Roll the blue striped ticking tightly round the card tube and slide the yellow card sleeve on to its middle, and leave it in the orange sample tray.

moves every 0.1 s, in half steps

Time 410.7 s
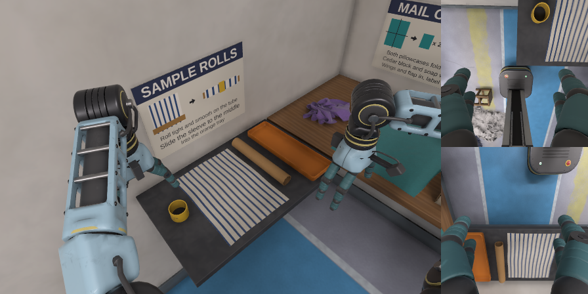C543 R559630347500600500421500438112t519434631i519566631m481566631r481434631e628586316 L448613337500600500579500562112t519566631i519434631m481434631r481566631e464583265

R501498496 L500500494
B501497500
B503489499
B506479499
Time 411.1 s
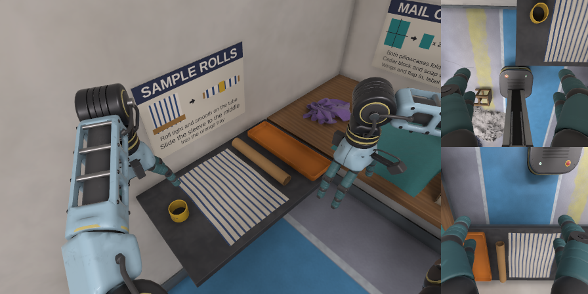C543 R561629349500600500421500439112t519434631i519566631m481566631r481434631e629586318 L449613338500600500579500561112t519566631i519434631m481434631r481566631e465583267

B509468499
B512459498
R505502504 B514452497
B516447497
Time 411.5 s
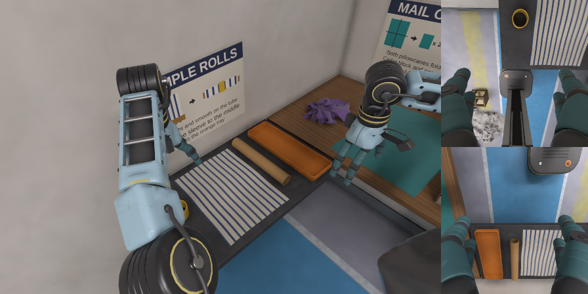C543 R573630365500600500421500439112t519434631i519566631m481566631r481434631e640586331 L462613355500600500579500561112t519566631i519434631m481434631r481566631e476583282

B517443497
B517442497
B516444498
B516447498
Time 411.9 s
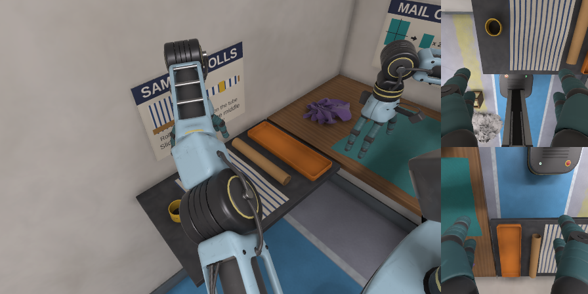C543 R589630386500600499420500440112t519434631i519566631m481566631r481434631e656586351 L478613377500600500580500560112t519566631i519434631m481434631r481566631e491583303

B514452498
B512459498
B509467498
B507477498
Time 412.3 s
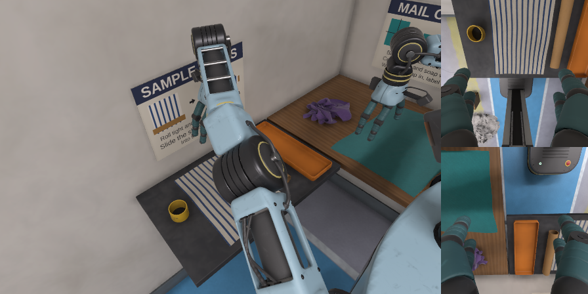C543 R601630400500600500420500440112t519434631i519566631m481566631r481434631e668586366 L489613392500600500580500560112t519566631i519434631m481434631r481566631e503583319

B504488499
hold
hold
R497498495
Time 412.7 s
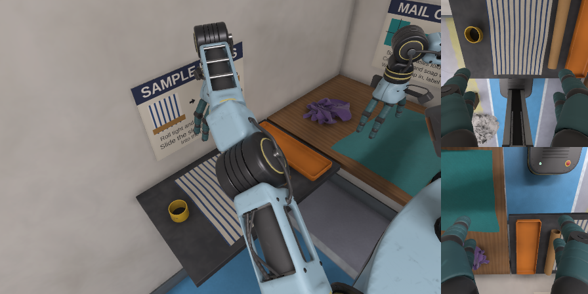C543 R601629400500600500420500440112t519434631i519566631m481566631r481434631e670586368 L489613392500600500580500560112t519566631i519434631m481434631r481566631e504583321

hold
hold
hold
hold
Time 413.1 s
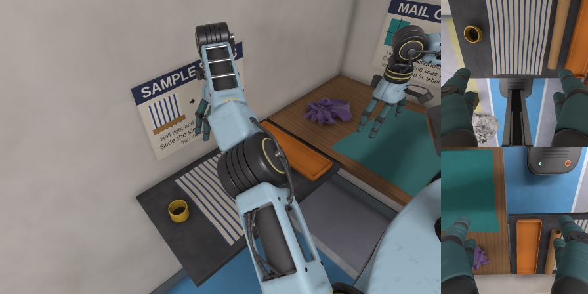C543 R601630401500600500420500440112t519434631i519566631m481566631r481434631e670586368 L490613393500600500580500560112t519566631i519434631m481434631r481566631e505583321

hold
hold
Re501540522
Re497576541
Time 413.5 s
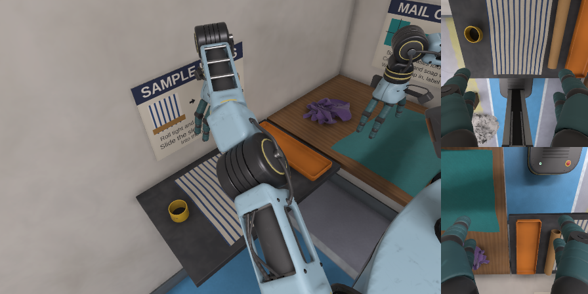C543 R601629401500600500420500440112t519434631i519566631m481566631r481434631e670588369 L490613393500600500580500560112t519566631i519434631m481434631r481566631e505583322

Re492592548
Re490574537
Re490550524
hold
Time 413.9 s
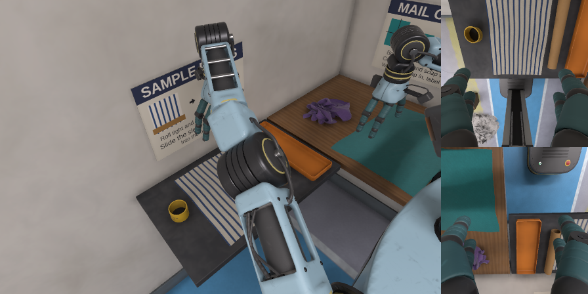C543 R601630401500600500420500440112t519434631i519566631m481566631r481434631e668602376 L490613393500600500580500560112t519566631i519434631m481434631r481566631e505583322

Re495518509
hold
hold
hold
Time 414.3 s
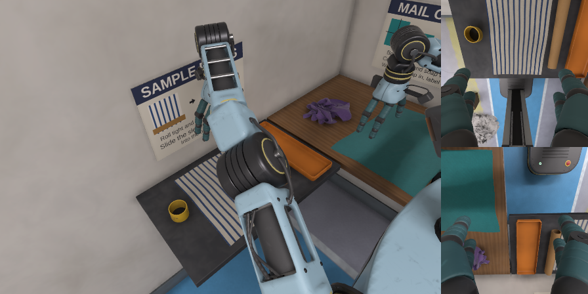C543 R601630401500600500420500440112t519434631i519566631m481566631r481434631e668604377 L490613393500600500580500560112t519566631i519434631m481434631r481566631e505583321

Re499504504
R499498497499500502500t500506500i500494500m500494500r500506500 L498502493501502498500t500494500i500506500m500506500r500494500e493496496
R492502499496494513500t500512500i500488500m500488500r500512500 L495506490508508490500t500488500i500512500m500512500r500488500e449464464
R482504503493490527500t500512500 L493510483516514478500t500488500i500512500m500512500r500488500
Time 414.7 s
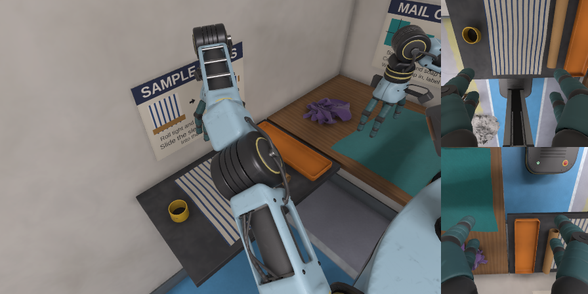C543 R601630401495600498421495439099t519443631i519558632m481558632r481442632e668606378 L490614393503600502582496558099t519557631i519442631m481442631r481558631e502581320

R472506503491484541500t500511500i500489500m500489500r500511500 L490516473525522464500t500489500i500511500m500511500r500489500
R462506506488480555500t500511500i500489500m500489500r500511500e520552477 L487520468533526452500t500489500i500511500m500511500r500489500
R457508509489478566500t500511500i500489500m500489500r500511500e523554468 L486526466540524444500t500489500i500511500m500511500r500489500
R456508513489480570500t500511500i500489500m500489500r500511500e520558466 L486526466545518439500t500489500i500511500m500511500r500489500
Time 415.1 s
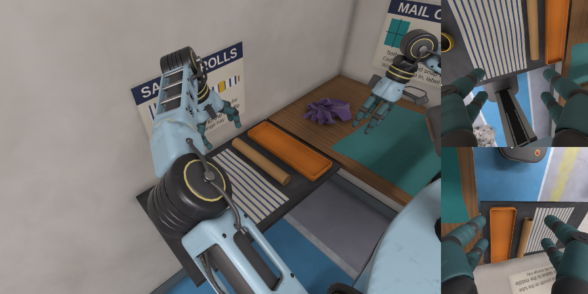C543 R593631403463592488436465431073t519456631i519546632m481546632r481454632e670615374 L488618388532593519583463541073t519544631i519454631m481454631r481546631e481576304

R455504515495484572500t500504500i500491500m500491500r500509500e516562465 L484528465546512437500t500489500i500511500m500511500r500489500
R454502516497486573500t500504500i500496500m500496500r500504500 L484528465548506438500t500489500i500511500m500511500r500489500
R454502518501490574500t500500499i500501500m500501500r500499500 L482532465548498438500t500488500i500511500m500511500r500489500
R453502520501496574500t500508499i500489499m500489499r500511499 L482532465546488437500t500490500i500512500m500512500r500488500
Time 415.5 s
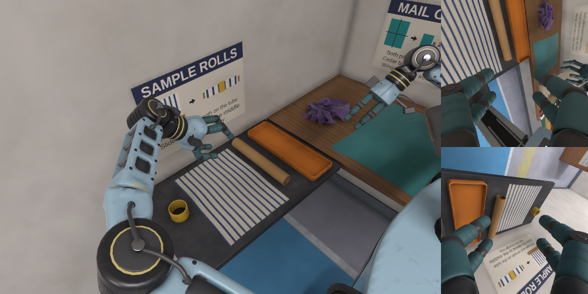C543 R585632406432571482460443428064t519461631i519540632m481540632r481460632e673626368 L487622384560570538567430525050t519532631i519465632m481465632r481535632e463587287

R451500522504502575500t500501500i500499500m500499500r500501500 L482534465544480437500t500494500i500505500m500505500r500494500
R453498522504506575500t500509499i500486498m500486498r500514498 L485534463542472438500t500497500i500506500m500506500r500494500
R451498526507512574500t500498501i500502500m500502500r500498500 L485536463537466441500t500496499i500505499m500505499r500495499
R452500530506520571500t500497500i500503500m500503500r500497500 L487536462532458443500t500491498i500513497m500513497r500487497e484584402
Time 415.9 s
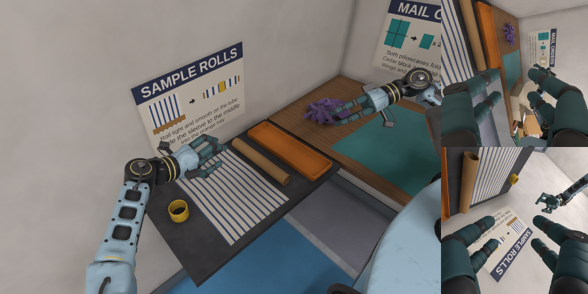C543 R575631411405529486490432427052t519465631i519533631m481533631r481467631e671639362 L484628378571527565528405509034t519524631i519474631m481474631r481526631e454604269

R451502532506528570500 L487536462527452446500t500500499i500502500m500502500r500498500
R450504536505534567500 L489536463520446447500t500503500
R449508538503542562500 L487536462512442451500i500496501m500496501
R446512541500548557500 L487536462505438453500t500502501
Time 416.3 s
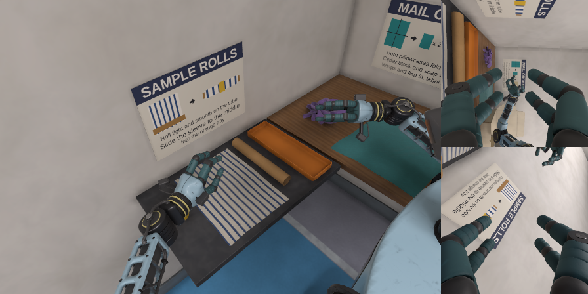C543 R566631419401489508501432426060t519462631i519537631m481537631r481463631e663656354 L482633373549499587495400501033t519525631i519476631m481476631r481524631e454618251

R452514537496548545500 L490532467498444461500
R461512529494540530500 L494528473492458472500
R470510522494532517500 L498520480489470482500
R475510519494528511500 L503516486490474486500
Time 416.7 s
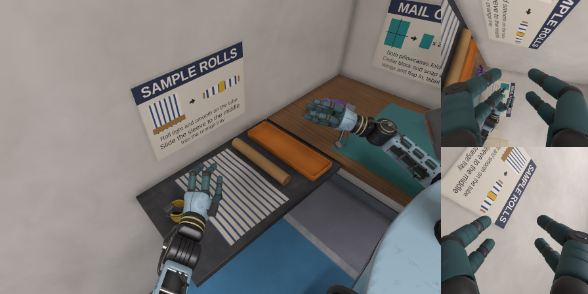C543 R559633425409472532496430429060t519462631i519538631m481538631r481462631e652667347 L480638369524497597478402502034t519525631i519475631m481475631r481524631e459627240

R475510517492526510500 L506512489492476487500
R466518525487534508500 L503516480487472483500
R451528534480546504500 L489524469475458479500
R437534536472554495500e550418616 L477534461461446477500
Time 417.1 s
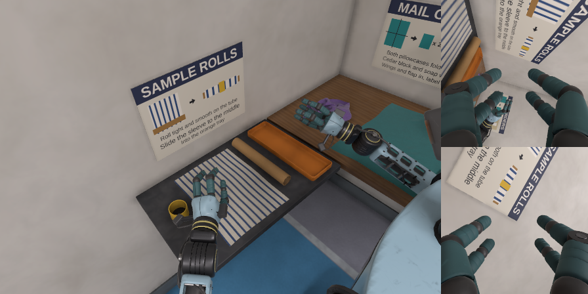C543 R552637431420473554484423438060t519462631i519538631m481538631r481462631e649669348 L481642365506507600467406508034t519525631i519475631m481475631r481525631e473651236

R439544537467554485500e546386659 L472536459453442478500
R446564537460550468500e506396654 L475534462445448482500
R448576535455542451500 L480532464439456486500
R443572525454530442500 L480530464434464489500
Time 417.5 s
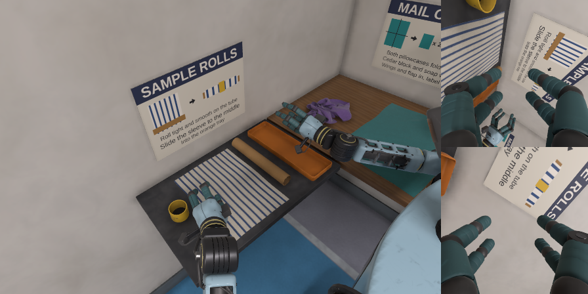C543 R542647438438501578455418465060t519462631i519538631m481538631r481462631e651654372 L476649358480540589452416527034t519525631i519475631m481475631r481525631e487667242

R443566513454516436500 L482530465429472493500
R444558504454504436500 L482528465425480498500
R448554499456494437500 L484528467423488504500
R451550494458486437500 L487526470429494506500
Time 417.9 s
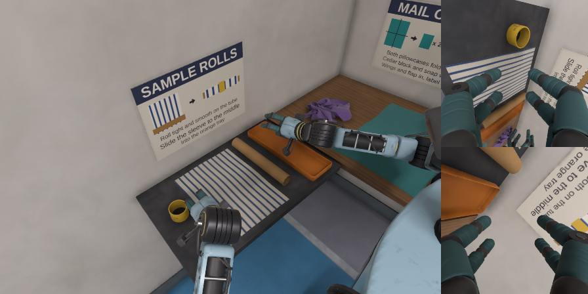C543 R532659440449544574425435487060t519462631i519538631m481538631r481462631e636650384 L473656352472575560447436555034t519525631i519475631m481475631r481525631e477662257

R455546489459480438500 L489520477441498506500
R460540487459474440500 L491510482458500505500
R463532484460468442500 L495504490476500503500
R468528481461464445500
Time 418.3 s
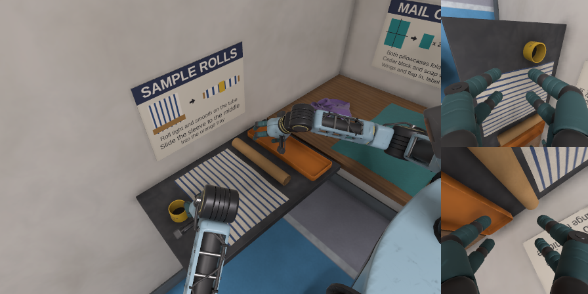C543 R525668438462576552408464485060t519462631i519538631m481538631r481462631e620645391 L471659349470586541448450569034t519525631i519475631m481475631r481525631e472657267

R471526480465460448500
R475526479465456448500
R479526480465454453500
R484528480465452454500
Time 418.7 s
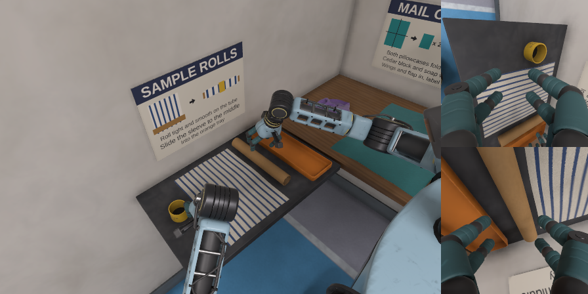C543 R521673434478594525407488465060t519462631i519538631m481538631r481462631e605638393 L471659349470587540448450569034t519525631i519475631m481475631r481525631e472657268

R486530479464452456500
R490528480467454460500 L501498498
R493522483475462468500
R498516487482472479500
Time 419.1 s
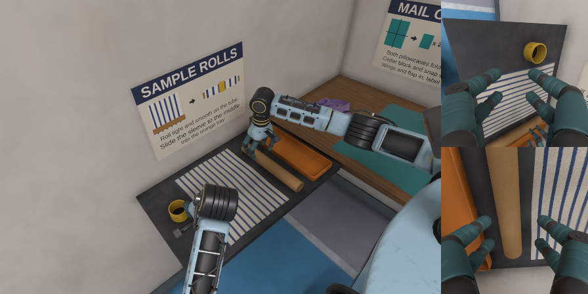C543 R519678430497600503418500443060t519462631i519538631m481538631r481462631e588630391 L471659349470587540448450569034t519525631i519475631m481475631r481525631e472657268

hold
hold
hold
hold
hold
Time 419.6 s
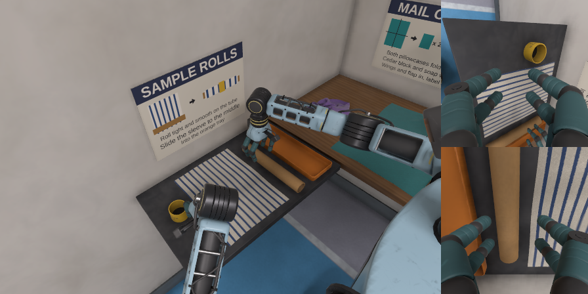C543 R519679430500600500421500439060t519462631i519538631m481538631r481462631e585628389 L471658349470587540448450569034t519525631i519475631m481475631r481525631e472657268

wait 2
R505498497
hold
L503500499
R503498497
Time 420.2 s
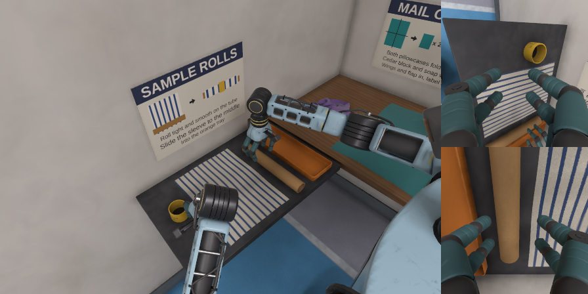C543 R519679430500600500421500439060t519462631i519538631m481538631r481462631e585629390 L471659349470587540448450569034t519525631i519475631m481475631r481525631e472657268

hold
L503498499
R503500497
R513500487
R527498477
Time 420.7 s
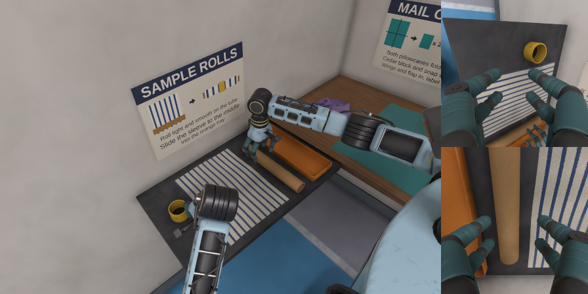C543 R520679428500600500420500439060t519462631i519538631m481538631r481462631e586629390 L471659349470587540448450569034t519525631i519475631m481475631r481525631e472657268

R541498465
R547498459
R544500462
R536500468
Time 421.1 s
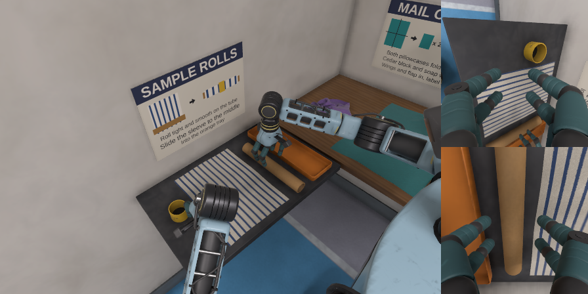C543 R528679422500600501420500439060t519462631i519538631m481538631r481462631e597635392 L472658349470587540448450569034t519525631i519475631m481475631r481525631e472657268

R523500480
hold
hold
hold
R501518498
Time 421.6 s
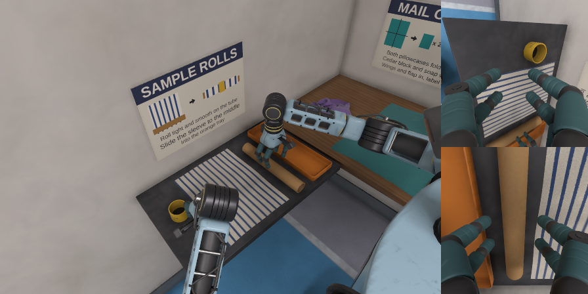C543 R530679421500600500420500439060t519462631i519538631m481538631r481462631e600637393 L471659349470587540448450569034t519525631i519475631m481475631r481525631e472657268

R501536498t500501500i500499500m500499500r500501500
R503550499t500505500i500493500m500493500r500507500
R503550499t500501500i500499500m500499500r500501500
R503538499t500504500i500494499m500494499r500506499
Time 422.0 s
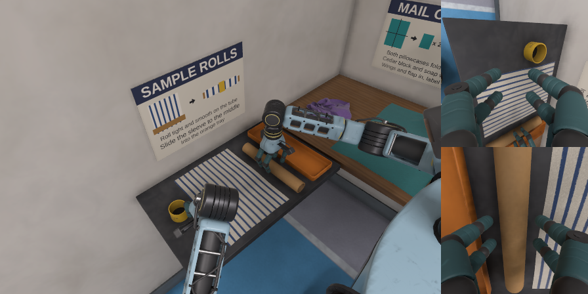C543 R530687421500600500421500439054t519465631i519534631m481534631r481466631e600639392 L471659349470587540448450569034t519525631i519475631m481475631r481525631e472657268

R503524499t500499500i500502500m500502500r500498500
hold
R501502498
hold
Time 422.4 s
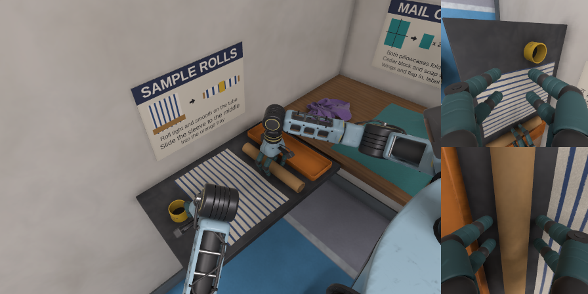C543 R530690420500600500420500439056t519464631i519536631m481536631r481464631e601641391 L471658349470587540448450569034t519525631i519475631m481475631r481525631e472657268

Rt500512500i500489500m500489500r500511500
Rt500503500i500495500m500495500r500505500
Rt500503500
Rt500505500i500494500m500494500r500506500
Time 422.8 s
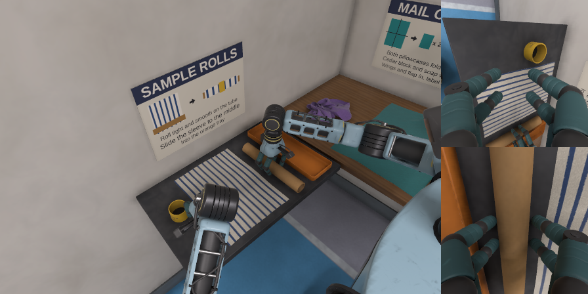C543 R530690420500600500421500439045t519469631i519530631m481530631r481470631e601641391 L471659349470587540448450569034t519525631i519475631m481475631r481525631e472657268

Rt500505500
Rt500505500
Rt500502500i500496499m500496499r500503499
Rt500505499i500491498m500491498r500509498
Rt500508498i500486496m500486496r500514496
Rt500509497
hold
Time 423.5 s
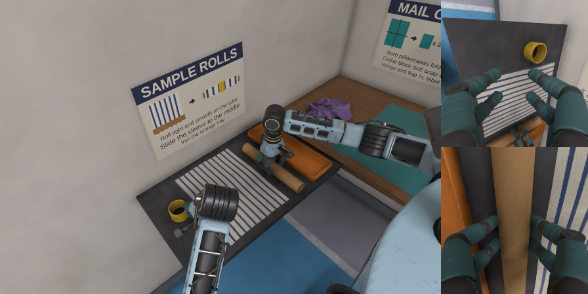C543 R530690421500600500420500439036t519474631i519526631m481526631r481474631e601641391 L471659349470587540448450569034t519525631i519475631m481475631r481525631e472657268

hold
R503484499t500507498 L509518499e492492487
R503468499 L518538502502500501500e489492475
R501446498500498500500 L532556500503500503500
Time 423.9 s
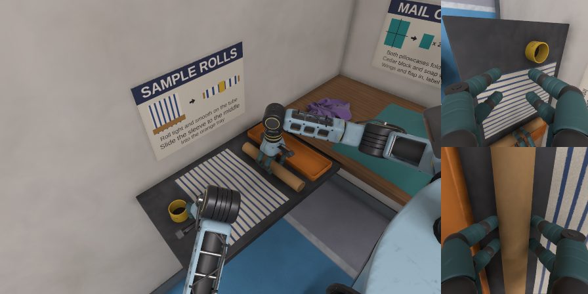C543 R530689421500600500421500439036t519474630i519526631m481526631r481474631e601640391 L472660349470587540448450569034t519525631i519475631m481475631r481525631e471656266

R499434496500494500500 L543562497505500504500
R491442484500476500500 L552562494507500504500
R480460470500454500500 L559560492509500505500
R467476453500440500500 L563558489511502506500
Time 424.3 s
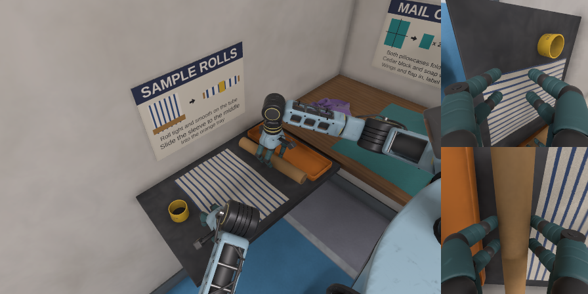C543 R528678418500600500429500429036t519474630i519526631m481526631r481474631e599637393 L481673349467584543449446567034t519525631i519475631m481475631r481525631e474659261

R459484444500434500500 L566554486510502508500
R453490434500434500500 L567550482512500508500
R450496429500434500500 L570548481516500509500e540530469
R447500425500434500500 L570548479517500512500e546530465
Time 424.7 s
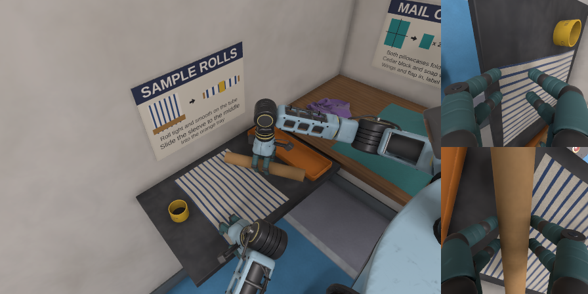C543 R520676408500600501463500407036t519474630i519526631m481526631r481474631e594636391 L492682346463579549453438563034t519525631i519475631m481475631r481525631e479664255

R445504425500434500500 L571548477518500515500e544526462
R445510425500434500500 L569546477522500516500e538518462
R448514428500434500500 L567544476525500519500
R453518434500434500500 L556538477529500520500
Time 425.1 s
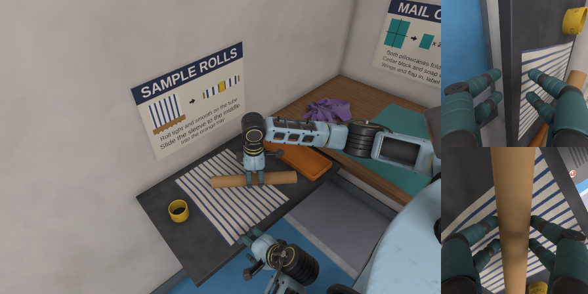C543 R510678394500600501504501400036t519474630i519526631m481526631r481474631e585635387 L504690343456568559459426554034t519525631i519475631m481475631r481525631e487668249

R457522439500434500500 L547532478529502520500
R464526450500434500500 L532524481525502519500
R473528461500436500500 L521516486518502515500
R485526476499446502500 L511508493512500508500
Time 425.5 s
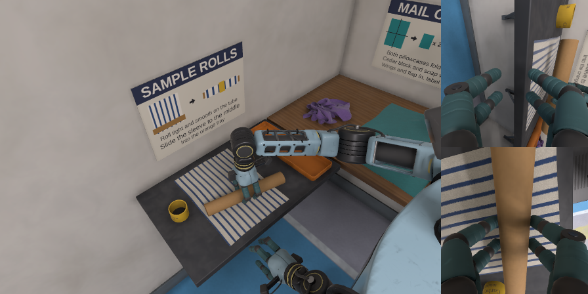C543 R503683385501600501543500410036t519474630i519526631m481526631r481474631e579635383 L511695340449552568469415542034t519525631i519475631m481475631r481525631e490668244

R494520487497460501500 L505502497505500504500
R498512493499476502500
hold
hold
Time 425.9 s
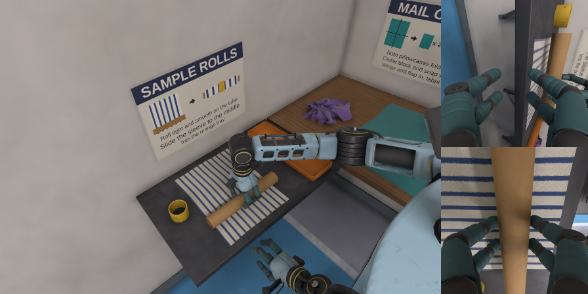C543 R502686383500600500559500420036t519474630i519526631m481526631r481474631e578636382 L511695339448550570470413540034t519525631i519475631m481475631r481525631e490668243

R502498501500500500500
hold
hold
R506508500
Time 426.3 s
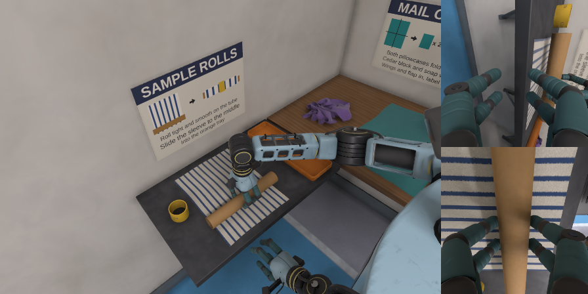C543 R502686383500600500560500420036t519474630i519526631m481526631r481474631e578635382 L511695339448550570470413540034t519525631i519475631m481475631r481525631e490668243

R508516503
R508520503
R506514502t500505499i500490497m500490497r500510497
R504508501t500502500i500497499m500497499r500503499
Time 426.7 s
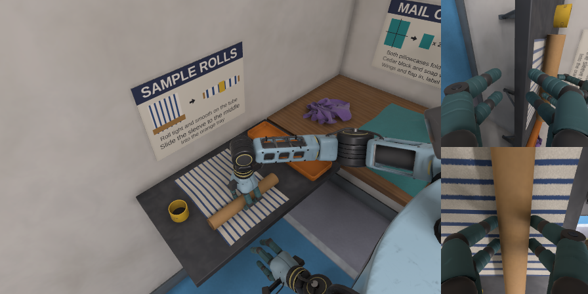C543 R503689384500600500560500420036t519473630i519526631m481526631r481474631e579637382 L511695339448550570470413540034t519525631i519475631m481475631r481525631e490668243

Rt500499500i500501500m500501500r500499500
Rt500497500i500503500m500503500r500497500
Rt500495500i500505500m500505500r500495500
Rt500493500i500508500m500508500r500493500
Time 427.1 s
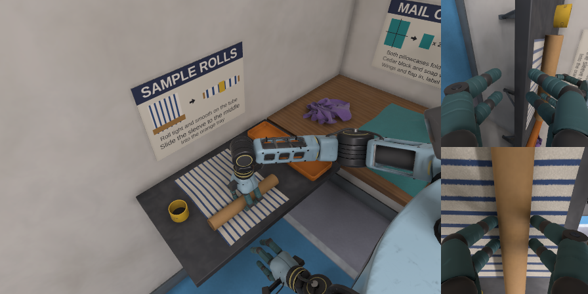C543 R503689384500600500560500420043t519470631i519529631m481529631r481471631e579637382 L511695339448550570470413540034t519525631i519475631m481475631r481525631e490668243

Rt500496500i500505500m500505500r500495500
hold
R503500499r500499500
R506510496
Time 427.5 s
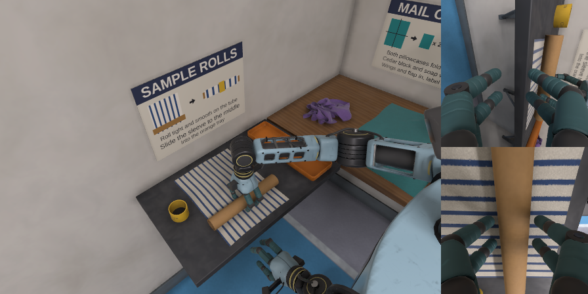C543 R503689384500600500560500420051t519466631i519534631m481534631r481466631e579637382 L511695339448550570470413540034t519525631i519475631m481475631r481525631e490668243

R506520494
R506522494
R506516496
R506510494
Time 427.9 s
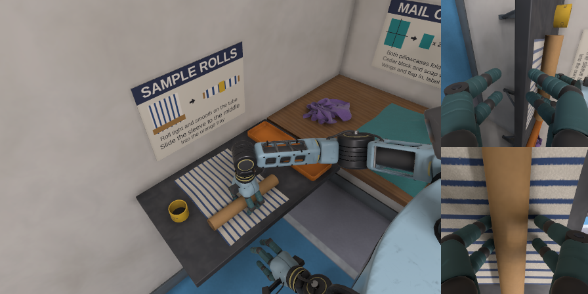C543 R503693383500600500560500420051t519466631i519534631m481534631r481466631e580639382 L511695339448550570470413540034t519525631i519475631m481475631r481525631e490668243

R510504489
R515502480
R520502473i500501500
R523502470
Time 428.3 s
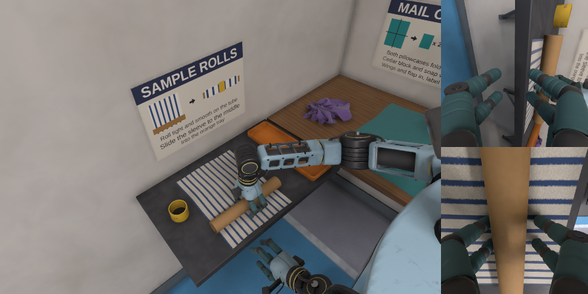C543 R505693380500600500560500420051t519466631i519533631m481533631r481466631e582640383 L511695339448550570470413540034t519525631i519475631m481475631r481525631e490668243

R525502470m500502500e518506508
R522502472i500502500
R521502475
R515502482
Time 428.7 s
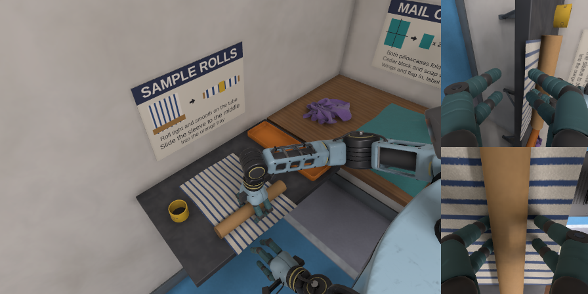C543 R509693375500600500560500420051t519466631i519533631m481533631r481466631e585641384 L511695339448550570470413540034t519525631i519475631m481475631r481525631e490668243

R511502487
Ri500502501m500502501
hold
Rm500503501
hold
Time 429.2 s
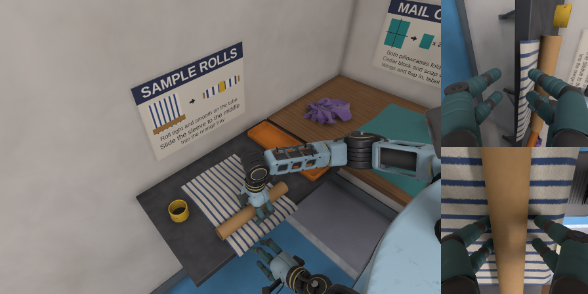C543 R510693374500600500560500420052t519466631i519534631m481534631r481466631e586642384 L511695339448550570470413540034t519525631i519475631m481475631r481525631e490668243

hold
R499486502
R498468506i500502500
R496444505i500501500m500501500
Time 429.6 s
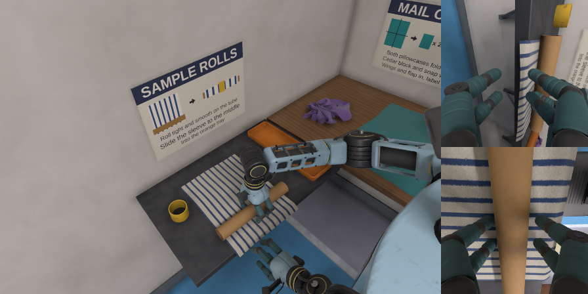C543 R510690375500600500560500420053t519466631i519535632m481536632r481466631e586641384 L511695339448550569470413540034t519525631i519475631m481475631r481525631e490668243

R500434500502500501500t500505500i500495499m500494499r500505500
R508442494510500508500i500490499m500489499
R519460487522500516500i500495500m500495500r500505500
R536476480532500523500t500504500i500495500m500495500r500505500
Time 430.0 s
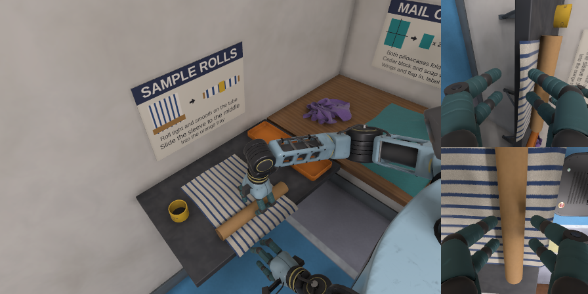C543 R511681374494599509559511420042t519471631i519529631m481529631r481470631e587638387 L511695339448550570470413540034t519525631i519475631m481475631r481525631e490668243

R552484471539500528500t500502500i500499500m500499500r500502500
R566494467542500531500t500503500i500494499m500494499r500505499
R575504464542500531500i500497500m500497500r500503500
R579518465542500531500t500503500i500495499m500495499r500505499
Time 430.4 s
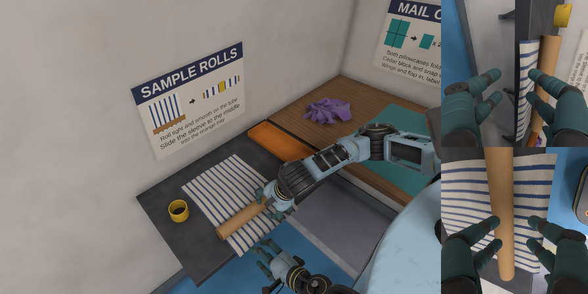C543 R520679370477592531555538426036t519474631i519525631m481525631r481474631e598640391 L511695339448550570470413540034t519525631i519475631m481475631r481525631e490668243

R582528468542500531500t500499500i500501500m500500501r500500501
R577540471542500531500t500503500i500495499m500495499r500505499
R571548477542500531500t500500501i500501500m500501500r500499500 L500500500
R556560485542500531500r500499500 L496504505
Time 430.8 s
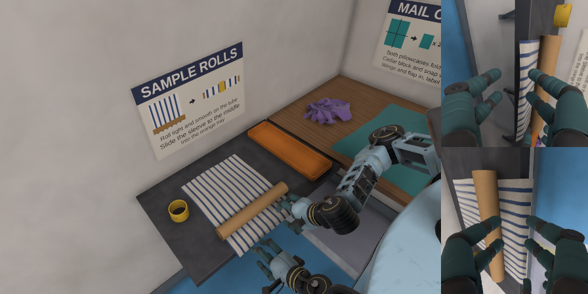C543 R535687365459572556543569442032t519475631i519523630m481523631r481477631e609644391 L511695340448550570470413540034t519525631i519475631m481475631r481525631e490668243

R540566492542500531500t500499500i500502501 L492508510
R523562499535500527500 L491510516
R509550505529498520500 L487512519
R493530515517498512500 L483508526
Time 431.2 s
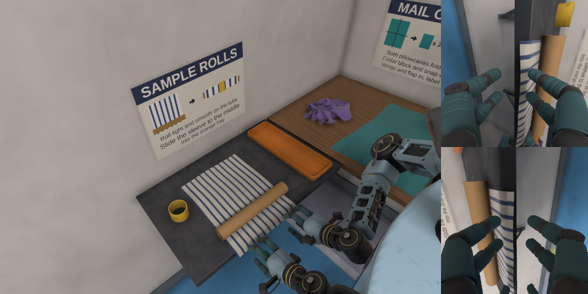C543 R539697366449552569531586459034t519475631i519525631m481524631r481475631e612650387 L509697343448550569470413540034t519525631i519475631m481475631r481525631e490669245

R483514526 L477506532
R477502532 L473502535
R477498532t500505500i500495500m500496500r500504500 L477500532t500495500i500505500m500505500r500494500
R484496522 L485498520
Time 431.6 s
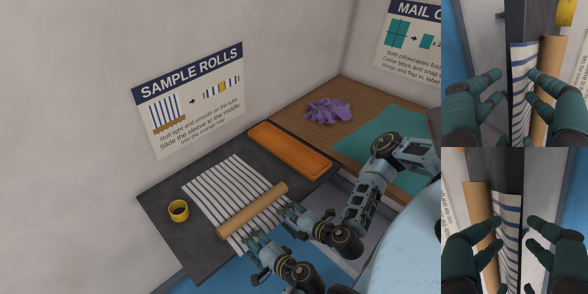C543 R535698372448550570530587460030t519477631i519523631m481523631r481477631e611649388 L505698349448550569470413540030t519523631i519477631m481477631r481522631e489669248

R494496506i500495500m500496500r500505500 L495496509t500495500i500505500m500505500r500494500
R501494496t500505500i500495500m500496500r500504500 L501494498t500495500i500505500m500505500r500494500
R504492493i500495500m500496500r500504500 L504492493t500495500i500505500m500505500r500494500
R506490494t500505500i500495500m500496500r500504500 L505492491t500495500i500505500m500505500r500494500
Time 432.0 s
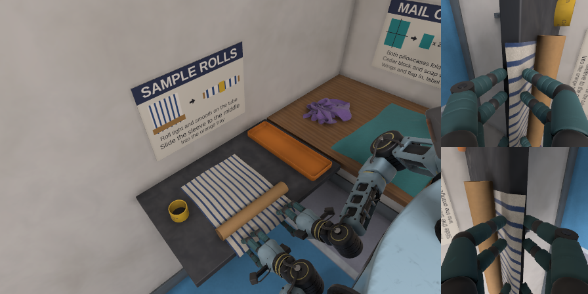C543 R535697371448550569530587460018t519483631i519517631m481518631r481482631e611648388 L504697349448550569470413540018t519517631i519483631m481483631r481515631e489669249

R506490494t500505500i500495500m500496500r500504500 L507490492t500495500i500505500m500505500r500494500
R506490494t500505500i500495500m500496500r500504500 L506490494t500495500i500505500m500505500r500494500
R504492493t500505500i500495500m500496500r500504500 L504492493t500495500i500505500m500505500r500494500
Rt500505500i500495500m500496500r500504500 L504494495t500495500i500505500m500505500r500494500
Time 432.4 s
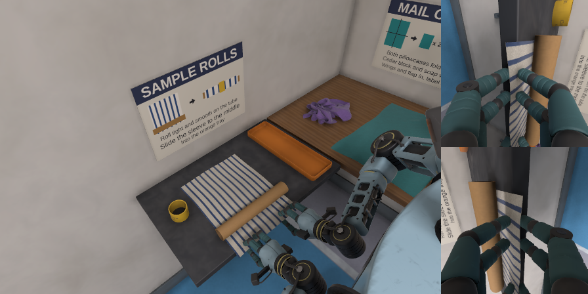C543 R535695371448550569530587460007t519489631i519511631m481514631r481486631e612648388 L505696348448550569470413540006t519511631i519488631m481488631r481509631e489669248

Rt500505500i500495500m500496500r500504500 Lt500495500i500505500m500505500r500494500
Rt500505500i500495500m500496500r500504500 Lt500494500i500505500m500505500r500494500
R503498497t500505500i500495500m500496500r500504500 Lt500494500i500505500m500505500r500494500
R507498492t500505500i500495500m500496500r500499500 L505498491t500494499i500506499m500506499
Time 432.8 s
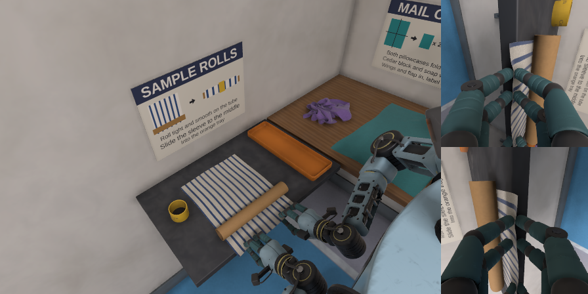C543 R536695370448550569530587460000t519493632i519508632m481509631r481490631e612648388 L505695348448550570470413540000t519506632i519491632m481490632r481505633e489669248

R511498485498500499500t500506499i500493499m500496500 L511498485499500497500t500493499i500507499m500508499
R519496475497500497500i500492499m500496500r500498500 L520496473497500497500t500497498i500504498m500509498r500495498
R526494466495500496500t500503498i500497498m500496500e495506496 L526494466495500496500t500495498i500505498m500506498r500494497
R527494465495500496500t500503498m500496500 L527494465495500496500t500492496i500511495m500510495r500488494
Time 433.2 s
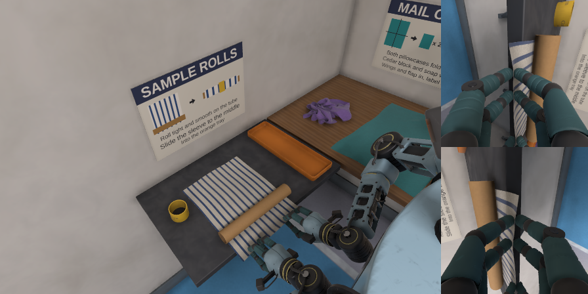C543 R539695366449552568532585458000t519493632i519508633m481505631r481488631e612649388 L509695343449552568469415542000t519506632i519491633m481492633r481506633e489669246

R523494468m500496500 L523494468t500488495i500516493m500515492r500483492
R516496476497500497500m500496500 L518496477496500499500t500487494i500519491m500518491r500481490
R512496483t500505498i500492497m500497499r500504499 L512498483
Rt500508496i500487494m500493495r500510496
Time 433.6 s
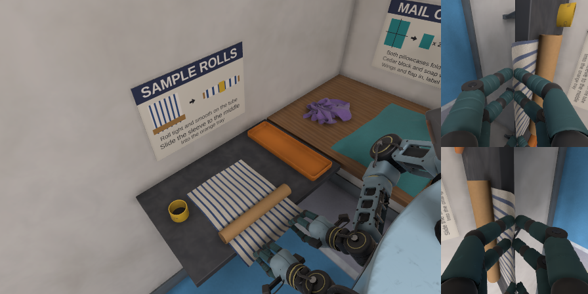C543 R542694362450554567533584457000t519493632i519509632m481503631r481488631e611650387 L512694339450554567468416543000t519506633i519491633m481491633r481505633e490669244

R503498497500502500500t500511495i500483492m500489493r500514494
R503500499
Ri500483492
hold
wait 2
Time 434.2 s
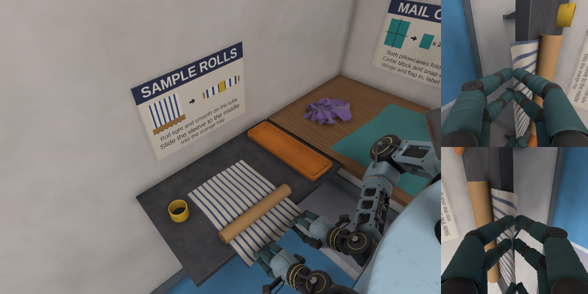C543 R542694362450554568533584456000t519493632i519508632m481503631r481489631e611651387 L512694339450554567468416544000t519506633i519491633m481491633r481505633e491669244

hold
hold
hold
hold
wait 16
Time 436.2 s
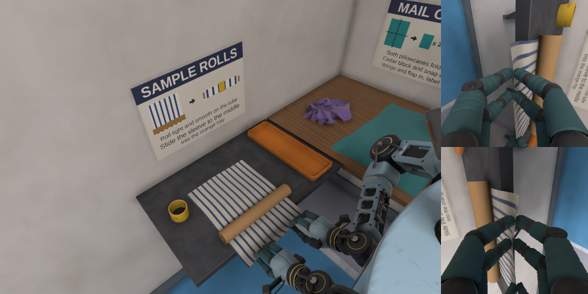C543 R542694362450554568533584456000t519493632i519508632m481503631r481489631e611651387 L512694339450554567468416544000t519506633i519491633m481491633r481505633e491669244

hold
hold
hold
hold
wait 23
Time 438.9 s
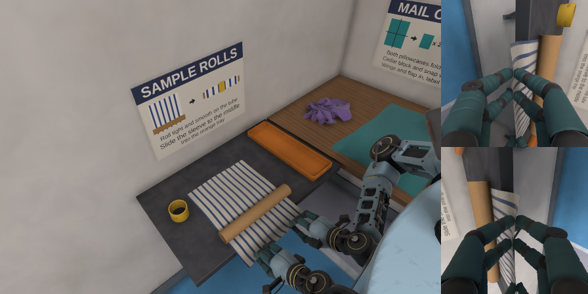C543 R542694362450554568533584456000t519493632i519508632m481503631r481489631e611651387 L512694339450554567468416544000t519506633i519491633m481492633r481505633e491669244

hold
hold
hold
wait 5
R499486504488500492500 L497486501489498490500
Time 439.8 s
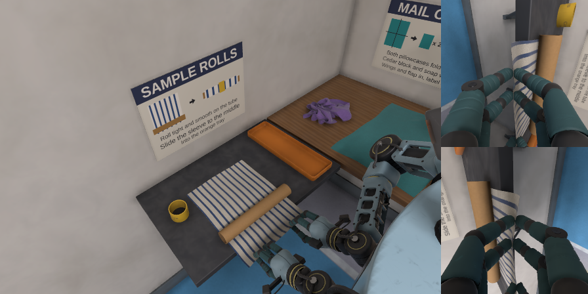C543 R542694362450555567533584456000t519493632i519508632m481503631r481489631e611651387 L512694339450555567467416544000t519506633i519491633m481491633r481505633e491669244

R496472507477498482500 L494472506477498482500
R489456513468498477500 L491456514468498477500
R485446518466500474500 L487448519466500476500
R481442525466500476500 L484444524466500474500
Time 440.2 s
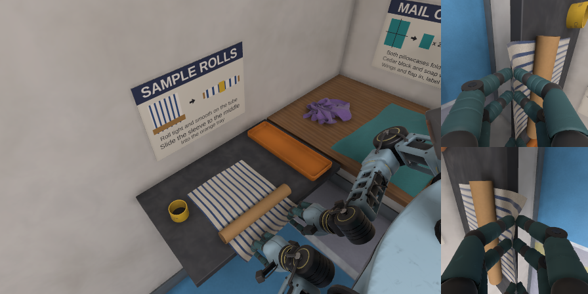C543 R540687364459573555544568442000t519493632i519508632m481503630r481489631e613646390 L510687341458573555456431558000t519506632i519490633m481491633r481505633e491671250

R477444530466500476500 L480444529466500474500
R474448534466500476500 L476448534466500474500
R473454537468500475500 L476452540468502477500e493488603
R472462539470500477500 L478460541470504477500e415432604
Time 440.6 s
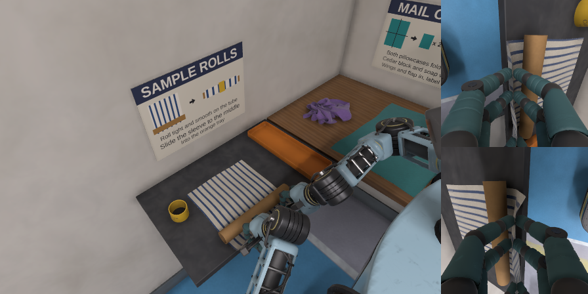C543 R536678370472588539553548430000t519493632i519508632m481503630r481489631e612639394 L506679348472588538447452570000t519505632i519490633m481491633r481505633e492672267

R470470539471500480500 L471470537471502480500i500519491e385404592
R468478540469500479500 L463480536469498479500e403406575
R464484545468500477500 L459486541466496474500e445426564
R463494549465500473500 L461494548465498472500e465434562
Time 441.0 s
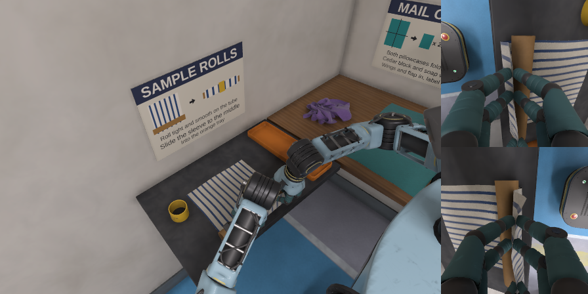C543 R530675377483596523558528423000t519493632i519508632m481503630r481489631e608635395 L501676354482596523443471577000t519505632i519490633m481491633r481505633e476657282

R464506551463500473500 L462504551463500471500e473436561
R465520549459500472500 L465518549460500468500e482436559
R468532546458500469500 L467530544456500467500e494438563
R473536535460500470500 L474536534458500467500e503444560
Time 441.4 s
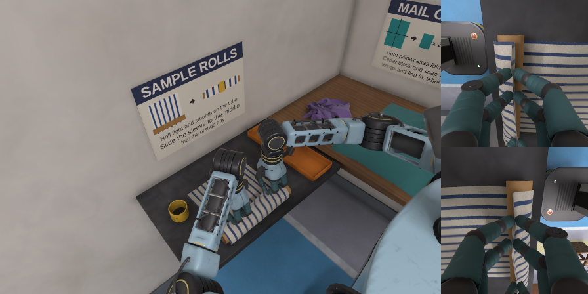C543 R523679386505600494560493420000t518494632i519509632m481503631r481489630e598634393 L494679363504600494440507580000t519505632i519490633m481491633r481505633e473645293

R482536522465500473500 L482536522463500471500e510456552
R492526512475500481500t500509496i500485493m500490495r500511496 L490526511475500479500t500490495i500517492m500516492r500484492e508466539
R498514506487500489500t500502498i500493496m500498498r500505498 L494514506t500498497i500509495m500507495r500494495e503476522
R499504504t500495499i500503498m500508500r500498500 L497504503497500497500t500507499i500499498m500497498r500505498e498482512
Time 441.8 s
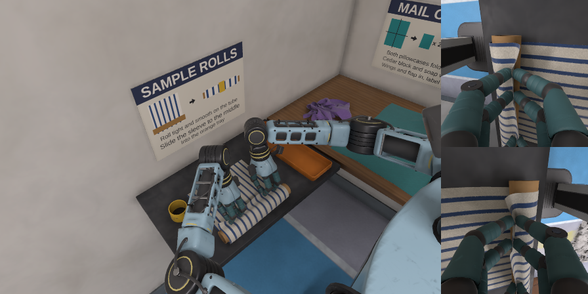C543 R522683388516597479558474423000t518493631i519508632m481504630r481490630e589633390 L492683365516597479442526577000t519506631i519490632m481492632r481506632e474638301

R499498504t500492499i500506499m500511500r500496500 L497500501t500510500i500496499m500494499r500509499e496486505
R499490502t500492500i500507500m500511501r500495501 L498492499t500510500i500494499m500493499r500510499e492482504
R501476498t500495501m500506501r500497501 L501478498t500505500m500495500r500507500e489474503
R504468493508500507500t500499500i500502500e514478515 L504470493508500507500t500501500m500498500r500503500e476468490
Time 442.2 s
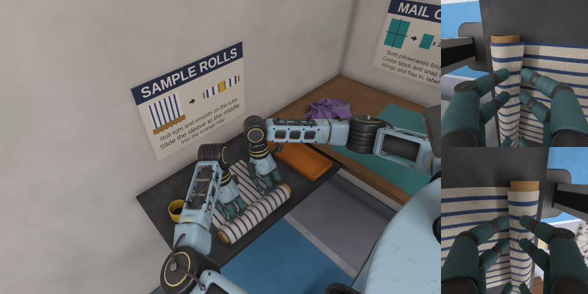C543 R521681389516597480558474423014t518485631i519515631m481515631r481486631e589633390 L492681366516597480442526577013t519515631i519485631m481485631r481515631e473635301

R509470486520500515500e537478523 L508470488520500515500i500499500e463468471
R515476482534500526500e556486527 L515474482534500526500e459480453
R519480475544500533500 L518478477544500532500e460492442
R520484473551500538500 L521484473551500538500i500501500
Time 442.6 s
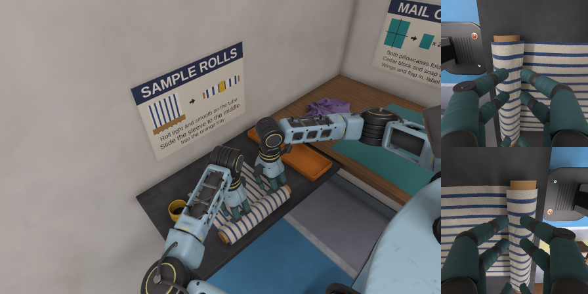C543 R523677386499600502560502420013t518486631i519515631m481515631r481485631e598630394 L494677363499600501440499580014t519515631i519485631m481485631r481515631e466631294

R520488471553500539500 L521488473553500539500
R518494470552500540500 L521494473554500539500
R518500470552500540500 L521500473554500539500
R518504470554500541500 L523506474554500539500
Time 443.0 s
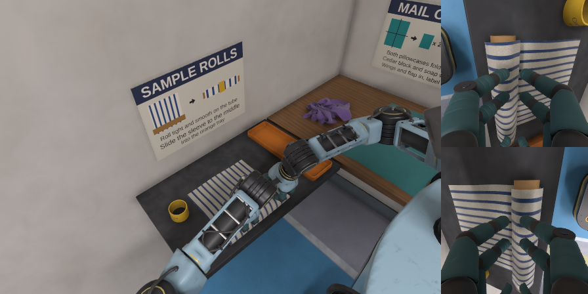C543 R526676383478593530556537426013t518486631i519515631m481515631r481485631e608631396 L496676360477593530444463574013t519515631i519486631m481485631r481515631e461632284

R518510472554500539500 L523510476554500539500
R515516475554500539500 L520514479554500541500
R513520479554498541500e509542484 L516520482554500541500e513542481
R510522482549498537500e508546482 L513522485549500537500e518546485
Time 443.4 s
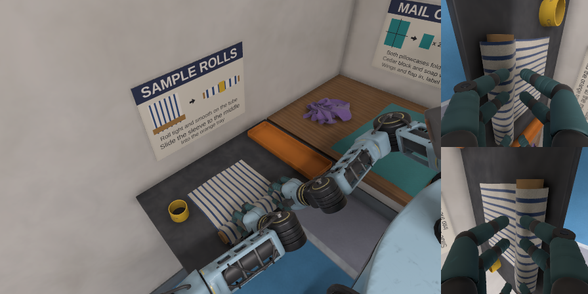C543 R528679379455566560540575447013t518486631i519515631m481515631r481485631e611636395 L499679357455566560460425553012t519515631i519486631m481485631r481515631e462638280

R508520488540498532500 L509520491540500530500
R505514491528500522500 L508514494529502520500
hold
L501502498507500504500
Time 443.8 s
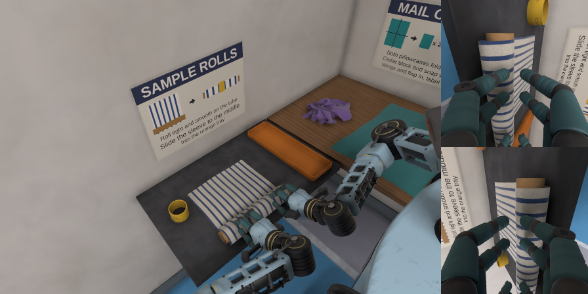C543 R529681378448550569530587460013t518486631i519515631m481515631r481485631e611641392 L500681356448550569470414540012t519515631i519486631m481485631r481515631e464643278

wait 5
R500498500
hold
hold
hold
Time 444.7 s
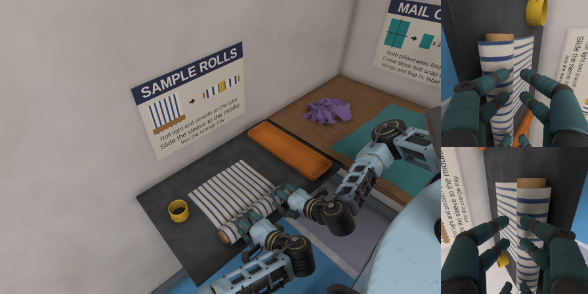C543 R529680378448550569530587460013t518486631i519515631m481515631r481485631e611641392 L500681356448550569470413539012t519515631i519486631m481485631r481515631e464643278

R488500517 L488500517
R473502535 L473500535
R461500553 L461498553
R455498561 L455498559
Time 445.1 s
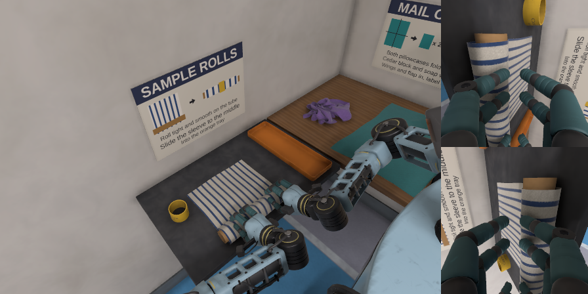C543 R525681383448550570530587460013t518486631i519514631m481514631r481485631e611640393 L496681361448550569470413539011t519515631i519487631m481487631r481515631e464642279

R453496565 L451496564i500498501
R451496566 L451496566
R451496566i500502501 L451496566i500497501m500497501
R451496566 L451498566i500496501
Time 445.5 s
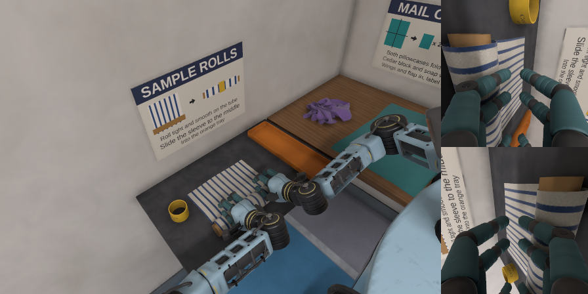C543 R516680395448550570530587460011t518486631i519513630m481513631r481485631e609637394 L487680373448550569470413539010t519515631i519488630m481488630r481515631e463639282

R451498566m500503501 L451500566m500496502
R454496563i500503502 L454496563i500496501m500496502
R468488544m500503501 L467490544i500495501
R485480518i500503501 L485482518m500496501
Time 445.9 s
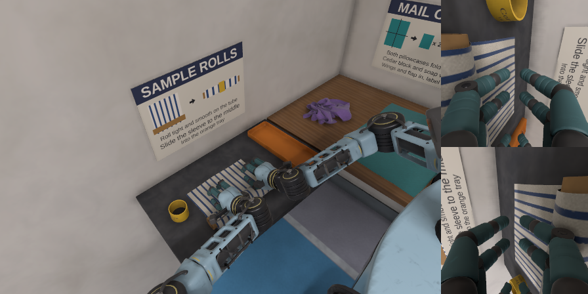C543 R508679406449551569530586460014t518486631i519515632m481514631r481485631e606635395 L479679384448550569469414540012t519515631i519486631m481485632r481515631e464637285

R516482478i500501500m500502500e507492504 L515484480i500496501
R542486442i500499499m500500499e516498503 L542488442i500499500m500500499
R560498421 L560498421i500502500m500502499e494506479
R561508419m500499500 L561508419
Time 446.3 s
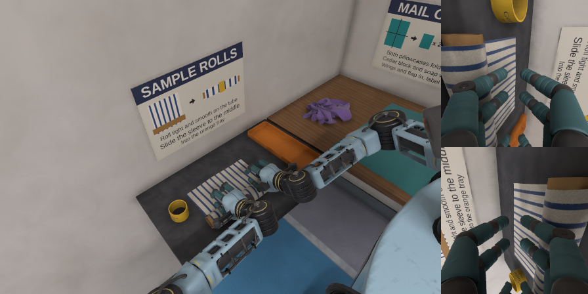C543 R513677399448550569530587460014t518486631i519515632m481515631r481485631e608635395 L484677377448550569470413539015t519515631i519483632m481484632r481515631e463637282

R543520441m500499500 L545520441
R523526470 L523526470
R496518505 L496518505
R477508530 L477508530
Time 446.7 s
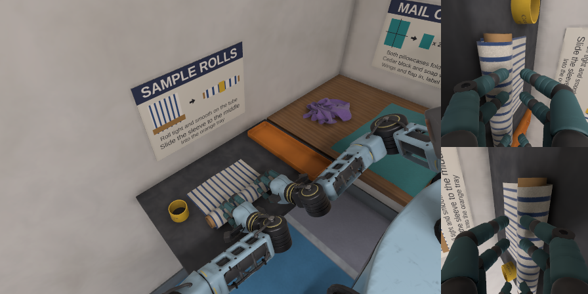C543 R518680392448550569530587460013t518486631i519515631m481515631r481485631e609637394 L489681370448549570470413539013t519515631i519485631m481485631r481515631e463639281

R465498549 L463500549
R457496559 L457496559
R453496565 L453496565
R451496566 L451496566i500498500
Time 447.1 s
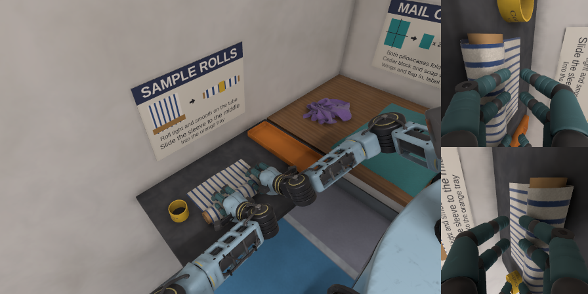C543 R510680402448550570530587460012t518486631i519513631m481513631r481485631e607636394 L482680380448550569470413539011t519515631i519487631m481487631r481515631e463638284

R451496566 L451496566
R451496564m500502501 L451496564i500497501m500497501
R451496566 L451498564i500496501
R454494563i500502501 L454496563i500496501m500496501
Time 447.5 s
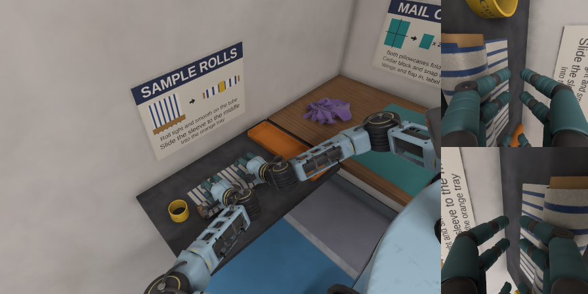C543 R501679414448550569530586460012t518486631i519513631m481513631r481485631e602634394 L473679392448550569470413540011t519515631i519487631m481487631r481515631e465636289

R466488546m500503501 L467490544
R485480520 L483480520i500496501m500496501
R511480487i500501500m500501500 L509482486
R533484456e523494508 L533484456i500501500m500501500
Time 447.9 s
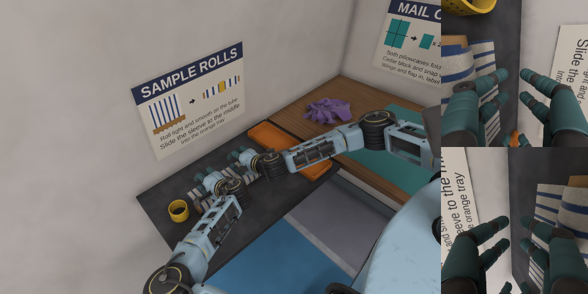C543 R497677419448550569530586460013t518486631i519515632m481516632r481485631e600633394 L469677397448550569470413540015t519515631i519483631m481484632r481515631e465634291

R552490433m500499500e529498508 L552490433
R561496419i500499500 L561496419
R565500412m500499500 L564500414e487504468
R566504410 L566504410e492508472
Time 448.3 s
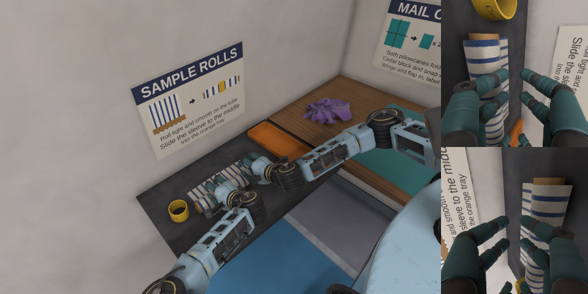C543 R507676406448550569530587460013t518486631i519515631m481515632r481485631e606633395 L479676384448550570470413539013t519515631i519485631m481485631r481515631e463635285

R566508410 L566508410
R564512414 L565512412
R554516427 L556516428
R542518444 L542518444
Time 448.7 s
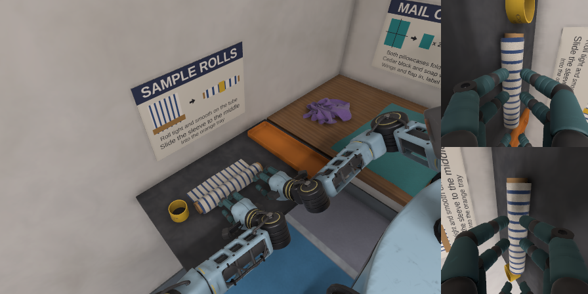C543 R518678391448550569530587460013t518486631i519514631m481515632r481485631e610636395 L490678369448549570470413539013t519515631i519485631m481485631r481515631e463638281

R523514468 L523514468
hold
hold
hold
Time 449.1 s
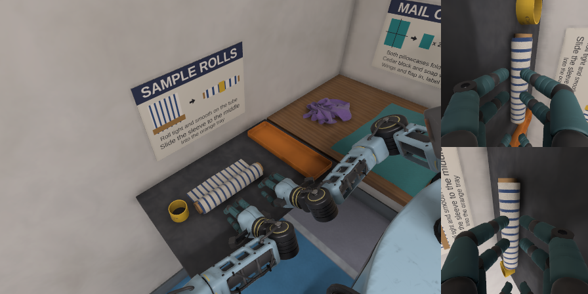C543 R521680388448550569530587460013t518486631i519514631m481515632r481485631e610638394 L493680366448550569470413539013t519515631i519485631m481485631r481515631e463640280

hold
B504500500
B514500500
B528501500
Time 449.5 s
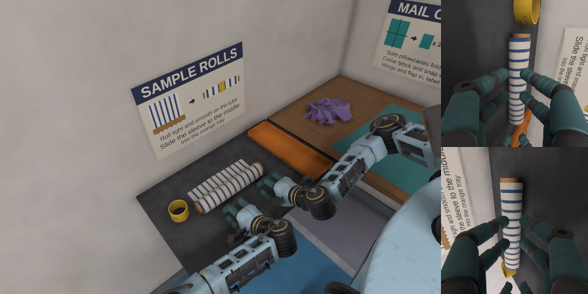C543 R520679390448550570530587461013t518486631i519514631m481515632r481485631e609638396 L491679368448549570470413539013t519515631i519485631m481485631r481515631e462640282

B538501500
B541501500
R499502502 B536500500
B524500500
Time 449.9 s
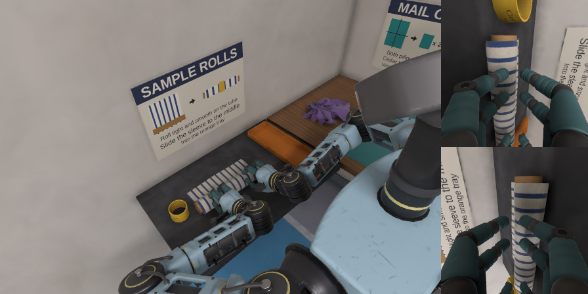C543 R508680404448550569531586460013t518486631i519514631m481515632r481485631e599638409 L480681382448550569470413540013t519515631i519485631m481485631r481515631e452640295

B510500500
hold
hold
hold
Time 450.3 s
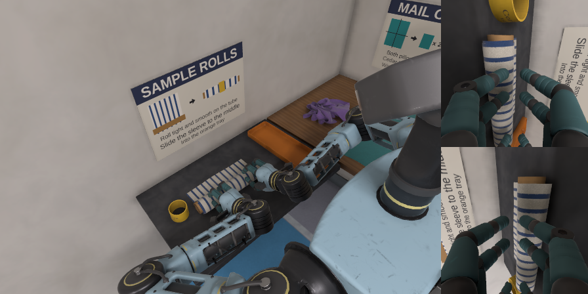C543 R509679404448550570530587460013t518486631i519514631m481515632r481485631e597638411 L480680382448549570470413539013t519515631i519485631m481485631r481515631e450640297

hold
hold
hold
hold
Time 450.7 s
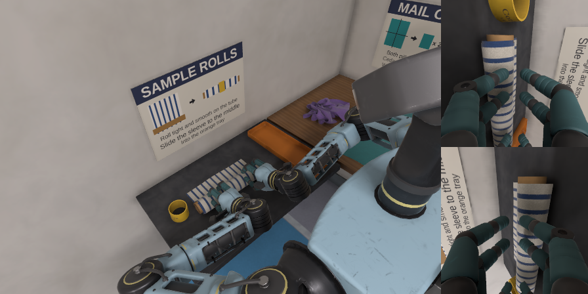C543 R508680404448550569530587460013t518486631i519514631m481515632r481485631e597638411 L480680382448550569470413539013t519515631i519485631m481485631r481515631e450640297

R490502518500502500500 L489500522500502500500
R476506540 L474504546500504500500
R464504558 L460502563
R458498562 L456498563
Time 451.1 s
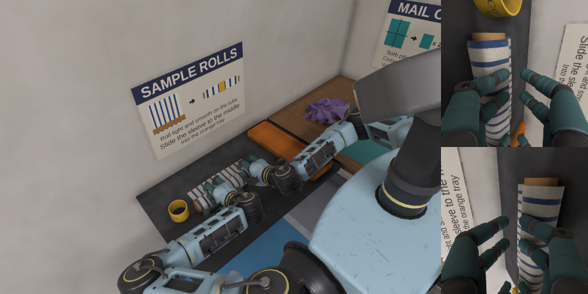C543 R504680412449550570530587460012t518486631i519513631m481513631r481485631e596637411 L475680390449550570470413540012t519515631i519487631m481487631r481515631e450639298

R458496562i500501500m500501500 L456496563
R456494561 L456494563
R456496563i500502500m500502500 L454496563
R456496563m500503500 L454496563i500498501m500497501
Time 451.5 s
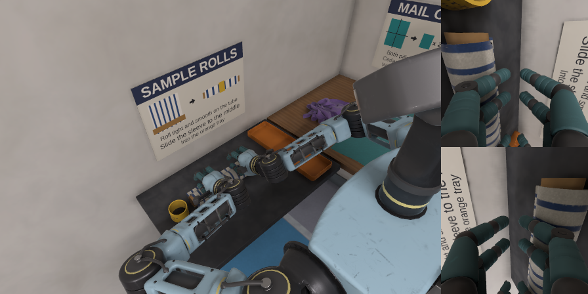C543 R496680423449550570530587460012t518486631i519513631m481513631r481485631e594635411 L467680402449550570470413540011t519515631i519487631m481487631r481515631e451637302

R456496563i500502500 L454496563i500497501
R457496559 L457496559
R469486542 L469488542m500497500
R487480519m500502501 L487480519
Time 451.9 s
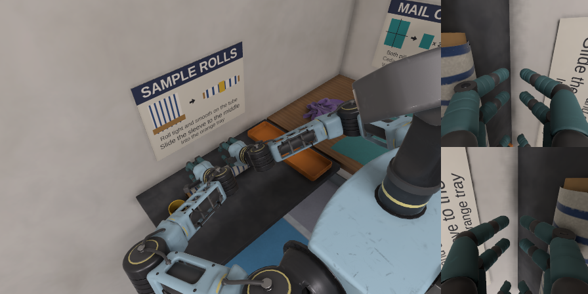C543 R489678432449551570530586459013t518486631i519515631m481515631r481485631e589634411 L460678411449550570470414540013t519515631i519485631m481485631r481515631e452635307

R515480480 L516480478
R541486446m500500501 L540486444i500500499m500501500
R555498423i500499500m500499500e525506502 L555498423i500501500
R556510422e522512499 L556510422
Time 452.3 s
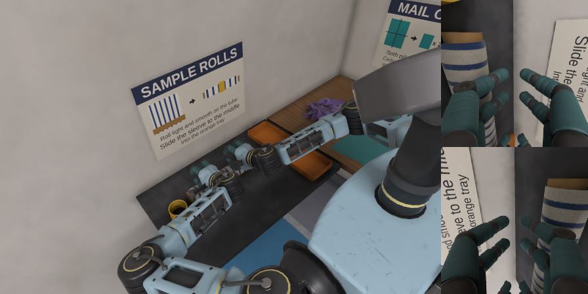C543 R495677424449550570530587460013t518486631i519515631m481515631r481485631e593633412 L466677402449550570471413540013t519515631i519485631m481485631r481515631e450635303

R540520444e512516496 L540520444i500501500
R521526469500502500500e504514495 L522526472
R497518503 L497520503
R480510529 L480508529
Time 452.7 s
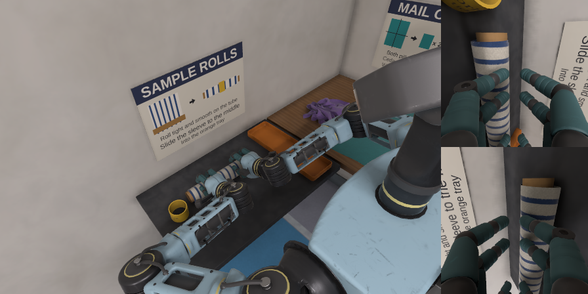C543 R498680420449550570529587460013t518486631i519514631m481515631r481485631e594635411 L469680398449550570471413540013t519515631i519485631m481485631r481515631e451638301

R467500548 L465500547
R460496556 L460496556
R456494561 L456496561
R456496563 L456494563e510484535
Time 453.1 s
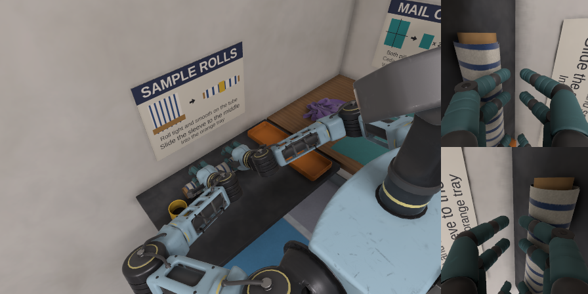C543 R491680430449550570529587460012t518486631i519513631m481513631r481485631e591634411 L462680409449550570470413540011t519515631i519487631m481487631r481515631e452636305

R456496563 L454494563i500498501
R456496563i500502501 L454496563
R454496563m500502501 L454496563m500497501
R456494561 L457494559i500497500
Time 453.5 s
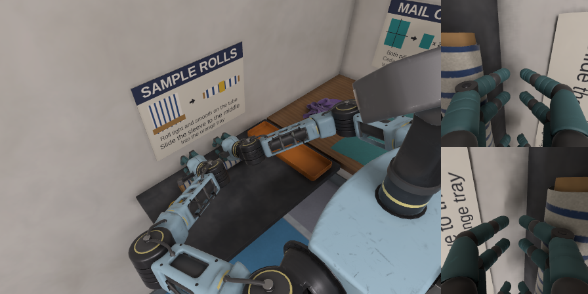C543 R482679441449550570530586459012t518486631i519514631m481514631r481485631e585633410 L453679420449550570470413540012t519515631i519486631m481486631r481515631e454634311

R469486542m500502501 L470488540
R485476520t500494501i500508500m500508500r500494500 L485476518t500506500i500492500m500493500r500505500
R506464494t500482500i500520499m500520499r500482499 L504466493t500518500i500478499m500480499r500517500
R520458473500500500500t500476500i500524499m500524499r500476499 L519458475499502504500t500528500i500471500m500472500r500528500
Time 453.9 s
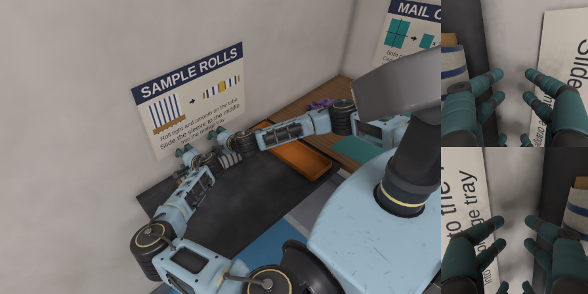C543 R480675445449550570530587460035t518474631i519525631m481526631r481476631e582631410 L451675423449550570470413540036t519526632i519473631m481474631r481524632e455632314

R523462470491500495500r500481500 L521462463489510513500t500528500i500473500m500472500r500529500
R517472474483500488500i500510500m500510500 L515472461479518527500
R513480479473500480500r500495500 L507480448468528540500
R511486478468500477500 L502486431461534548500m500496499
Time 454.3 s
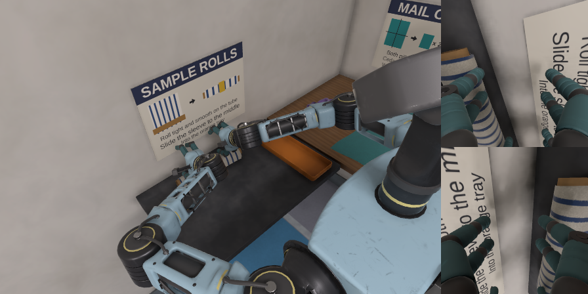C543 R483671440454562564536579450062t518461631i519539631m481539631r481461631e584627412 L453670415449551569491417554081t519549631i519452631m481452632r481548632e451628310

R509492478465500473500 L496488410455538553500
R508496477463500473500 L492494396455538553500
R504502480463500473500 L487500388454540554500
R503508484463500473500 L485506387454540554500
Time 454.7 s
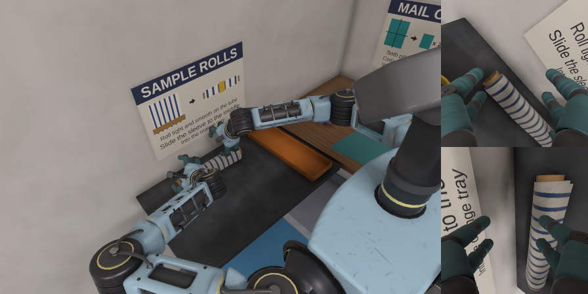C543 R484671436466581548548559435063t518461631i519539631m481540631r481460631e581623412 L452669397449552568531438572082t519549631i519451631m481451631r481549631e444620298

R502516488463500473500 L483512391454538554500
R501520490463500473500 L483518399455538553500
R501524492464500475500 L484522415453538552500
R500528494464500475500 L487524430455538553500
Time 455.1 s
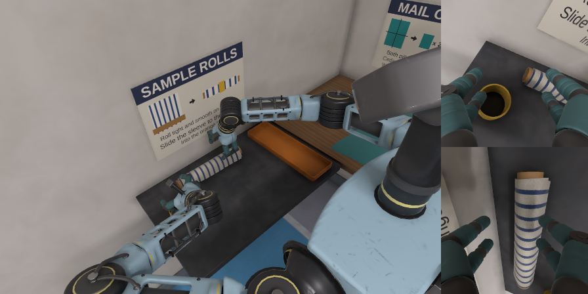C543 R485675434480594527555534424063t518461631i519539631m481540631r481460631e573622408 L449673380447554566564474573082t519549631i519451631m481451631r481549631e441615285

R501526496469500479500 L494524454461532546500e498484487
R503520499478500484500 L498520474472524535500e499486502
R503510499489500490500 L499512489483514520500
R504504501495500496500
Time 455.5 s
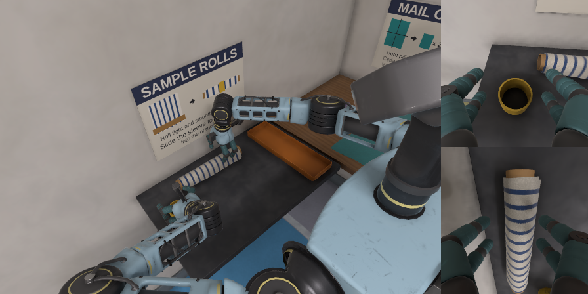C543 R484679434490598514558518421063t518461631i519539631m481540631r481460631e564622403 L448676376446554564576499565082t519549631i519451631m481451631r481549631e441612283

L503500499
R504500499
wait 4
R504498499
hold
hold
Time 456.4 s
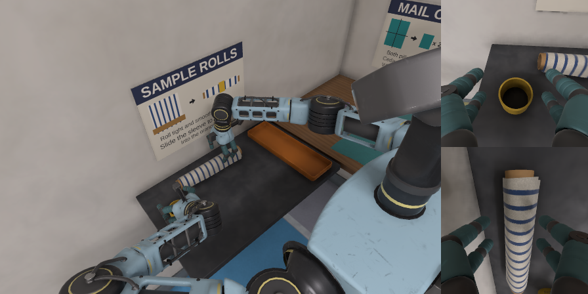C543 R485679434490598514558517420063t518461631i519539631m481540631r481460631e564622403 L448676376446554564576500565082t519549631i519451631m481451631r481549631e441612283

hold
R505520497 L504524501t500499500i500502500m500504501r500498500
R506542496t500501500r500501500 L503550503t500495500i500508500m500510500r500492500
R505558497t500504500i500494500m500494500r500506500 L503568503t500496500i500504500m500505500r500496500
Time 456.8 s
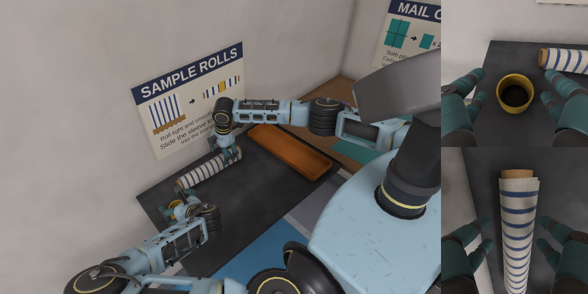C543 R485684434490598514558517420062t518461631i519539631m481540631r481461631e564624402 L448682376446554564576500565075t519546631i519455631m481456631r481545631e441614284

R503558499t500503500i500497500m500497500r500503500 L501566503t500496500i500504500m500503500r500496500
R503542499t500504500i500494500m500495500r500505500 L503548499i500503500m500503500r500497500
R503524497t500500501i500500499m500500499r500499500 L503526499t500494500i500509500m500509500r500491500
Rt500499500i500501500r500499500 L503510499t500499500i500502500m500503500r500498500
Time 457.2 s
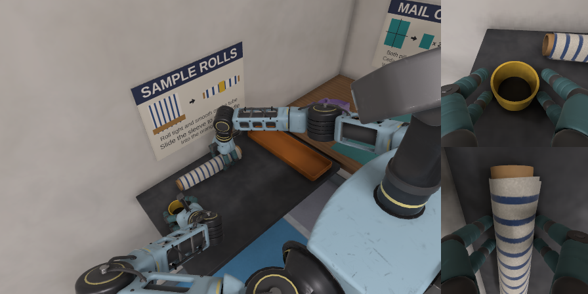C543 R485691434490598514558517420055t518464631i519535631m481536631r481464631e563627401 L448690376446554564576500565065t519542631i519460631m481461631r481540632e442619288

Rt500499500m500501500r500499500 L503502499i500498500m500497500r500502500
hold
Rt500506500i500494500m500494500r500506500 Lt500494500i500504500m500504500r500496500
Rt500501500i500498500m500498500r500502500 Lt500489500i500510500m500504500r500490500
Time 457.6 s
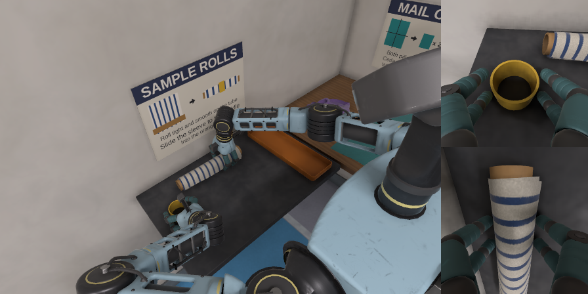C543 R485691434490598514558517420052t518466631i519534631m481534631r481466631e563627401 L448690376446554564576500565063t519540631i519460632m481460631r481540632e442619288

Rt500505499i500492499m500492499r500508499
Rt500508499i500487498m500487498r500513498 Lt500495500i500504500m500505500r500496500
Rt500510498i500485497m500485497r500515497 Lt500501500i500499500r500496500
Rt500509499i500487498m500487498r500513498 Lm500505500r500500499
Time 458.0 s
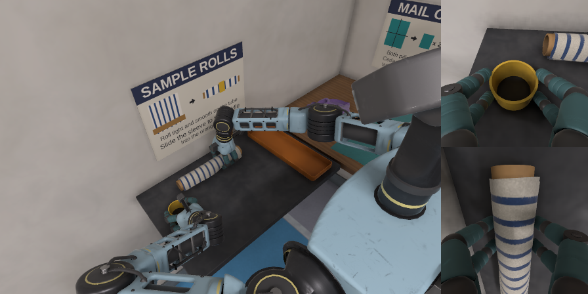C543 R485691434490598514558517420042t518471630i519528631m481528630r481471630e563627401 L448690376446554564576500565057t519536632i519462632m481463631r481534632e442619288

Rt500509498i500487497m500487497r500514497 Lt500498499i500503499m500502499r500497499
Lt500493499i500509499m500508499r500492499
Lt500490498i500514498m500513498r500486498
Lt500490499i500515498m500515498r500485498
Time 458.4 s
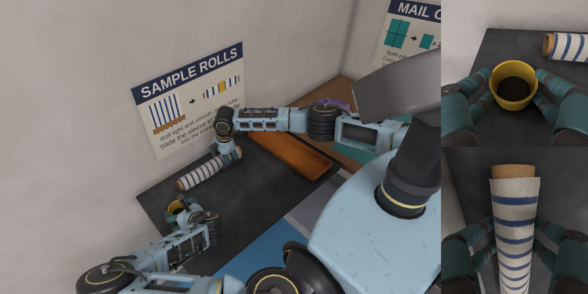C543 R485691434490598514558517420042t518471630i519529631m481528630r481471631e563627401 L448690376446554564576500565054t519534631i519464631m481464631r481533631e442619288

hold
hold
R506488496 L503488499r500487498
R506476494e508484509 L501476498501500498500
R507466492499500497500 L500460494506498487500
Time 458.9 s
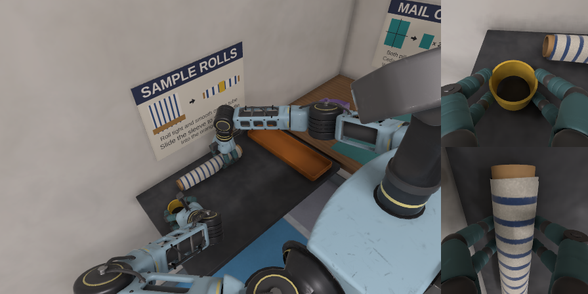C543 R485689433490598514558518420041t518471630i519529631m481528631r481471631e564627402 L448688376446555564576499565053t519533631i519464631m481465631r481532631e442618287

R509460492495500496500t500509499 L498450487515496475500
R514456490489500494500 L498442480521494461500
R519452487487500494500 L497440478527492452500
R525454483486500491500r500514497 L498442480528492446500
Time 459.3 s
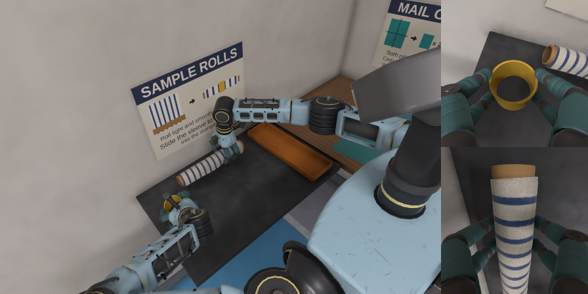C543 R488681431493599509558511420041t518471631i519529631m481528631r481471631e564623403 L447678373457558570570472566053t519533631i519464631m481465631r481532631e441614275

R530456480486500491500i500486497m500486497 L501448485530492447500
R535460478484500491500 L502454488530492447500
R539466477484500491500 L503460492528492446500
R542470476485498489500 L506468496528492446500
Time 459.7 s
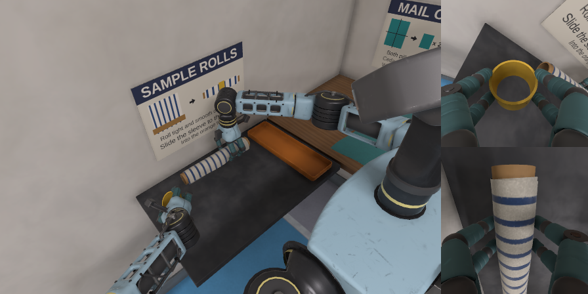C543 R493675428499600501559501419041t518471631i519529631m481528631r481471631e567621405 L448671372471556577554443562053t519533631i519464631m481465631r481532631e443613260

R542474474485498489500 L509474499528492446500
R544476475484500491500 L512480502530492447500
R544476475484500491500 L515482505530492447500
R544474475484500491500 L518488508528492446500
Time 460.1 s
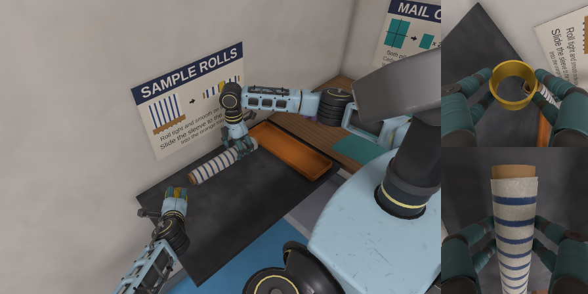C543 R500671423505600492559491420041t518471631i519529631m481528631r481471631e572620408 L449667372484549586528419551053t519533631i519464631m481465631r481532631e445614254

R542474476484500491500 L522492511529492444500
R534476480486500491500 L526494517529492444500
R526480485490500492500 L532496519528492446500
R516488491 L530498518525494456500
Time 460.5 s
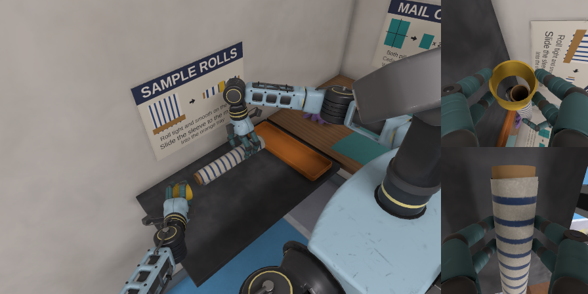C543 R506666419511598484558481421041t518471631i519529631m481528631r481471631e575620410 L454665376495535594492406534053t519533631i519464631m481465631r481532631e445618253

L525500515520494466500
R505498497498500499500 L514498509511496478500
hold
hold
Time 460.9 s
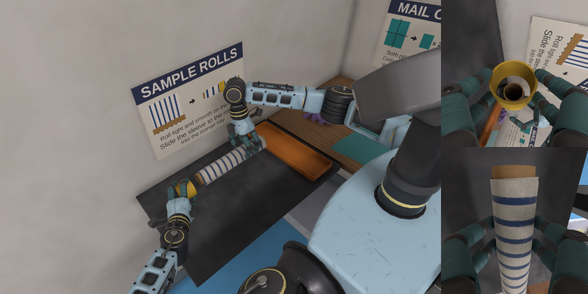C543 R507666419511598483558479421041t518471631i519529631m481528631r481471631e575620410 L456665377497529596479406528053t519533631i519464631m481465631r481532631e446622254

hold
hold
L504506506509504491500
L509516511520506479500e507542504
L512530515525506470500e515566507
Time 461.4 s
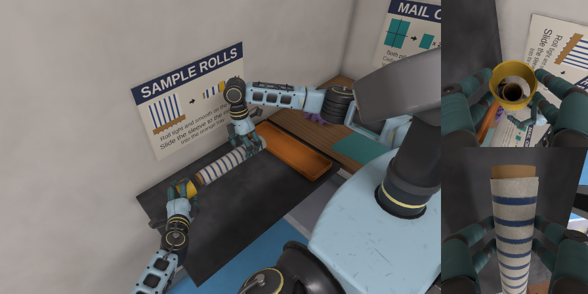C543 R507666419511598483558479421041t518471631i519529631m481528631r481471631e575620410 L457666378500524597475406523053t519533631i519464631m481465631r481532631e446625254

L515534518526502466500e519576513
L519532519525500464500e519572519
L525524521525500464500e515560524
L525516519523502470500
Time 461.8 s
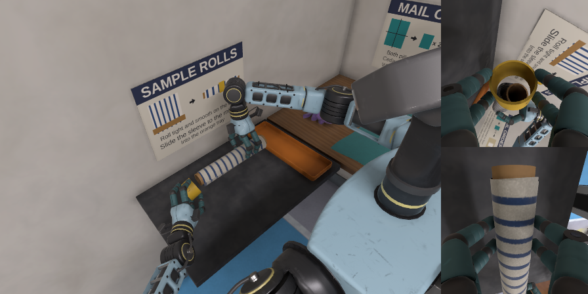C543 R507666419511598483558479421041t518471631i519529631m481528631r481471631e575620410 L459671382504508600455411509053t519533631i519464631m481465631r481532631e449637257

L524510516518502477500
L520506511511500485500
L515502507507500492500
hold
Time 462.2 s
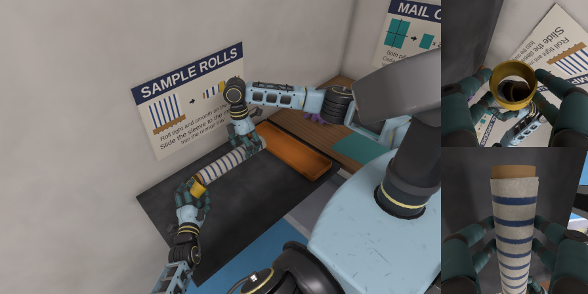C543 R507666419511598483558479421041t518471631i519529631m481528631r481471631e575620410 L463673385505499600445416502053t519533631i519464631m481465631r481532631e450642261

L504498499501500498500
hold
hold
hold
hold
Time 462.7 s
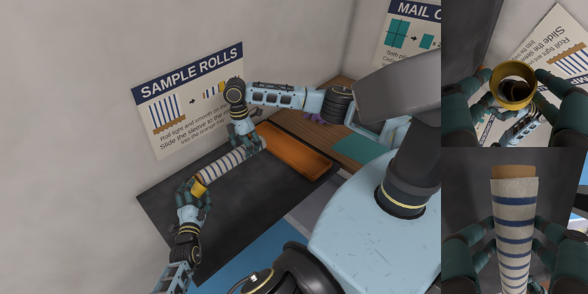C543 R507666419511598483558479421041t518471631i519529631m481528631r481471631e575620410 L463673385505498600445417502053t519533631i519464631m481465631r481532631e450642261

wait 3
L504494499
L504488501
L506484502499500504500
L506482502495500509500
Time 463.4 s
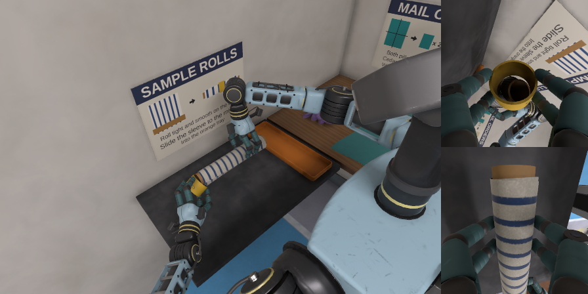C543 R507666419511598483558479421041t518471631i519529631m481528631r481471631e575620410 L463671385505499600446416502053t519533631i519464631m481465631r481532631e450641260

L506482502489500515500
L508482503485500520500
L509482503484500524500
L511482504483500526500
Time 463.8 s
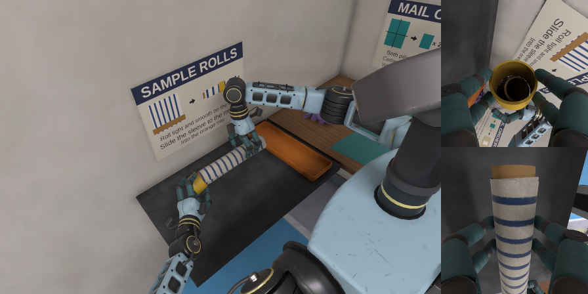C543 R507666419511598483558479421041t518471631i519529631m481528631r481471631e575620410 L464668386504509600456411510053t519533631i519464631m481465631r481532631e450640259

L513486504483500526500
L513488504484500524500
L515492507482500522500
L515492507485500520500
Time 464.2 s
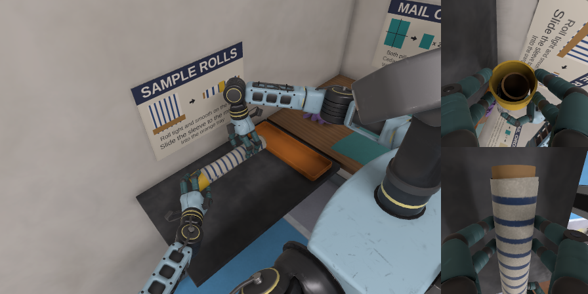C543 R507666419511598483558479421041t518471631i519529631m481528631r481471631e575620410 L466667387502519598469407519053t519533631i519464631m481465631r481532631e446633262

L518494510485500518500
L520494511486502516500
L523496514489502515500
L523498514492500510500
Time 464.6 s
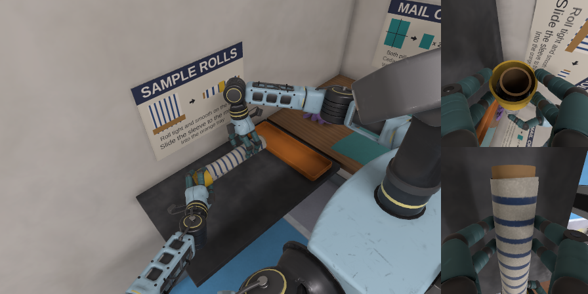C543 R507666419511598483558479421041t518471631i519529631m481528631r481471631e575620410 L469666389501527596479406526053t519533631i519464631m481465631r481532631e444628267

L518498510496500507500
hold
hold
hold
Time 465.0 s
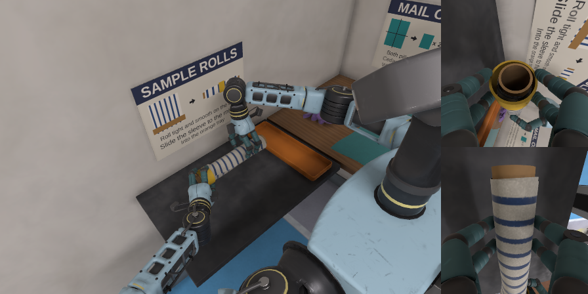C543 R507666419511598483558479421041t518471631i519529631m481528631r481471631e575620410 L471666390500528596481406528053t519533631i519464631m481465631r481532631e443628269

L494498494503500497500
L487500489504500493500
L480504485508500488500
L477504482515500482500
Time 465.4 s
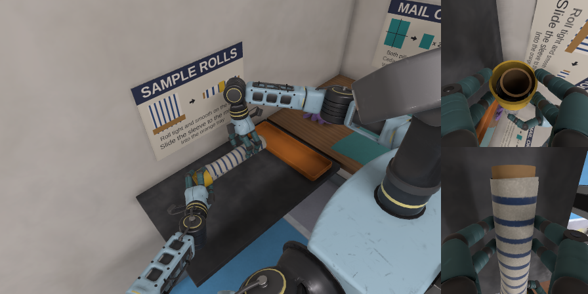C543 R507666419511598483558479421041t518471631i519529631m481528631r481471631e575620410 L468667388501525597476406524053t519533631i519464631m481465631r481532631e444629267

L477508482519500475500
L480510483523500470500
L484514486523500468500e540570467
L487518489523498468500e542570474
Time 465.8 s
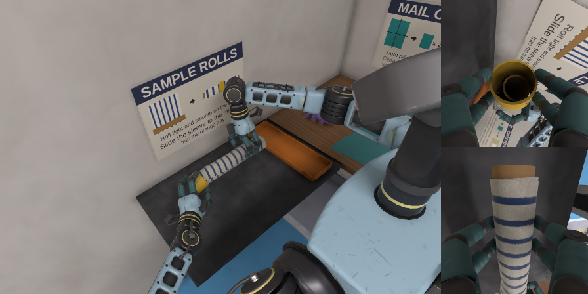C543 R507666419511598483558479421041t518471631i519529631m481528631r481471631e575620410 L464668386505511599459410512053t519533631i519464631m481465631r481532631e449638260

L491522491520498471500e532552487
L496522492518500477500e517530499
L499518496513500485500
L503512497509502491500
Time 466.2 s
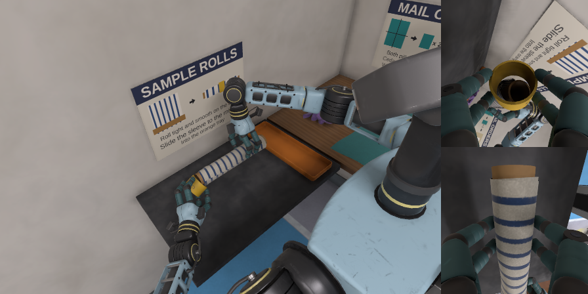C543 R507666419511598483558479421041t518471631i519529631m481528631r481471631e575620410 L463672385505500600447415503053t519533631i519464631m481465631r481532631e453645258

R503498499 L503508499504500495500
L503502499
hold
hold
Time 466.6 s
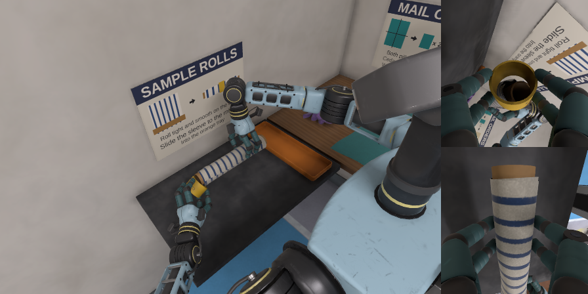C543 R507666419511598483558479421041t518471631i519529631m481528631r481471631e575620410 L463673385505499600446416502053t519533631i519464631m481465631r481532631e453645259

L504492499497494501500
L505488497495488503500
L508482496491484508500
L511478497488484511500
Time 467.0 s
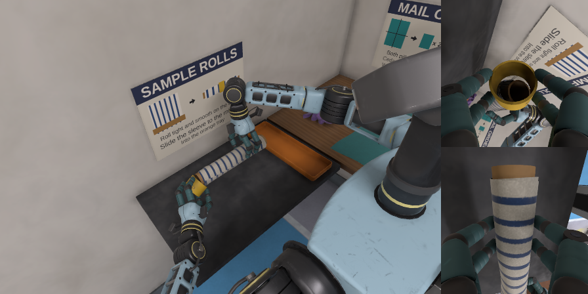C543 R507666419511598483558479421041t518471631i519529631m481528631r481471631e575620410 L463671384498503600448415501053t519533631i519464631m481465631r481532631e455647257

L515478501482480517500
L516482503476476522500
L514488503473476525500
L514492503471482524500
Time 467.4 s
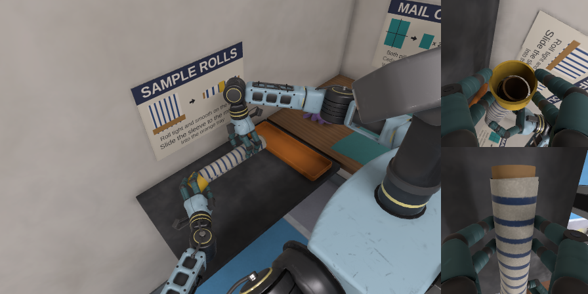C543 R507666419511598483558479421041t518471631i519529631m481528631r481471631e575620410 L465668385483515597458409507053t519533631i519464631m481465631r481532631e452643260

L511494504475492523500
L507494504480502521500
L502496507485514518500
L497494508489524515500
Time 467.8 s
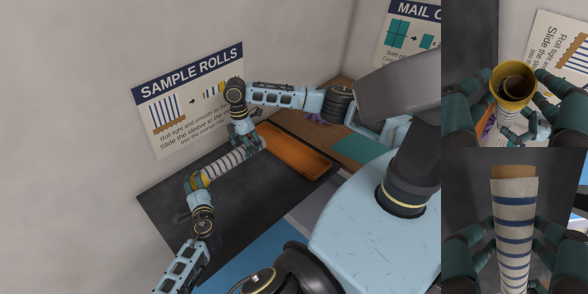C543 R507666419511598483558479421041t518471631i519529631m481528631r481471631e575620410 L466667386483524596470406518053t519533631i519464631m481465631r481532631e449640263

L499494510490528511500
L503494511493530508500
L510496514496524507500
L516496514496518505500
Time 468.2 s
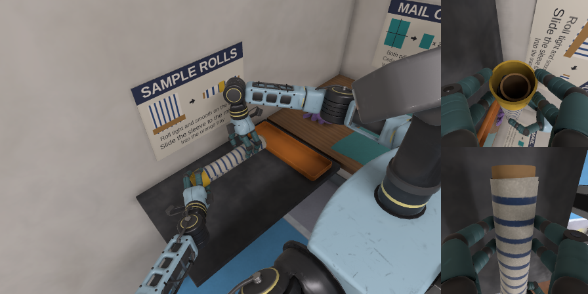C543 R507666419511598483558479421041t518471631i519529631m481528631r481471631e575620410 L467667389498528596479406527053t519533631i519464631m481465631r481532631e446635264

L514496509
Lt500492499r500487497
hold
L504500499
hold
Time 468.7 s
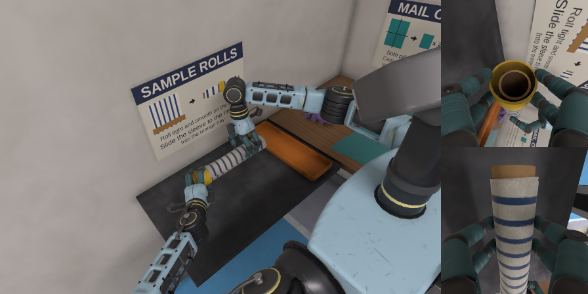C543 R507666419511598483558479421041t518471631i519529631m481528631r481471631e575620410 L468667390500529596481406528053t519533631i519464631m481465631r481532631e446634266

L504500501
L515498507
L527498515
L542498525
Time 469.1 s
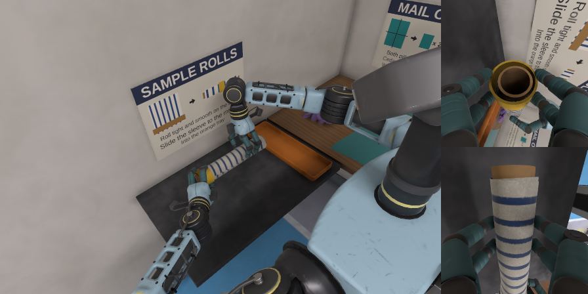C543 R507666419511598483558479421041t518471631i519529631m481528631r481471631e575620410 L471667391500529596480406528053t519533631i519464631m481465631r481532631e446635267

L553498532
L563496538
L566496541
L568496542
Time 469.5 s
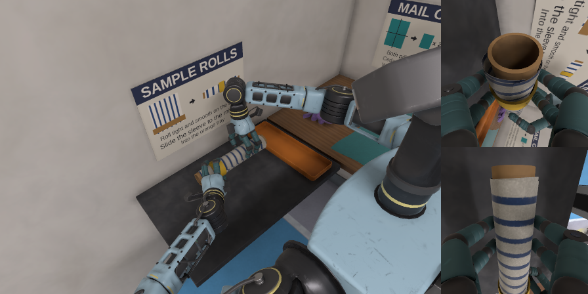C543 R507666419511598483558479421041t518471631i519529631m481528631r481471631e575620410 L481666399500529596481406528053t519533631i519464631m481465631r481532631e447640277

L566496541
L561496537
L553498532
L539498523
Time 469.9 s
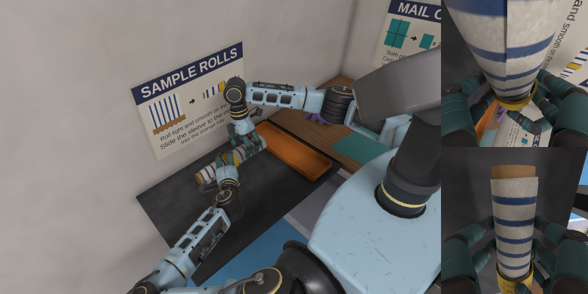C543 R507666419511598483558479421041t518471631i519529631m481528631r481471631e575620410 L492666405500529596481406528053t519533631i519464631m481465631r481532631e450644287

L527498515
L515498507
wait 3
Lt500494500i500511499m500510499r500490498
Lt500498500i500504500m500504500r500497500
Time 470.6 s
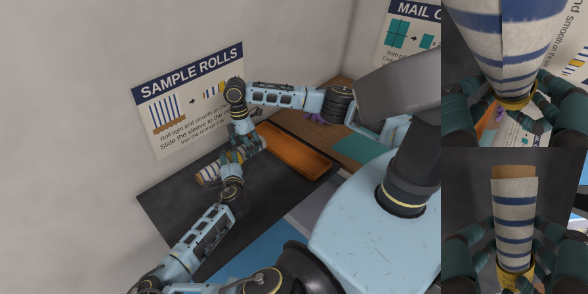C543 R507666419511598483558479421041t518471631i519529631m481528631r481471631e575620410 L494666407500529596480406528054t519534631i519464631m481465631r481532631e452645291

Lt500501500i500499500m500499500r500501500
Lt500503500i500497500m500497500r500503500
Lt500505500i500495500m500495500r500505500
Lt500513500i500488500m500488500r500514500
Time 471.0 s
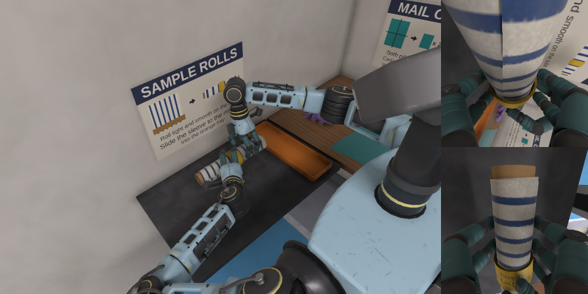C543 R507666419511598483558479421041t518471631i519529631m481528631r481471631e575620410 L494666407500529596480406528062t519538631i519459631m481461631r481536631e452645291

Lt500510500i500490500m500492500r500511500
Lt500506500i500496500
L501498496t500503500i500498500m500497500r500505500
L501496484
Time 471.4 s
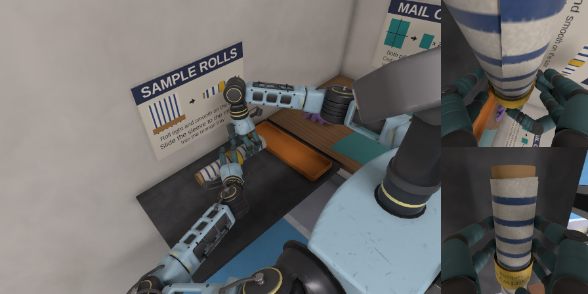C543 R507666419511598483558479421041t518471631i519529631m481528631r481471631e575620410 L494666407500529596480406528078t519547631i519452632m481453631r481546631e452645291

L502494469
L500488449
R504498499499502502500 L499482434503500499500
R517498506499514502500 L487480424507500492500
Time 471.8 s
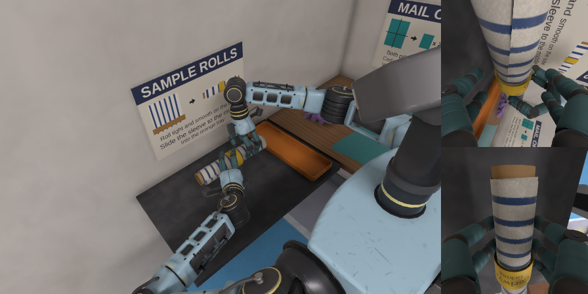C543 R507666419511598482557479421041t518471631i519529631m481528631r481471631e575620410 L494664398500528596480406527080t519548631i519452632m481452631r481548632e450644284

R533498515499530502500 L471480423511500485500
R551500523500544500500e559508520 L446482427515500480500
R566502528500554500500e577506523 L427484436517500480500
R579502528500558500500 L414488442515500480500
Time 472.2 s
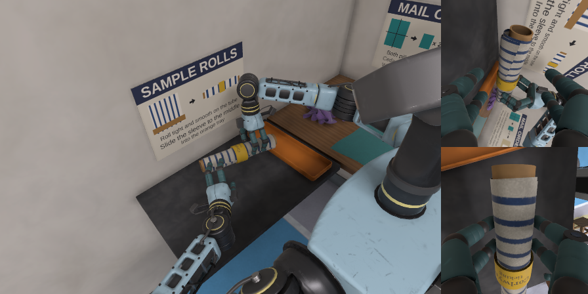C543 R516666424505598481534480408041t518471631i519529631m481528631r481471631e585621413 L484660385503519598469407519080t519548631i519452632m481452631r481548632e448640266

R589504525500560500500 L406490446515500482500
R594506523500560500500 L406490448515500482500
R596508521500560500500 L410492449515502482500
R595510519500560500500 L424494456511502485500e539512435
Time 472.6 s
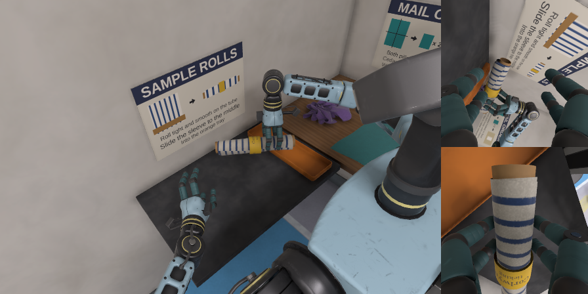C543 R532668428497598481498480402041t518471631i519529631m481528631r481471631e604623416 L467658376506510599458410511080t519548631i519452632m481452631r481548631e451634250

R593512518498560499500 L441500463508500490500e535518451
R590514515497560501500 L463502477504498493500e524516472
R586516514499560502500 L483502488e512510489
R577518511500560500500 Le505508497
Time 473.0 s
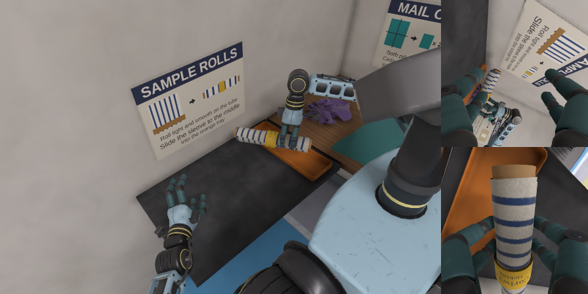C543 R548671431489598483462480410041t518471631i519529631m481528631r481471631e623623413 L461658373506507600454411509080t519548631i519452632m481452631r481548632e456636243

R567520508500560500500
R555524506500560500500 L501498498
R543526504500558500500
R527524501500548500500
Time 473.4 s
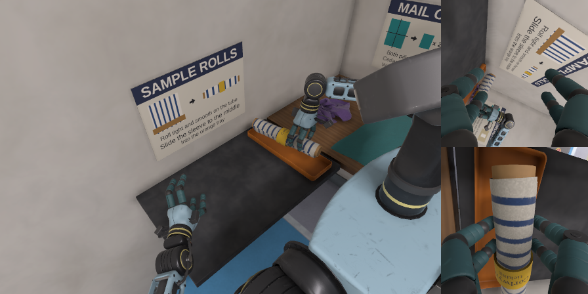C543 R557675432484598488432480430041t518471631i519529631m481528631r481471631e635622408 L461658372505507600454412509080t519548631i519452632m481452631r481548632e456637243

R515518499500536500500
R507510498500522500500
hold
hold
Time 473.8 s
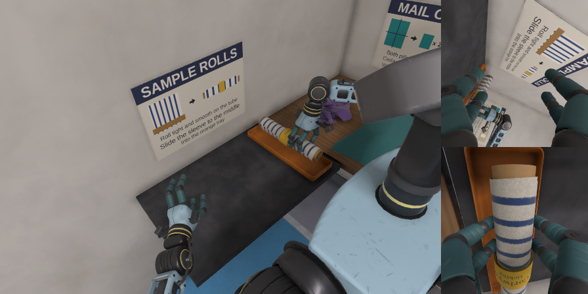C543 R558677432483598490423480439041t518471631i519529631m481528631r481471631e638622407 L461658373505507600454412509080t519548631i519452632m481452631r481548632e456637243

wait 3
R499498497
L499500497
hold
hold
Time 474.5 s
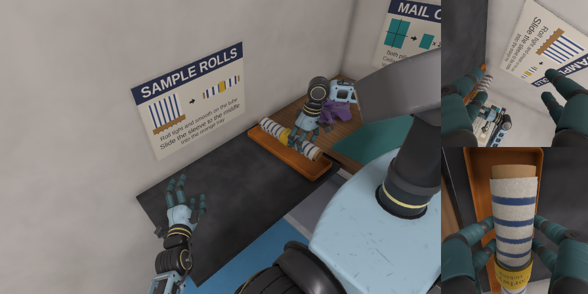C543 R558677432483598490423480439041t518471631i519529631m481528631r481471631e637622407 L461658372505507600454412509080t519548631i519452632m481452631r481548632e456636243

hold
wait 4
R497516501498502499500
R497532503498504499500
R497546503
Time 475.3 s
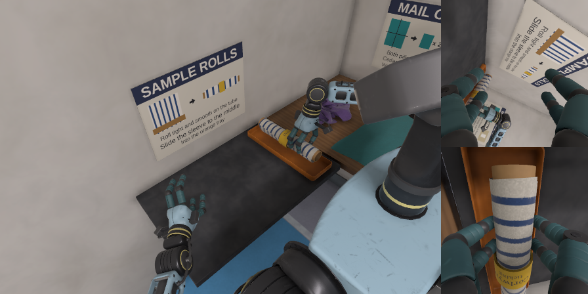C543 R557680433483598489423480440041t518471631i519529631m481528631r481471631e637623407 L461658372505507600454412509080t519548631i519452632m481452631r481548632e456636243

R499546502
R500538500500500500500
R503528499
R503516499
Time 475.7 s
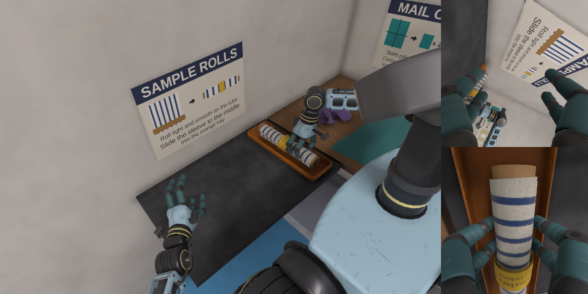C543 R557687433483598488422480441041t518471631i519529631m481528631r481471631e636625407 L461658372505507600454412509080t519548631i519452632m481452631r481548632e456636243

R503508499
R501502498
hold
hold
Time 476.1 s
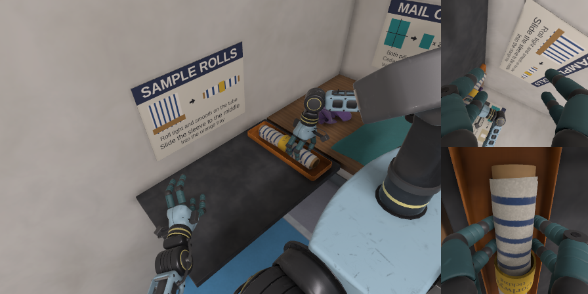C543 R557688433483598488422480441041t518471631i519529631m481528631r481471631e636626407 L461658372505507600454412509080t519548631i519452632m481452631r481548632e456636243

hold
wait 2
R501500498t500508498i500487497m500488497r500513497
Rt500503499i500494499m500495499r500506499
Rt500496500i500503500m500503500r500497500
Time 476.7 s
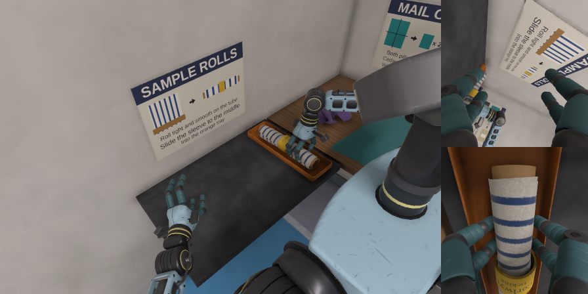C543 R557689433483598488422480441042t518471631i519529631m481529631r481471631e635626407 L461658372505507600454412509080t519548631i519452632m481452631r481548632e456636243

Rt500493500i500507500m500507500r500494500
Ri500508500m500508500r500493500
Ri500505500m500505500
Rr500498500
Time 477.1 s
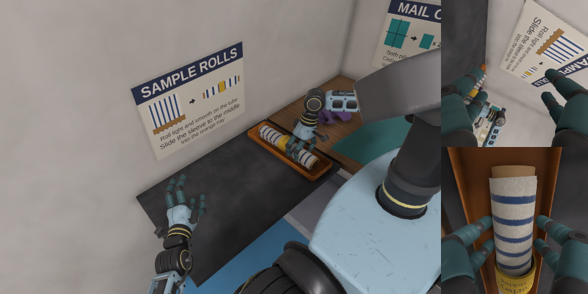C543 R557689433483598488422480441055t518464631i519535631m481535631r481465631e635626407 L461658372505507600454412509080t519548631i519452632m481452631r481548632e456636243

hold
R503492499t500497500i500503500m500503500r500497500
R503478499
R501456498
R501432498
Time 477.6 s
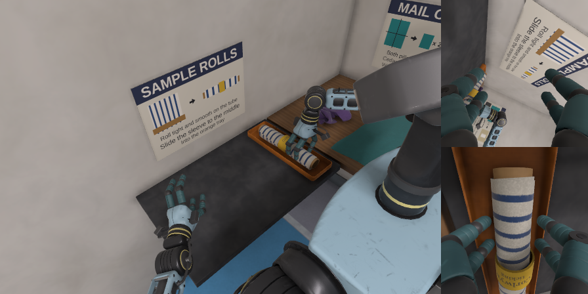C543 R558685433483598489422480441060t518462631i519538631m481538631r481462631e636625407 L461658372505507600454412509080t519548631i519452632m481452631r481548632e456636243

R499416497t500495500i500505500m500505500r500495500
R496416494e496476507
R487416489e488478511
R477412482
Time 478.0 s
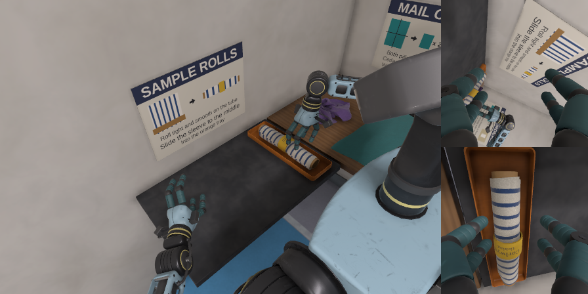C543 R557671432483598489422480441068t518457631i519542631m481542631r481458631e636621408 L461658372505507600454411509080t519548631i519452632m481452631r481548632e456636243

R472414476
R474426477
R482448484
R491472491
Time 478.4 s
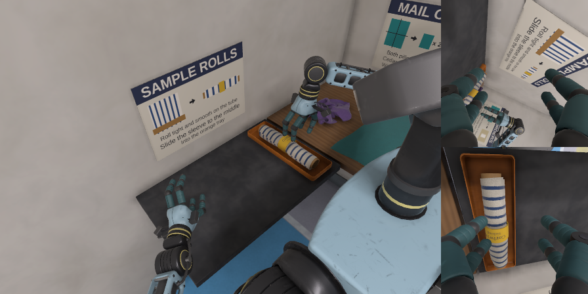C543 R552657429483598489422480441069t518457631i519542631m481542631r481458631e632619410 L461658372505507600454412509080t519548631i519452632m481452631r481548632e456636243

hold
R501498498
hold
hold
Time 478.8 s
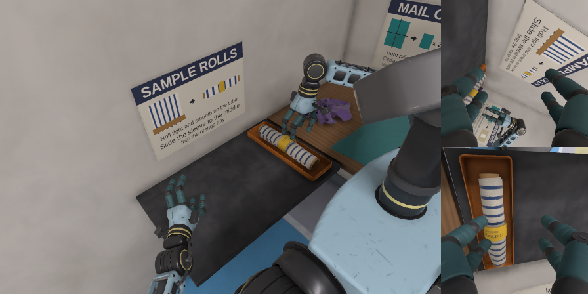C543 R551656429483598488422480441069t518457631i519542631m481542631r481458631e631618411 L461658372505507600454412509080t519548631i519452632m481452631r481548632e456636243

hold
hold
hold
hold
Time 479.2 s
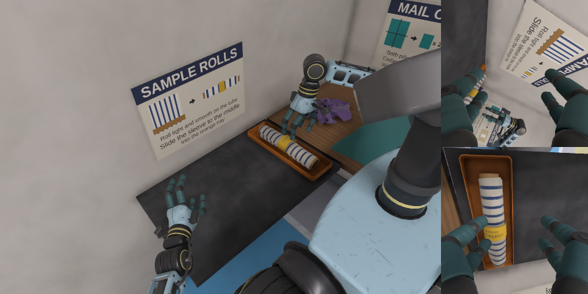C543 R551656429483598488422480441069t518457631i519542631m481542631r481458631e631618411 L461658372505507600454412509080t519548631i519452632m481452631r481548632e456636243

done
